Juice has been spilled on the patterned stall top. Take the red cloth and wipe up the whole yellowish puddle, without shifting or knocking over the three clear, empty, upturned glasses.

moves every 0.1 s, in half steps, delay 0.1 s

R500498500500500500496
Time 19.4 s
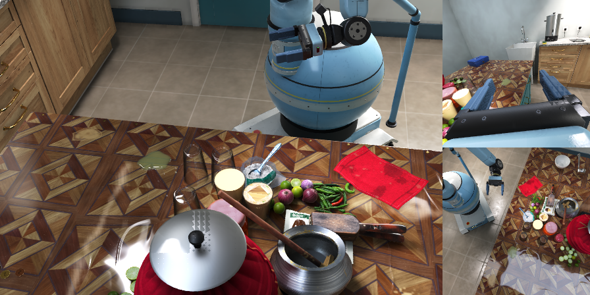C544 R521697557401509489488492599094e576606634

R506500494503494498500
R517506482507484493493
R527512468510476489500
R535518459513470487495
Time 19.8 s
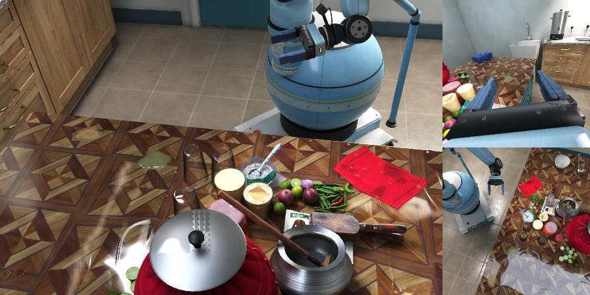C544 R523698554403513482480489597086e576605635

R543522451515468486500
R549524447515468486496
R554526444515466486500
R554526444515466486496
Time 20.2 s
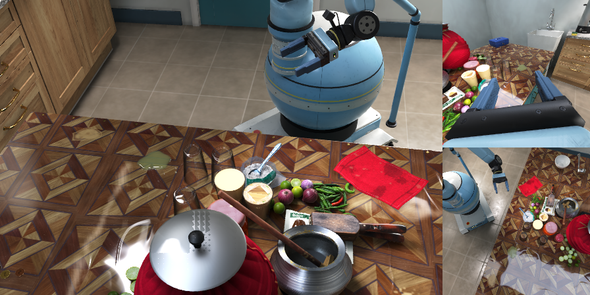C544 R532704543411525462457482589077e575604637

R553526445515466486500
R553526445516466488500
R554524447516466488500
R555526446516466488500e500504493
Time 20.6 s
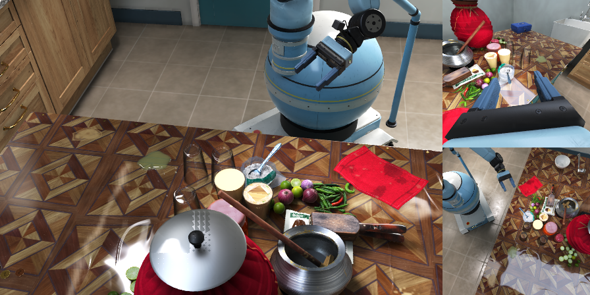C544 R544710531426539445435478573073e573604636

R555528448517466489500
R555530448515466490500
R553532449514466489500
R553534449515464490500
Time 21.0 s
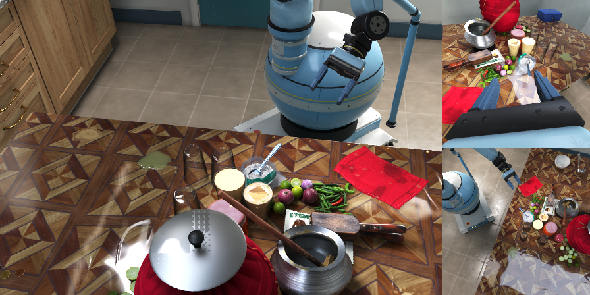C544 R555716520444551434418477552073e573605633

R553534452515464490500
R551536453513464491500
R551538453513464491500
R550542456513464491500
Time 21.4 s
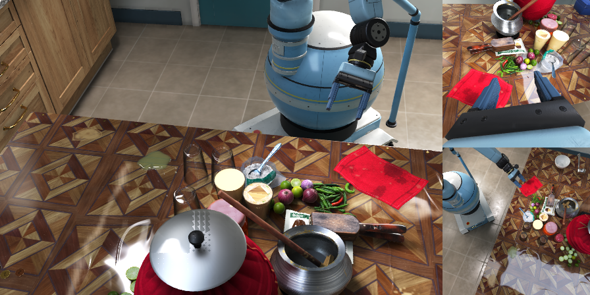C544 R567725509466561429406478526073e571608628

R549544457511464491500
R549546457509462492500
R548548460509462492500
R546548461509462492500
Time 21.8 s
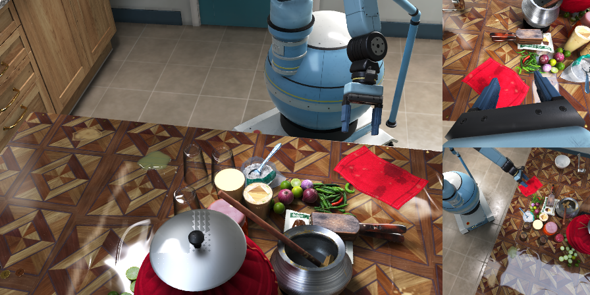C544 R577735500489568428402482498073e569613619

R544552465509464492500
R542552466508464490500
R542552469508462490500
R536552470507462488500
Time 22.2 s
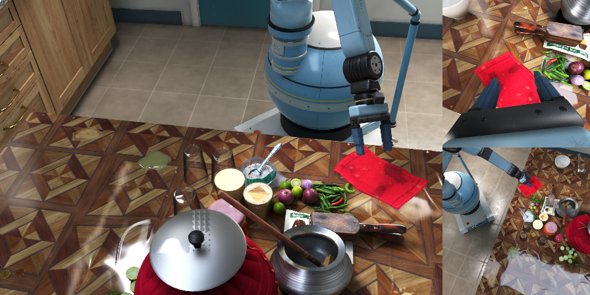C544 R586745493510573432404488474073e558622607

R534548476507466488500
R527544478505470490500
R525534484504476491500
R513528487503486493500
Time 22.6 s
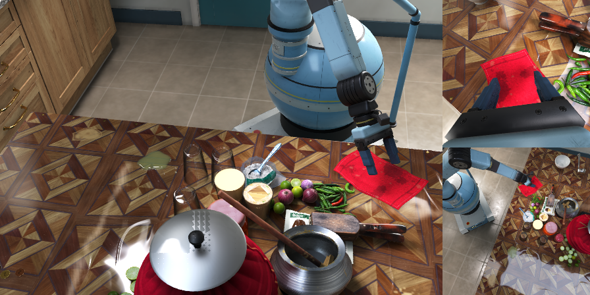C544 R594757487533575442415497448073e541635595

R510516494
R505508497499498498500
hold
hold
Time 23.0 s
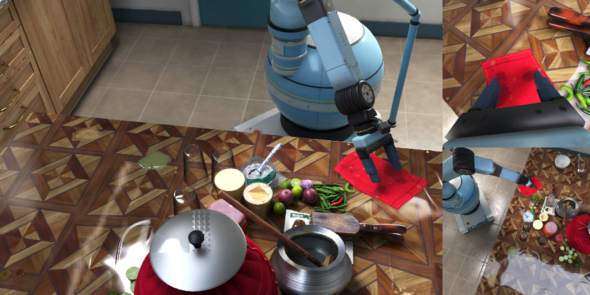C544 R596760486537574444417500444073e536641591

hold
hold
R501496502
R503494501
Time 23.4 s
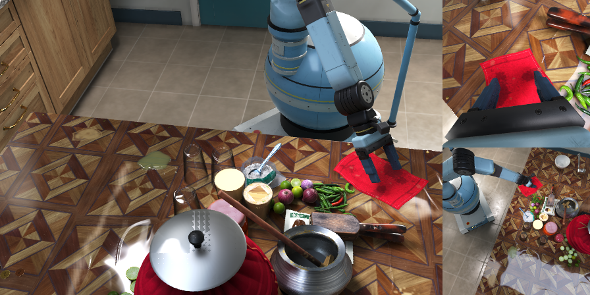C544 R595760486537574444417500444073e535641591

hold
hold
hold
hold
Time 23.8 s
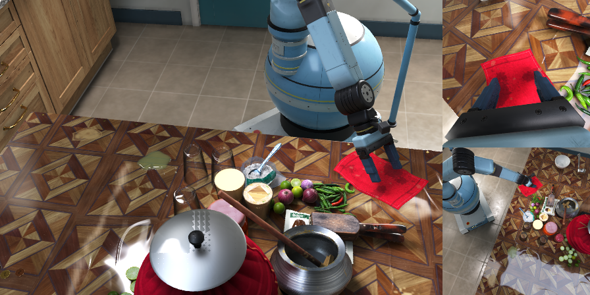C544 R596760486537574444417500444073e535641591

R501500502
R501506502
R500510500
R500510500
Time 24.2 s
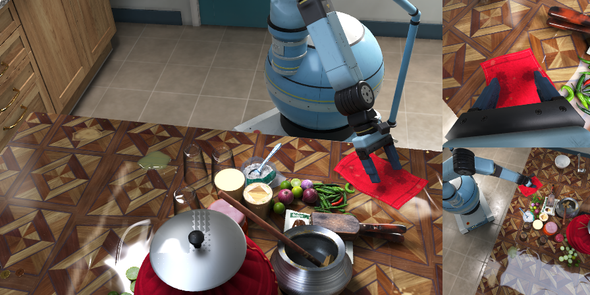C544 R596761486537574444417500444073e535641591

R501508502
R501508502
R500508500
R500508500
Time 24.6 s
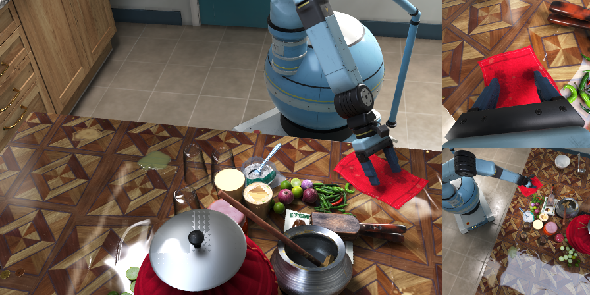C544 R596763486537574444417500444073e534643590

R500508500
R500510500
R500510500
R500498500500500500497
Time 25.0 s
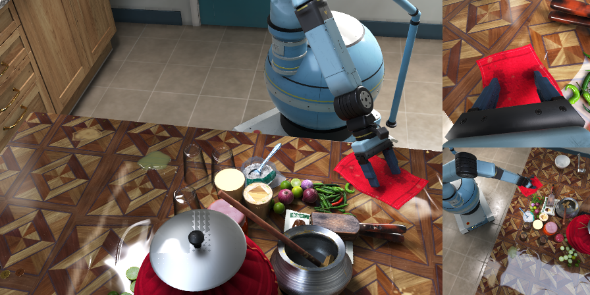C544 R596765486537574444417500444073e533645589

R500498500501500502496
R501498502501500502490
hold
R500498500500500500508
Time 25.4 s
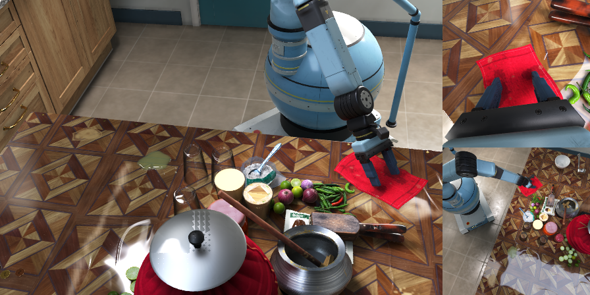C544 R596765486537574444417500444063e534645589

hold
hold
hold
hold
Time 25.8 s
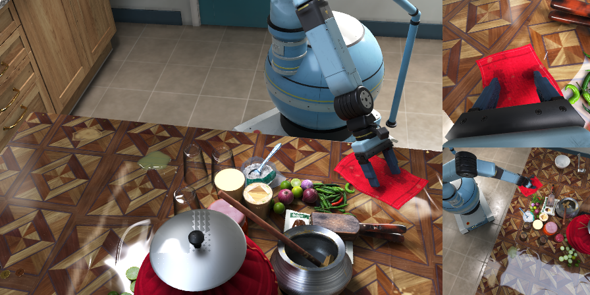C544 R596765486537574444417500444072e534645589

R500500500
R500502500
R500504500
R500506500500500500490
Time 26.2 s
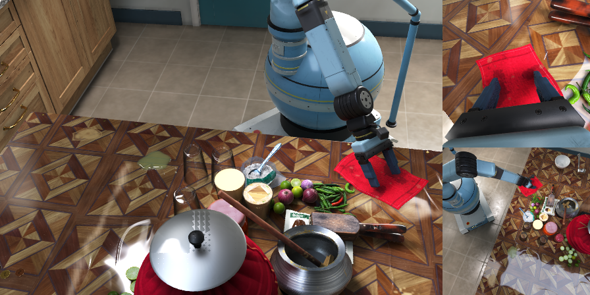C544 R596765486537574444417500444072e534645589

R500506500500500500490
R500506500500500500490
R501504502501500502490
R501504502501500502490
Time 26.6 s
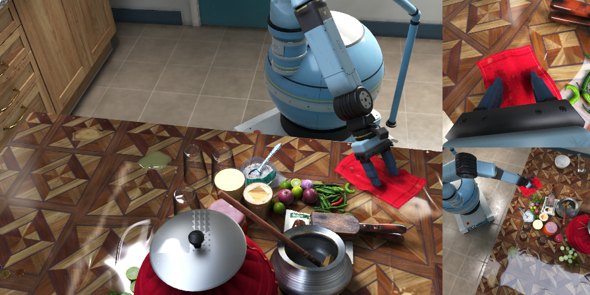C544 R595765486538574444417500444055e533645589

R501504502500500500490
R498504501500500500490
R500504500501500502490
R500504500501500502490
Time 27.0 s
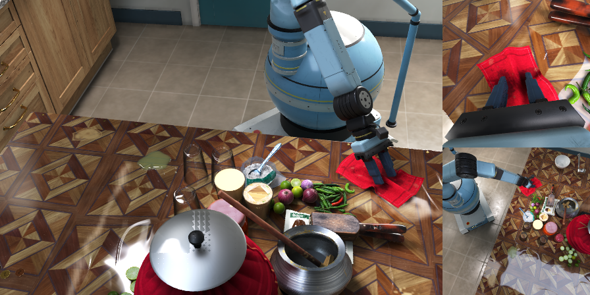C544 R596765486538574444417500444035e532645589

R500504500500500500490
R498504501500500500490
R500504500501500502490
R500504500501500502490
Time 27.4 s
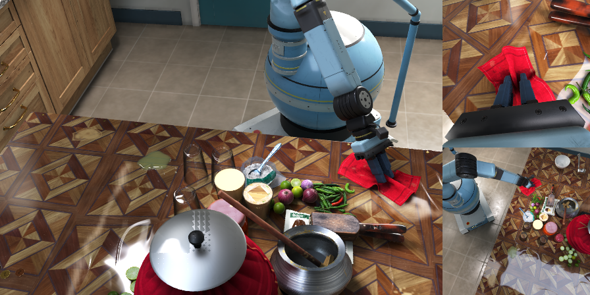C544 R595765486538574444417500444020e532645589

R500504500500500500493
R498502501500502500495
R500504500
hold
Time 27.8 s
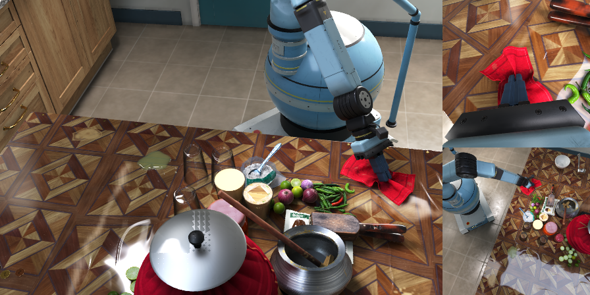C544 R595765486537574444417500444003e533645589

hold
hold
hold
hold
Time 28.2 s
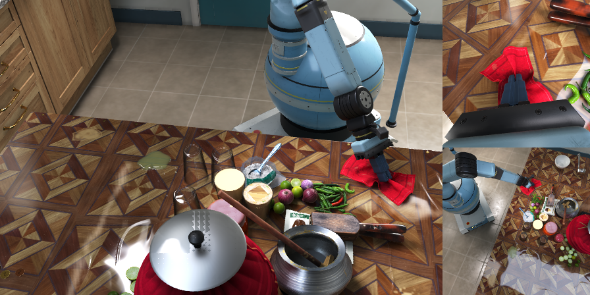C544 R595765486537574444417500445003e533645589

hold
hold
hold
hold
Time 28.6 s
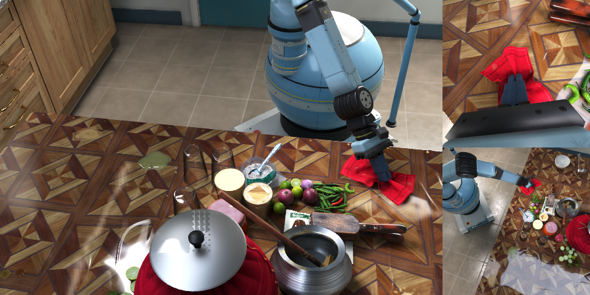C544 R595765486537574444417500445003e533645589

hold
hold
hold
hold
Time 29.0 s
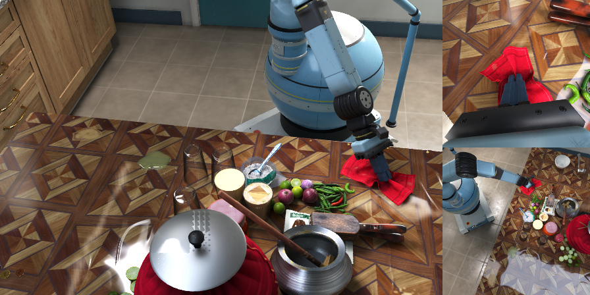C544 R595765486537574444417500445003e533645589

hold
hold
hold
hold
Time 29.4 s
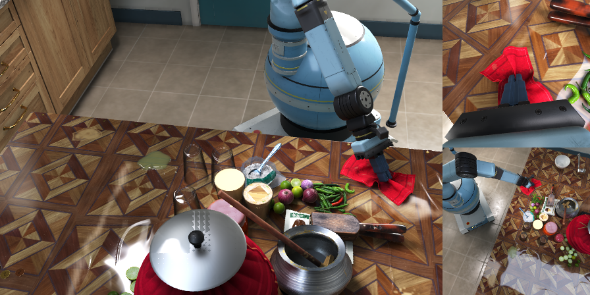C544 R595765486537574444417500445003e533645589

hold
hold
hold
hold
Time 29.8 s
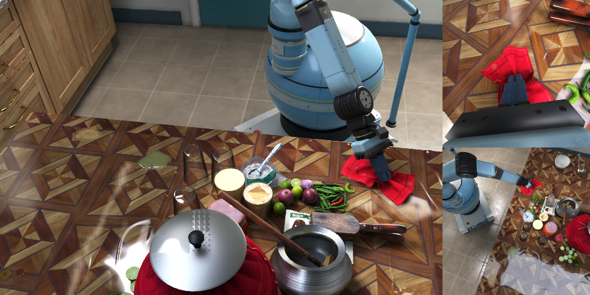C544 R595765486537574444417500445003e533645589

hold
hold
hold
hold
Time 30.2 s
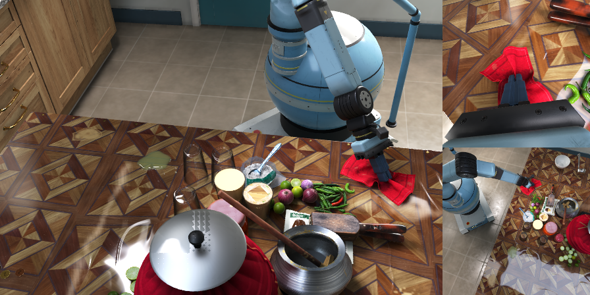C544 R595765486537574444417500445003e533645589

hold
hold
hold
hold
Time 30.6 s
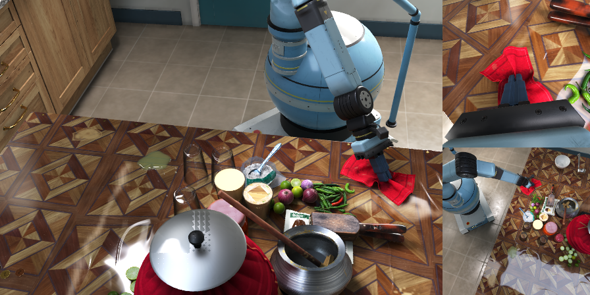C544 R595765486537574444417500445003e533645589

hold
hold
hold
hold
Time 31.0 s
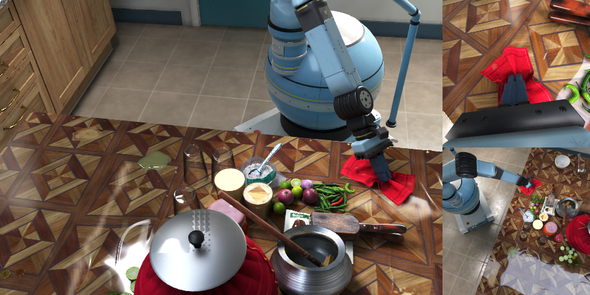C544 R595765486537574444417500445003e533645589

hold
hold
hold
R498476504
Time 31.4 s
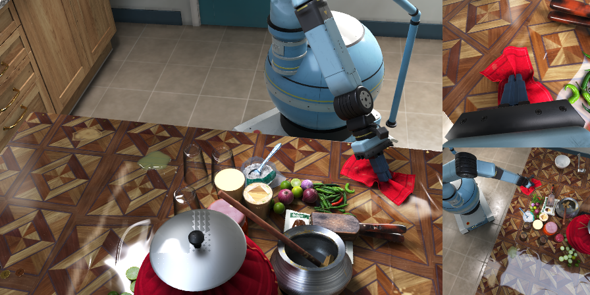C544 R595765486537574444417500445003e533645589

R492446505
R488412508
R485400510
R475394516
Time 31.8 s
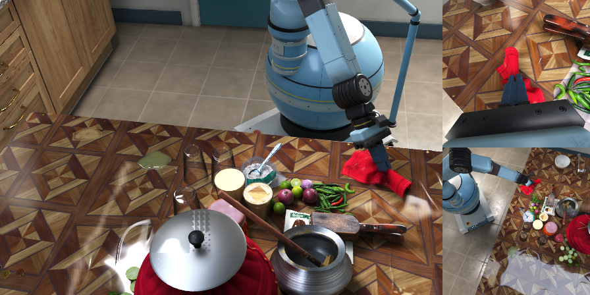C544 R594755487537574444417500445003e535637594

R462400522
R446414530500506500500
R432430539500512500500
R418450545500520500500
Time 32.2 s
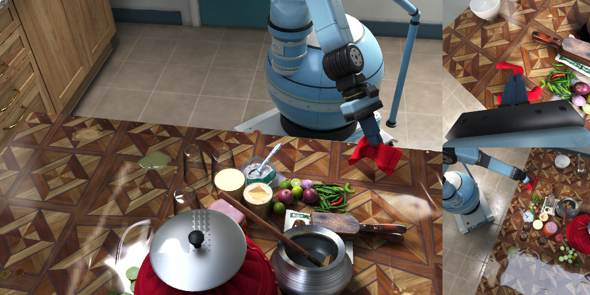C544 R584733493536574443415500447003e537622607

R408466549500526500500
R406482553502526499500
R402488555503524501500
R401492553501524502500
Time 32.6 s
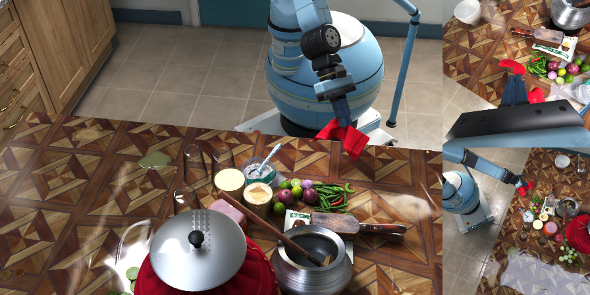C544 R564727503525574438407500463003e531612621

R403492552500524500500
R399494550500524500500
R400492547500524500500
R398494544500524500500
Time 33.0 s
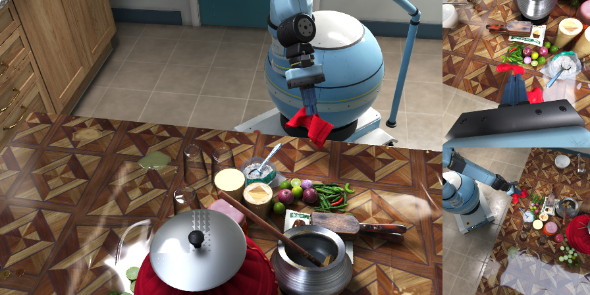C544 R543725514514574434402500480003e521607632

R395496541500524500500
R393498537501524502500
R392500531501524502500
R391502527500522500500
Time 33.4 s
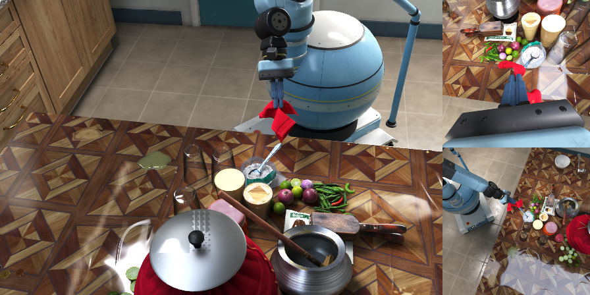C544 R522725522503574433400500496003e514604641

R389502523500524500500
R389502519500524500500
R391502515500524500500
R386506511500524500500
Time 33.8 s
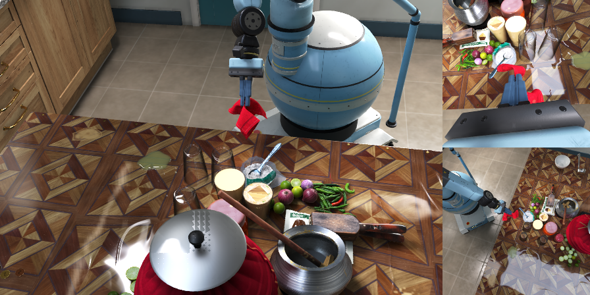C544 R496726527490574434401501515003e508604645

R390506506501524502500
R385508502501524502500
R390508499500522500500
R388508500498522501500
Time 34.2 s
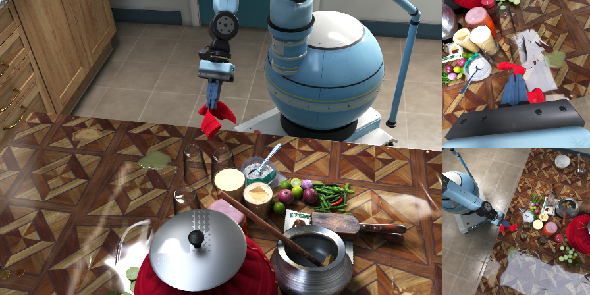C544 R471728529479574437405500532003e505606643

R390508499498524501500
R390514499500526500500
R395522498501526502500
R404538497501524502500
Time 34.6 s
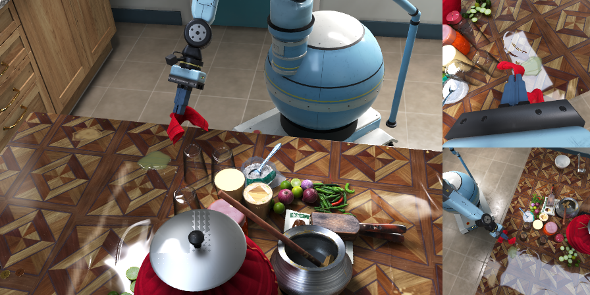C544 R447732528468574441412501548003e502611637

R415556497500518500500
R433578495e403562489
R450588496e388572503
R472592494e396574505
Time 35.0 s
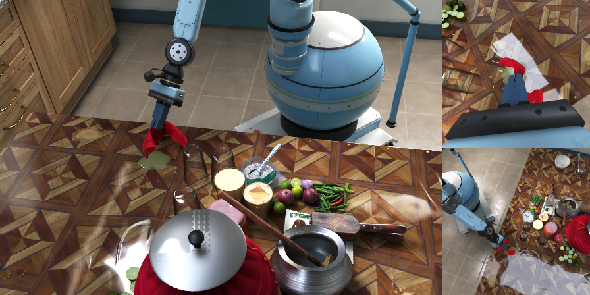C544 R430746527463575445418500557003e492621629

R485584495e411570502
R492566495e436558500
R494544499e460540500
R499520498
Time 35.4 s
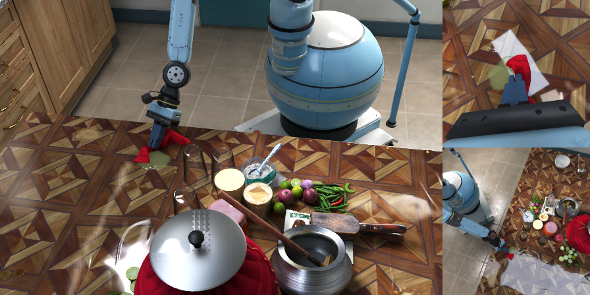C544 R427762527462575445418501557003e473635629

hold
hold
hold
R505500490
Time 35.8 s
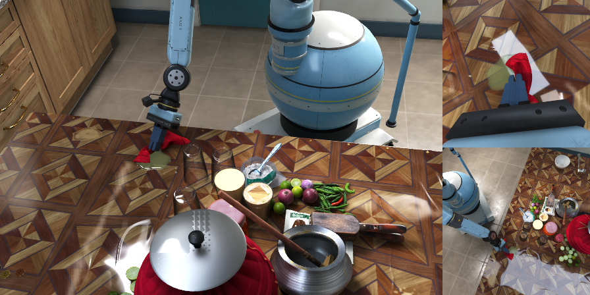C544 R427764526462574445418500557003e471638629

R508500476
R511500457
R511500446
R500498441
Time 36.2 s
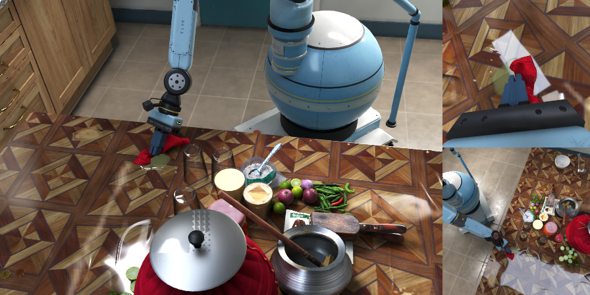C544 R428765520462574445418500557003e474639625

R488500441
R475500442
R467500445
R466500450
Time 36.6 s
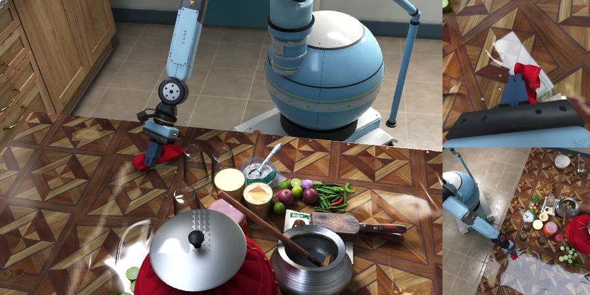C544 R424765508463575445418501557003e484642612

R468498457
R467498467
R468498480
R468498499
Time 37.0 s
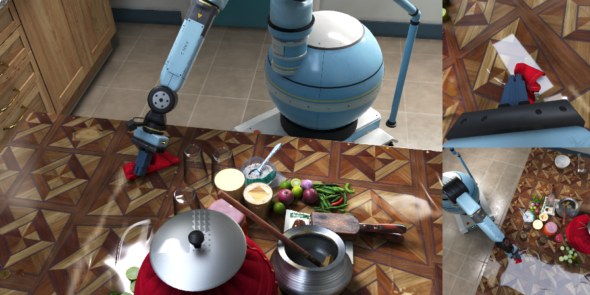C544 R417765500463575445418501557003e496650598

R470498517
R475498532
R487498544
R503500553
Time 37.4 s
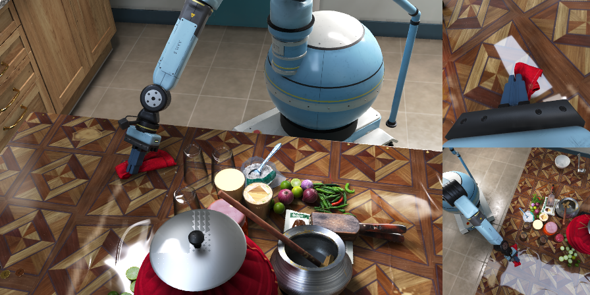C544 R412765504462574445418501557003e492651600

R518500558500502500500
R529500560
R539500561
R544498557
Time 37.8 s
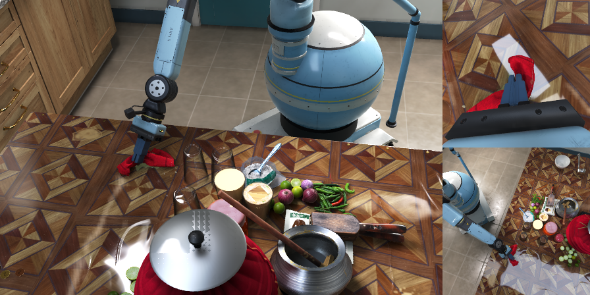C544 R415765514461574445418500557003e476644618

R542498554
R537498547
R531498542
R524498530
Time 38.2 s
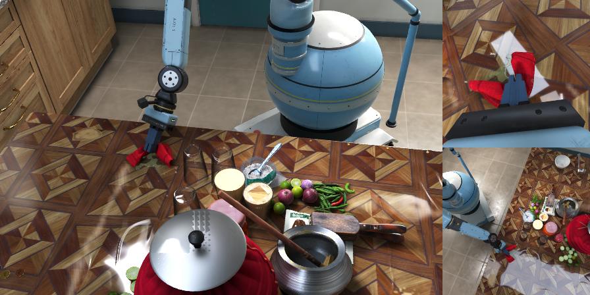C544 R424765526462574445418500557003e467641631

R516498521
R509498511
hold
hold
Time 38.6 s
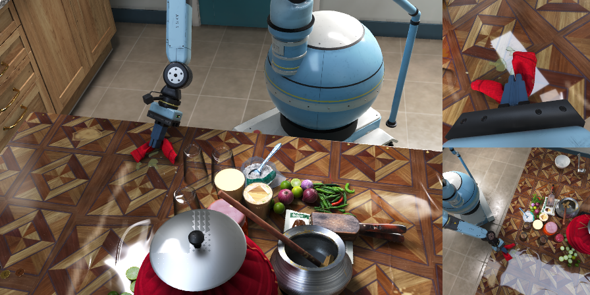C544 R427765530462574445418501557003e465639636

hold
hold
R497498492
R491498482
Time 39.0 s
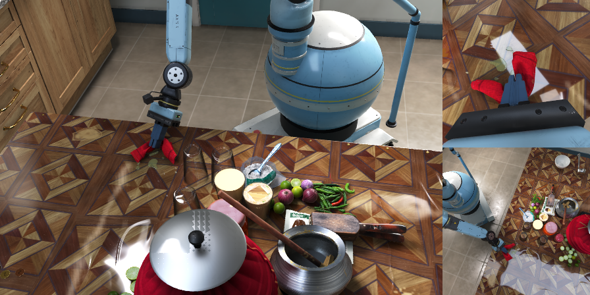C544 R426765529462574445418501557003e465639635

R481498470
R472498456
R463500443
R462500437
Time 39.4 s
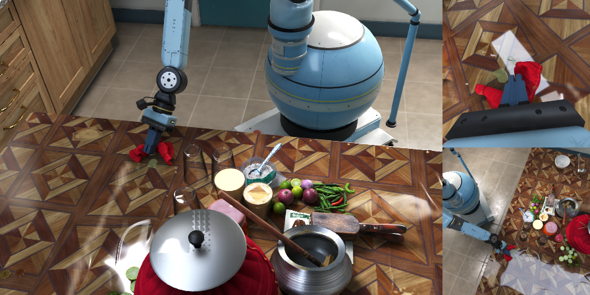C544 R422765522462574445418501557003e468641629

R468500442
R479500449
R484500456
R487500454e588530411
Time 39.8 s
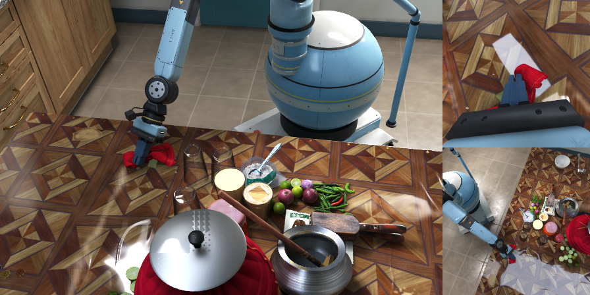C544 R416765511462574445418501557003e480645614

R490500443e597546403
R497498428e588560411
R494498435e560562431
R485498450e532554453
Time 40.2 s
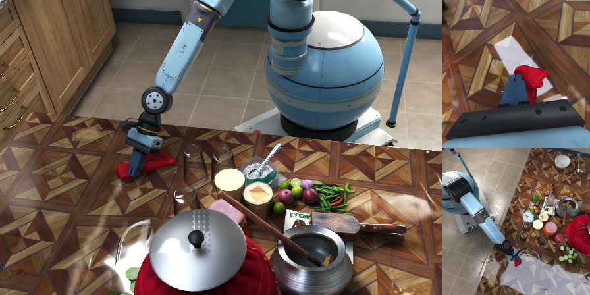C544 R414765498462574445418501557003e499653595

R473498477e503538479
R464498506e478516502
R463498531e465494520
R471498547e459476533
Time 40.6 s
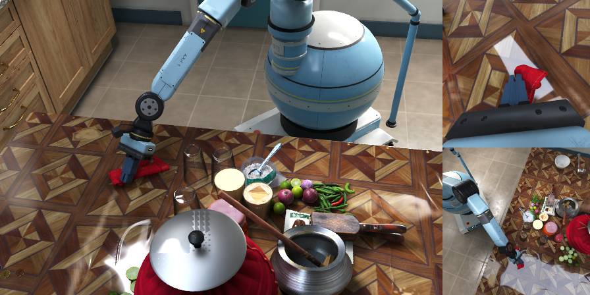C544 R408765495462574445418501557003e502661589

R489498554e460462542
R509498556e461450551
R523500552e460450556
R528498544e457456556
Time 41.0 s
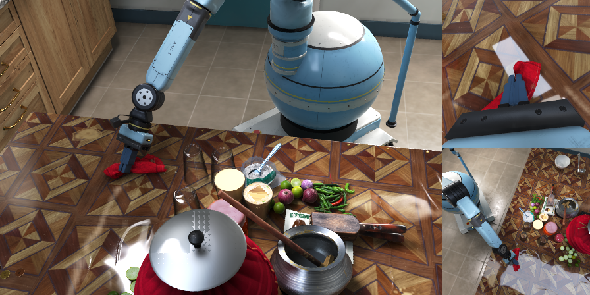C544 R407765506462574445418501557003e493653598

R529500538e477466538
R532502539e536476494
R538500545e580480466
R541500550e581480467
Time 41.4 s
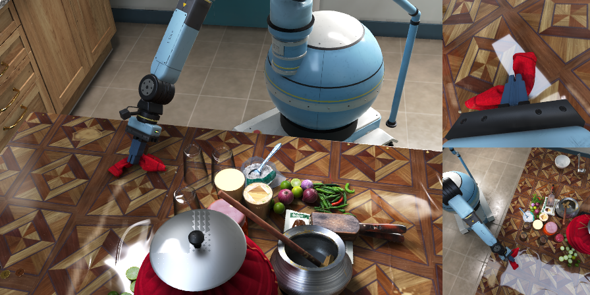C544 R413765514462574444418501557003e491645605

R534500550
R529498541
R521498529
R514498517
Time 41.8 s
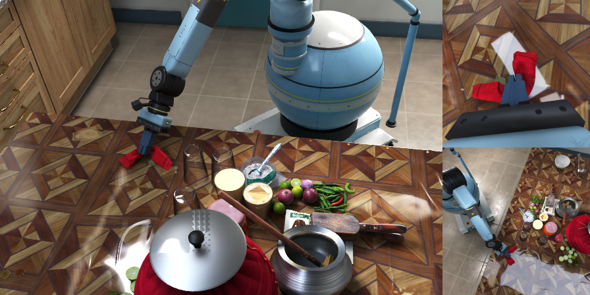C544 R420765523462574444418501557003e505641600

R504498502
R495498489
R486498474
R477500460
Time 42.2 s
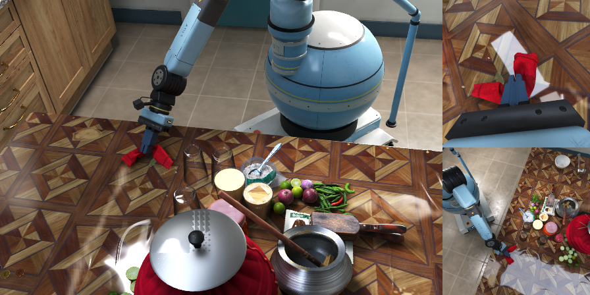C544 R420765524462574445418501557003e506641600

R474500448
R474500441e436528515
R478498436e453532504
R486498433e498542471
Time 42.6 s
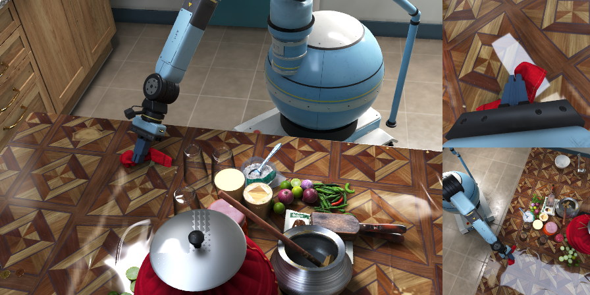C544 R415765512462574445418500557003e495644603

R498498426e544554439
R504498421e560562431
R499498432e549560443
R489498453e524550463
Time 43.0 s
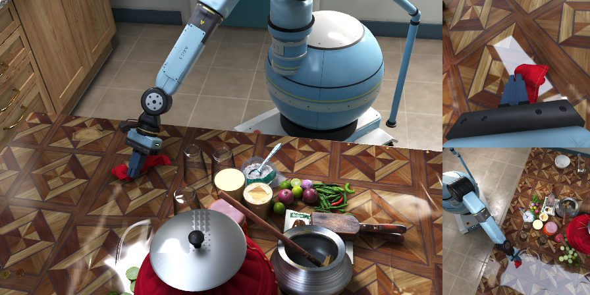C544 R413765498462575445418501557003e501655593

R475498483e496530486
R465498508e474512504
R461498532e464492521
R474498548e461474532
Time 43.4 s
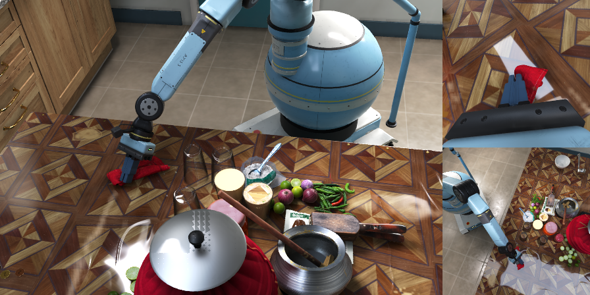C544 R408765495462574445418501557003e502661588

R490498559e462458541
R513498561e462446553
R527500557e458444560
R531498549e465454553
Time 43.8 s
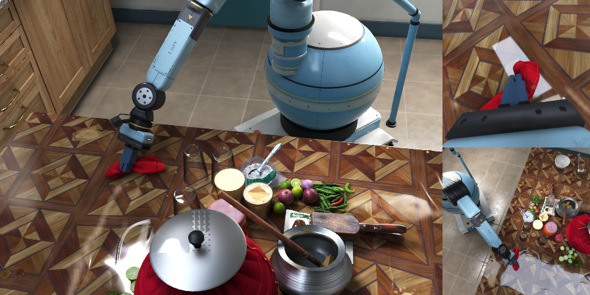C544 R407765505462574445418501557003e494653597

R532500543e498464527
R537500543
R542500551
R543500556
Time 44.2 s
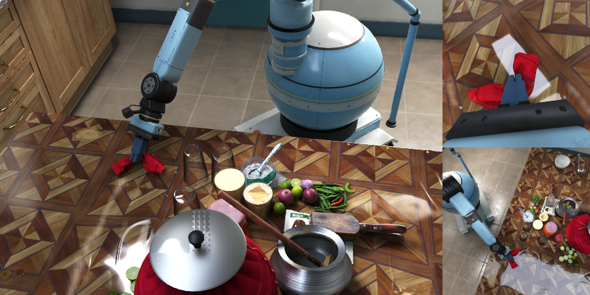C544 R413765515462574444418501557003e494644603

R538500552
R530498543
R522498531
R513498520
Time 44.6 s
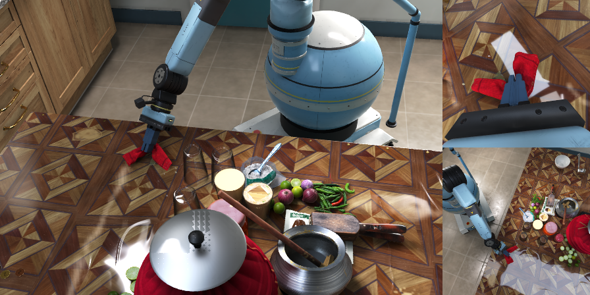C544 R421765526462574444418501557003e507640600

hold
R502498503
hold
hold
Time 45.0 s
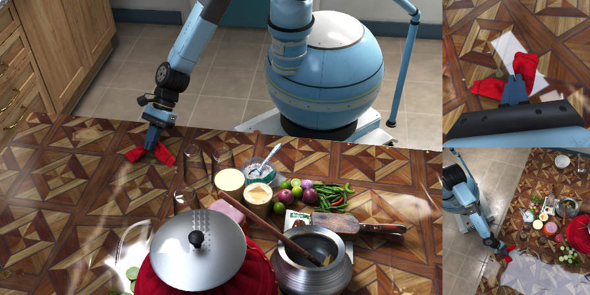C544 R423765527462574445418501557003e509639600

R495498492
R486500483
R476500473
R469500463
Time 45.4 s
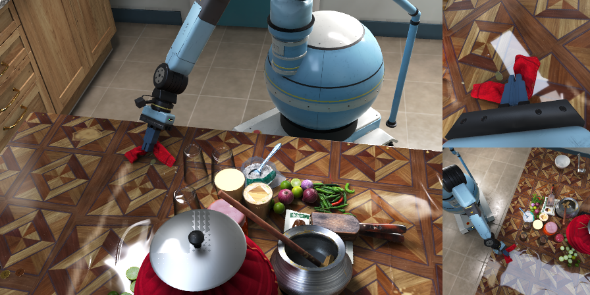C544 R421765525462574445418501557003e507640600

R464498454
R465500449
R469500448
R476498447e457532504
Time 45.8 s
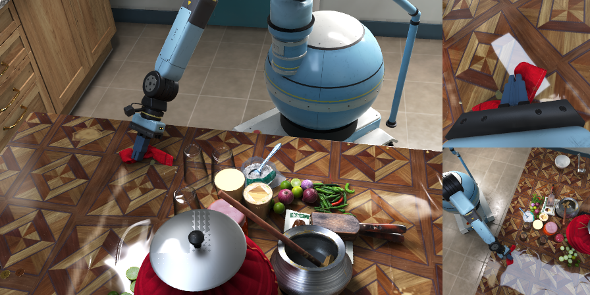C544 R414765516462574445418500557003e496643603

R481498444e504540469
R492498439
R500498441
R505498445
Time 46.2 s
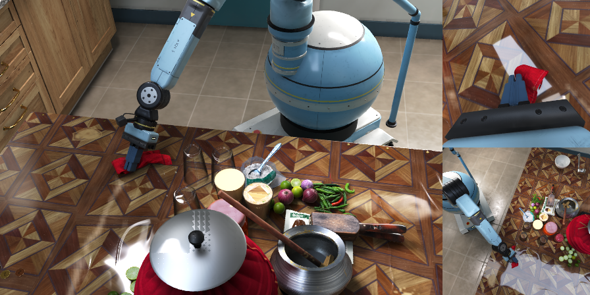C544 R410765506462574445418501557003e495651598

R508498450
R511498455
R509498466
R504498473
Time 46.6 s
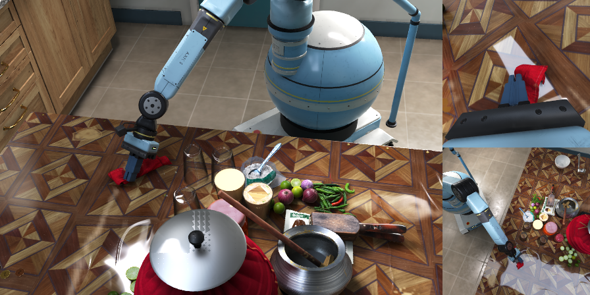C544 R412765495462574445418500557003e503659589

R498498485
R491498494
R485498502
R483498511
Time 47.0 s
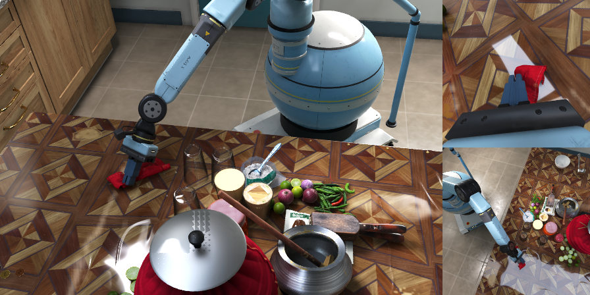C544 R411765492462574445418501557003e505662587

R481498519
R483498522
R484498527
R485498529
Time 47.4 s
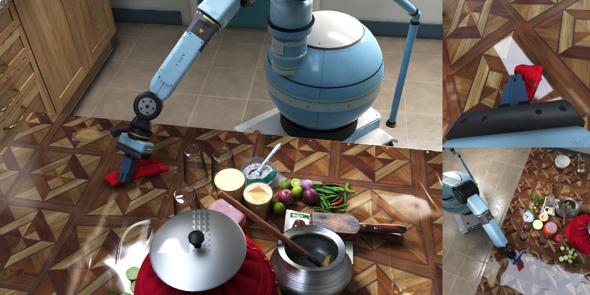C544 R407765496462574445418501557003e501661589

R487498532
R492498531
R494498532
R499498532
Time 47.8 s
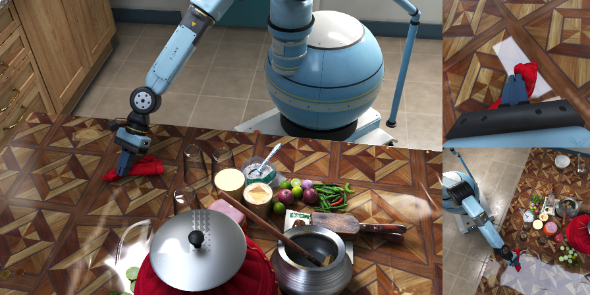C544 R405765501462574445418501557003e497657593

R500498533
R503498531
R502498532
R502498532
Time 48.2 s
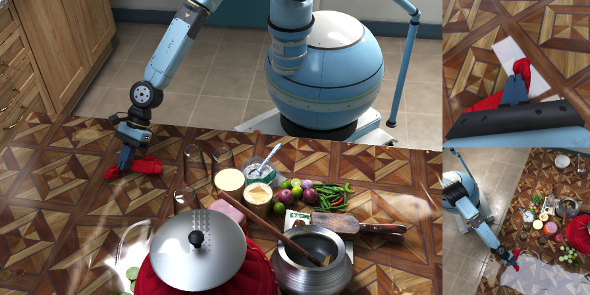C544 R405765508462574445418501557003e492652599

R503498534
R503498531
R503498531
R503498531
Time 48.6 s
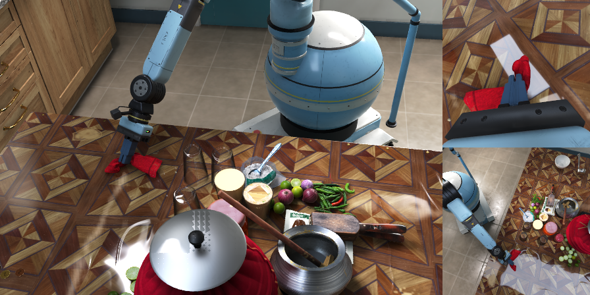C544 R405765514462574445418501557003e487648606

R503500531
R506500527
R506500527e512490500
R509498525
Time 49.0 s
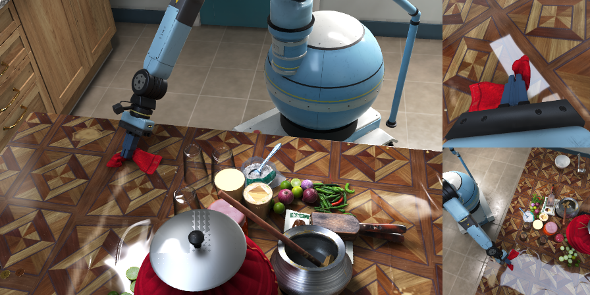C544 R406765520462574444418501557003e486645608

R512500523
R513500520
R513500520
R513498520
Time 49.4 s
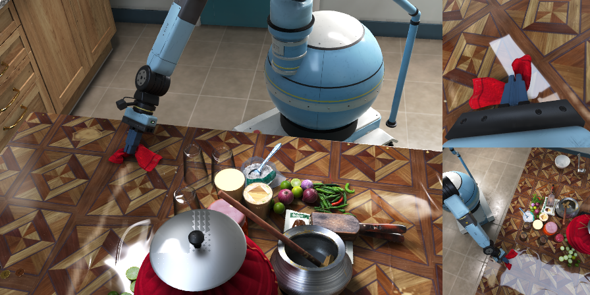C544 R407765524462574444418501557003e490642607

R513498520
R513498520
R510498522
R505498523
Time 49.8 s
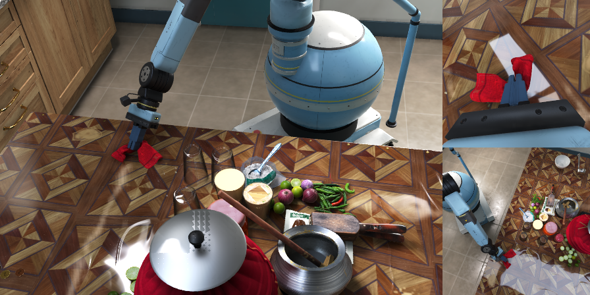C544 R410765529462574445418501557003e494640606

R502498525
R498498527
R495498529
R492500531
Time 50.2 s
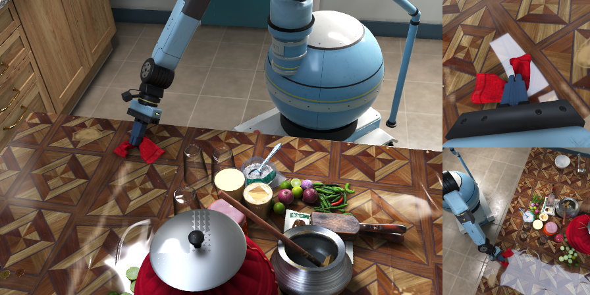C544 R410765534462574445418501557003e496639607

R487498532
R486498530
R487500527
R488500526
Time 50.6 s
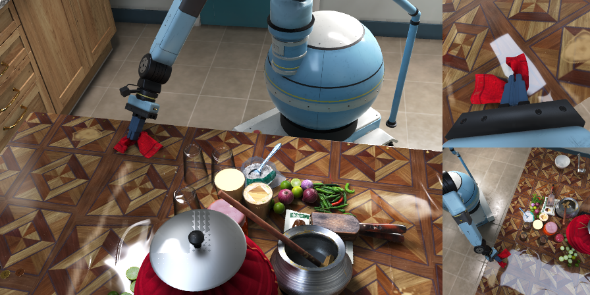C544 R408765540462574444418501557003e495638608

R487500525
R488500522
R492498514
hold
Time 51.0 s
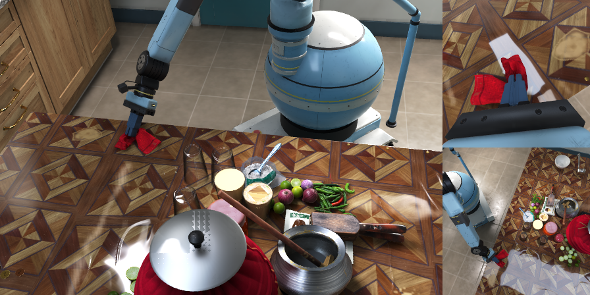C544 R405765545462574444418501557003e493637610

hold
R503470501
R506440498
R511408498
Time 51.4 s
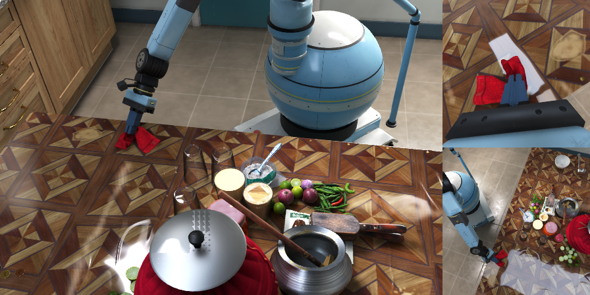C544 R405761545462574445418501557003e493636611

R515396498
R516386499
R522388498
R533390496
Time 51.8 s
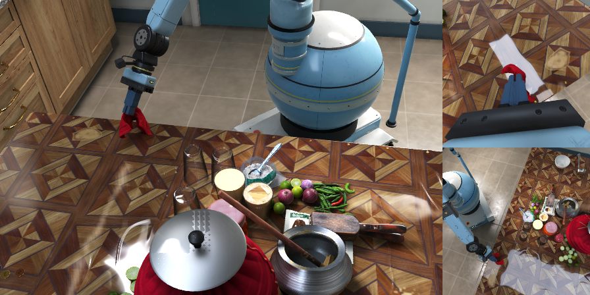C544 R408739545462574445418500557003e496622624

R552398493500498500500
R573418489500490500500
R591436487500482500500
R604460484500478500500
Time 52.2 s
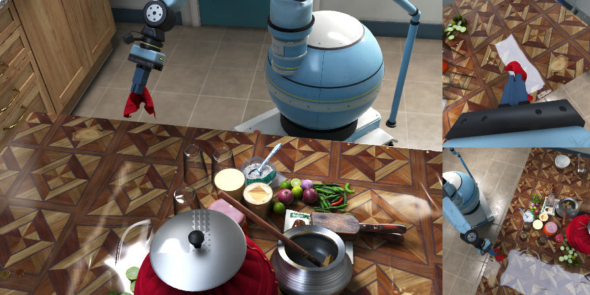C544 R421720543465574443415500553003e510611631

R612476483500478500500
R615488483500478500500
R615488483500478500500
R615490483502480499500
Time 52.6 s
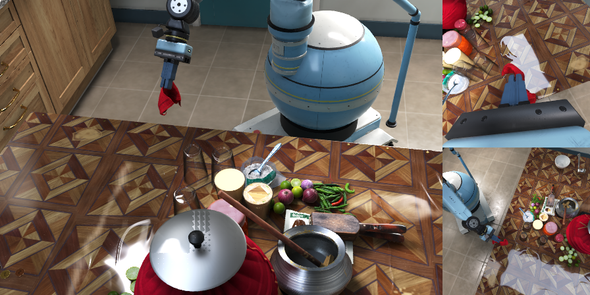C544 R445716539474574438408500539003e519604639

R615492483502480499500
R615494483500478500500
R613494480500478500500
R614494477500480500500
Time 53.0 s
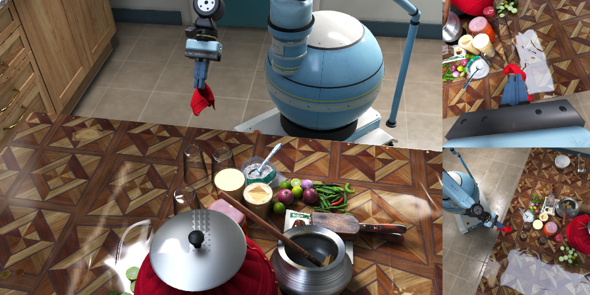C544 R469715535484574435403500524003e526600644

R615494476500480500500
R613494476499478498500
R613498473501478497500
R611498470502478499500
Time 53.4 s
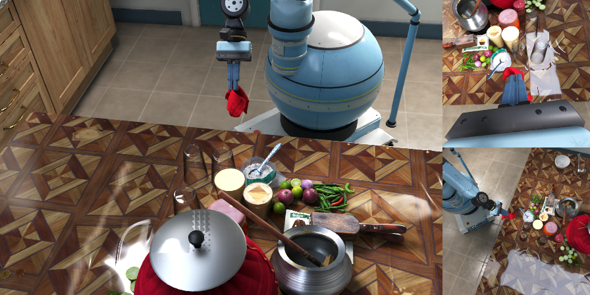C544 R494714530494574433400500509003e531598646

R613498468500478500500e529502486
R612500467500480500500
R611502462500480500500
R607502460500478500500
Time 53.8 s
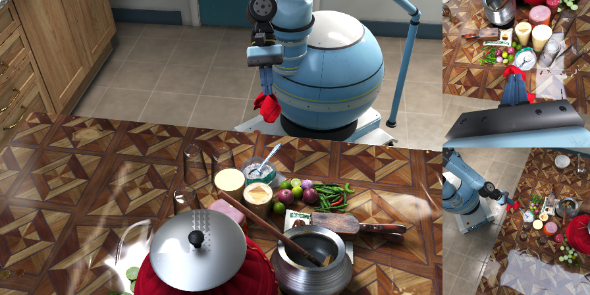C544 R518714523504575434400500494003e537598644

R607502460500478500500
R608502457499478498500
R607506456499478498500
R603508453500480500500
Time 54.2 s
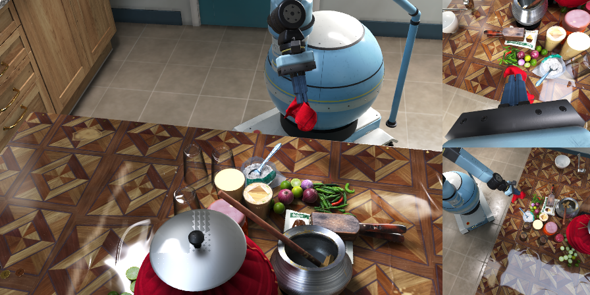C544 R538716515514575435402500480003e542600638

R605506452500480500500
R604506450500478500500
R602506452500478500500
R604508450500478500500
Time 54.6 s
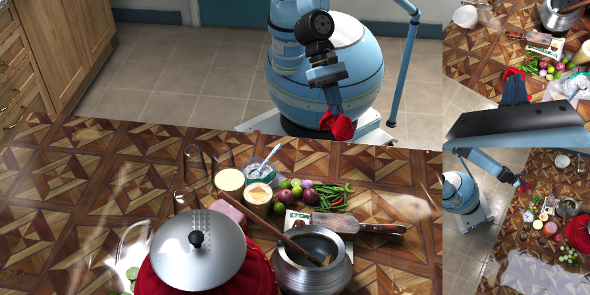C544 R563718503525575439407500463003e548605628

R602514452499478498500
R597528455499478498500
R590542459500478500500
R576564463500484500500
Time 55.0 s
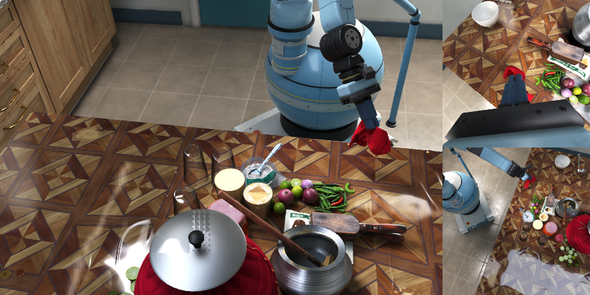C544 R584723493535575444415501448003e555613617

R558584472
R538598481
R526602488
R515602490
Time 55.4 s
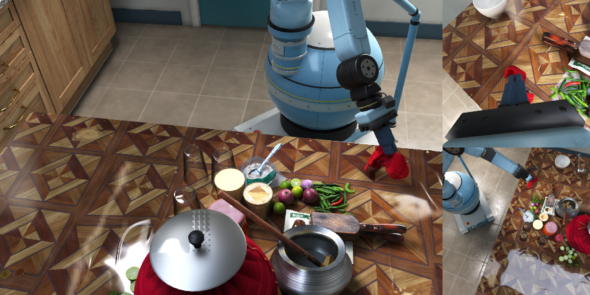C544 R596742487538575445417501444003e557625604

R513596494
R510576496
R508552497
R506524498
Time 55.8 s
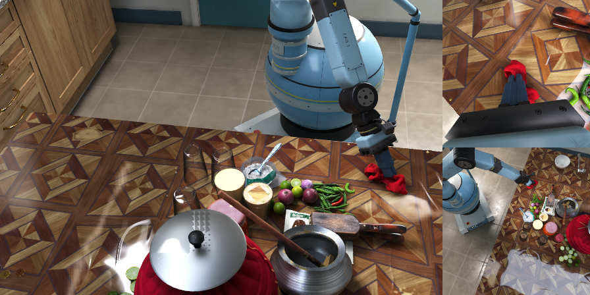C544 R598761486538575445417501444003e545639592

hold
hold
hold
R500498500500500500538
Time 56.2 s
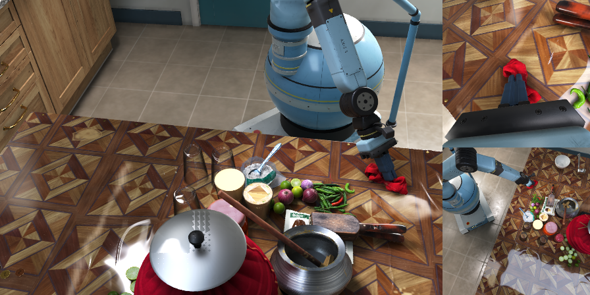C544 R599764486538575445417501444003e542642590

hold
hold
hold
hold
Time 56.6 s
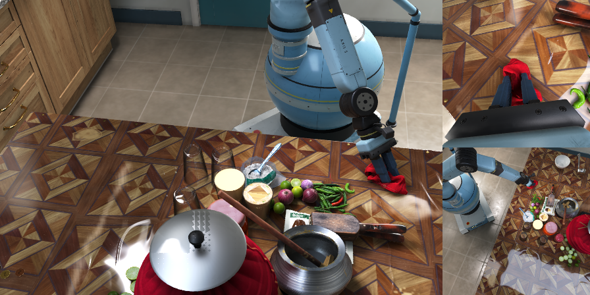C544 R599764485538575445417501444029e542642589

hold
hold
hold
hold
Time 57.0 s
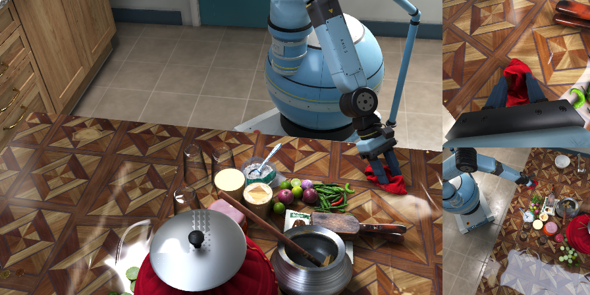C544 R599764485538575445417501444041e542642589

hold
hold
hold
hold
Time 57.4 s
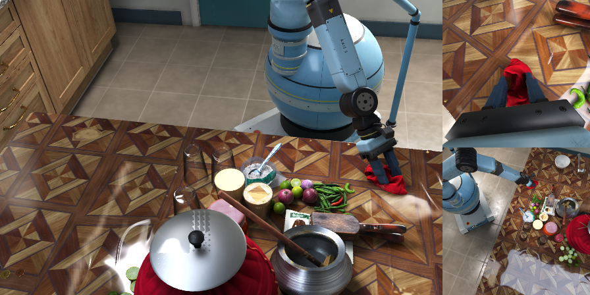C544 R599764485538575445417501444041e542642590

hold
hold
hold
hold
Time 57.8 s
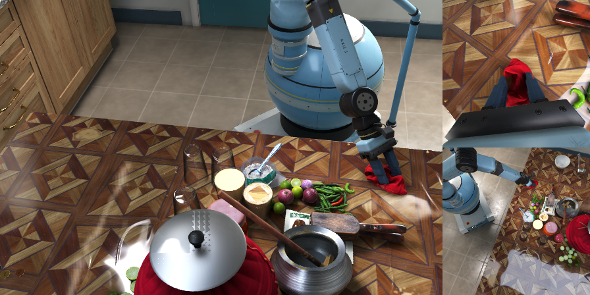C544 R599764485538575445417501444041e542642590

hold
hold
hold
hold
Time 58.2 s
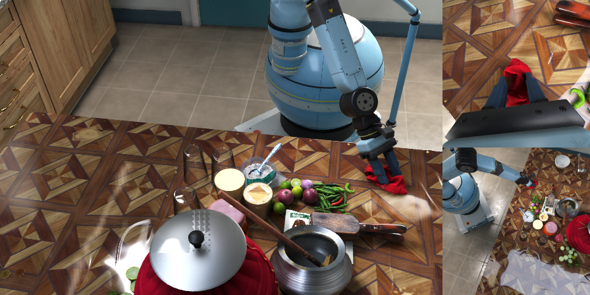C544 R599764485538575445417501444041e542642590

hold
hold
hold
hold
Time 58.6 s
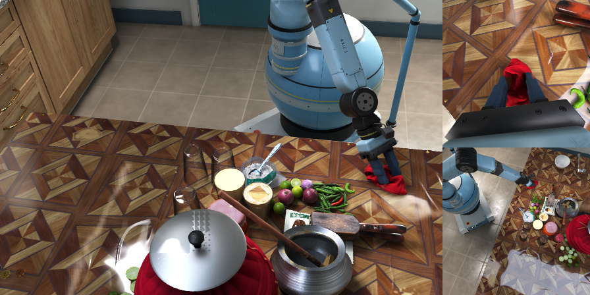C544 R599764485538575445417501444041e542642590

hold
hold
hold
hold
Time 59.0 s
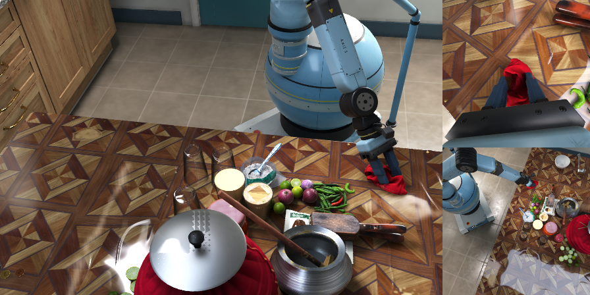C544 R599764485538575445417501444041e542642590

hold
hold
hold
hold
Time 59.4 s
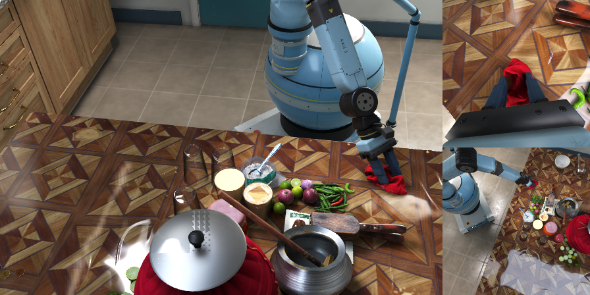C544 R599764485538575445417501444041e542642590

hold
hold
hold
hold
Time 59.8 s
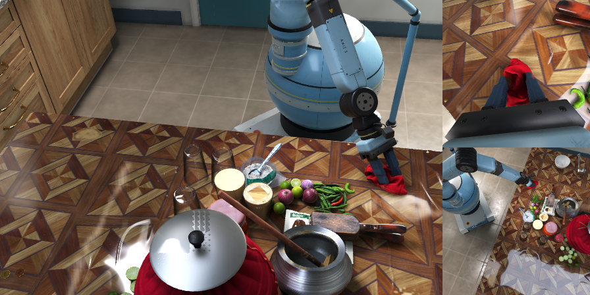C544 R599764485538575445417501444041e542642590

hold
hold
hold
hold
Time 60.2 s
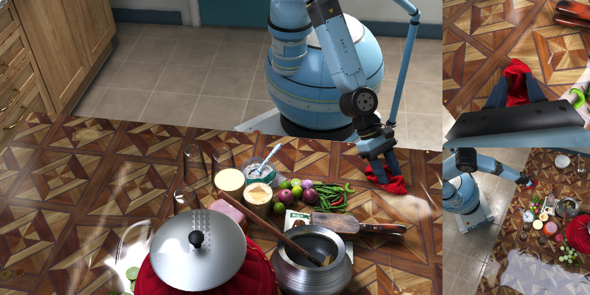C544 R599764485538575445417501444041e542642590

hold
hold
hold
hold
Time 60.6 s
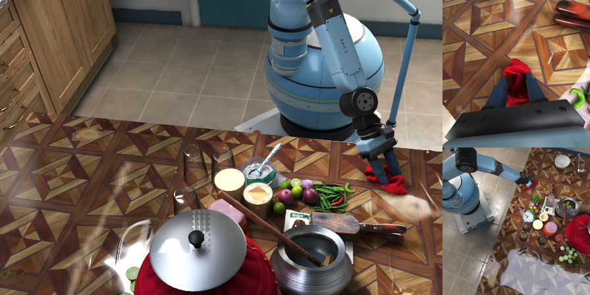C544 R599764485538575445417501444041e542642590

hold
hold
hold
hold
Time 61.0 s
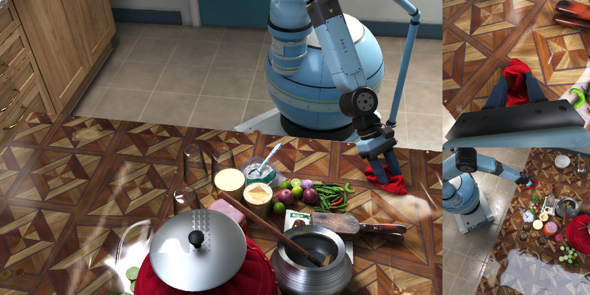C544 R599764485538575445417501444041e542642590

hold
R499486503497500499539
R499466506496500498500
R492442510492500495540
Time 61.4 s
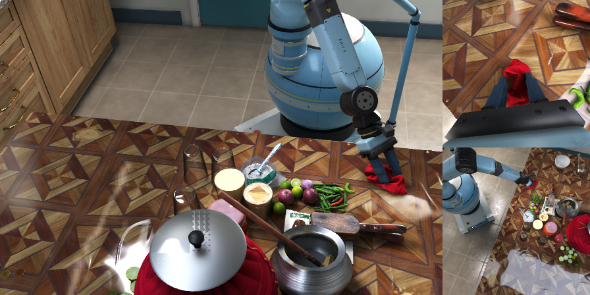C544 R599763486538574445417500444041e540642590

R495418518491500494540
R476408522490500492540
R485406533487498491500e377494541
R473422529487500491500e376508536
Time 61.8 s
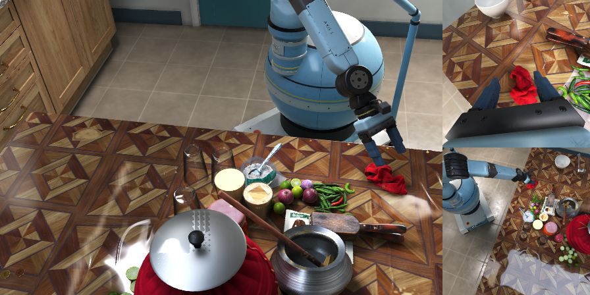C544 R596745490541568440417500444077e523638596

R484434527488500493500e409508532
R490456518492500495500e446504523
R494480509e475504509
Re491504501
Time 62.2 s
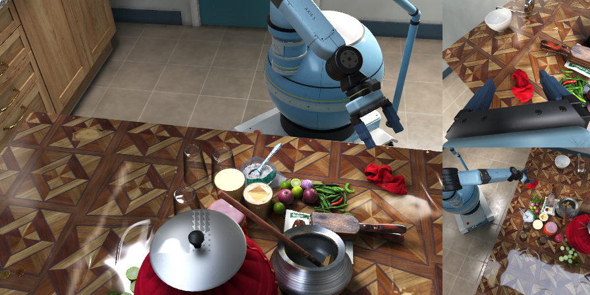C544 R592734495544562435417500444094e504638603

hold
hold
hold
hold
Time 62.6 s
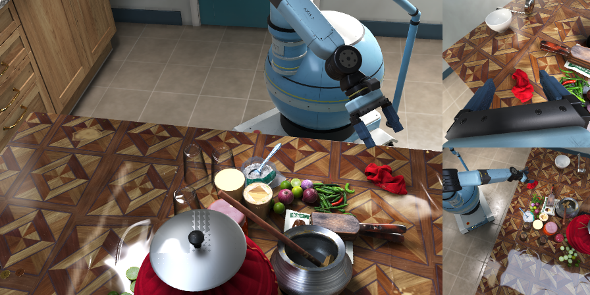C544 R592734495544562435417500444094e503639603

hold
hold
hold
hold
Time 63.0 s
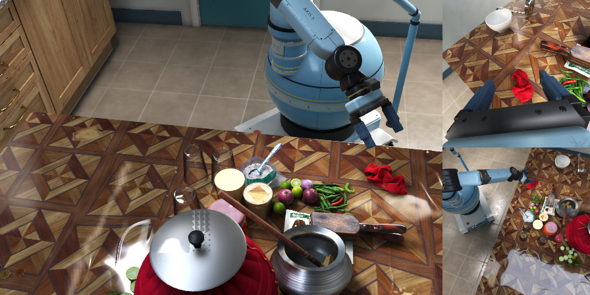C544 R592734495544562435417500444094e503639603

hold
hold
hold
hold
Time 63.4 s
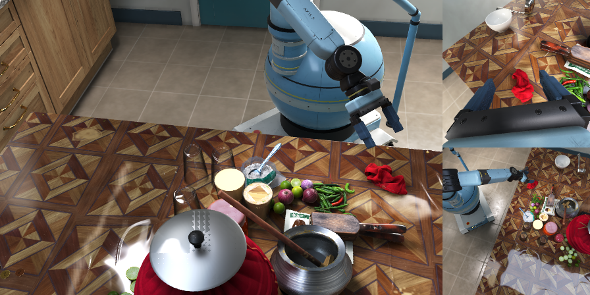C544 R592734495544562435417500444094e503639603

hold
hold
hold
hold
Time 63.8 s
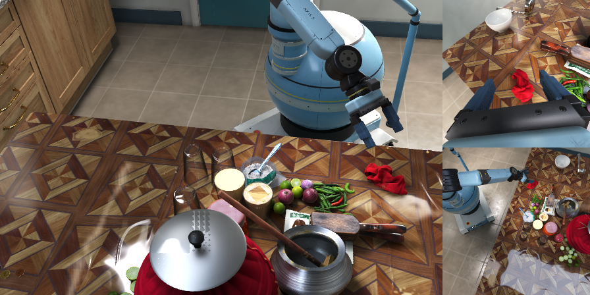C544 R592734495544562435417500444094e503639603

done
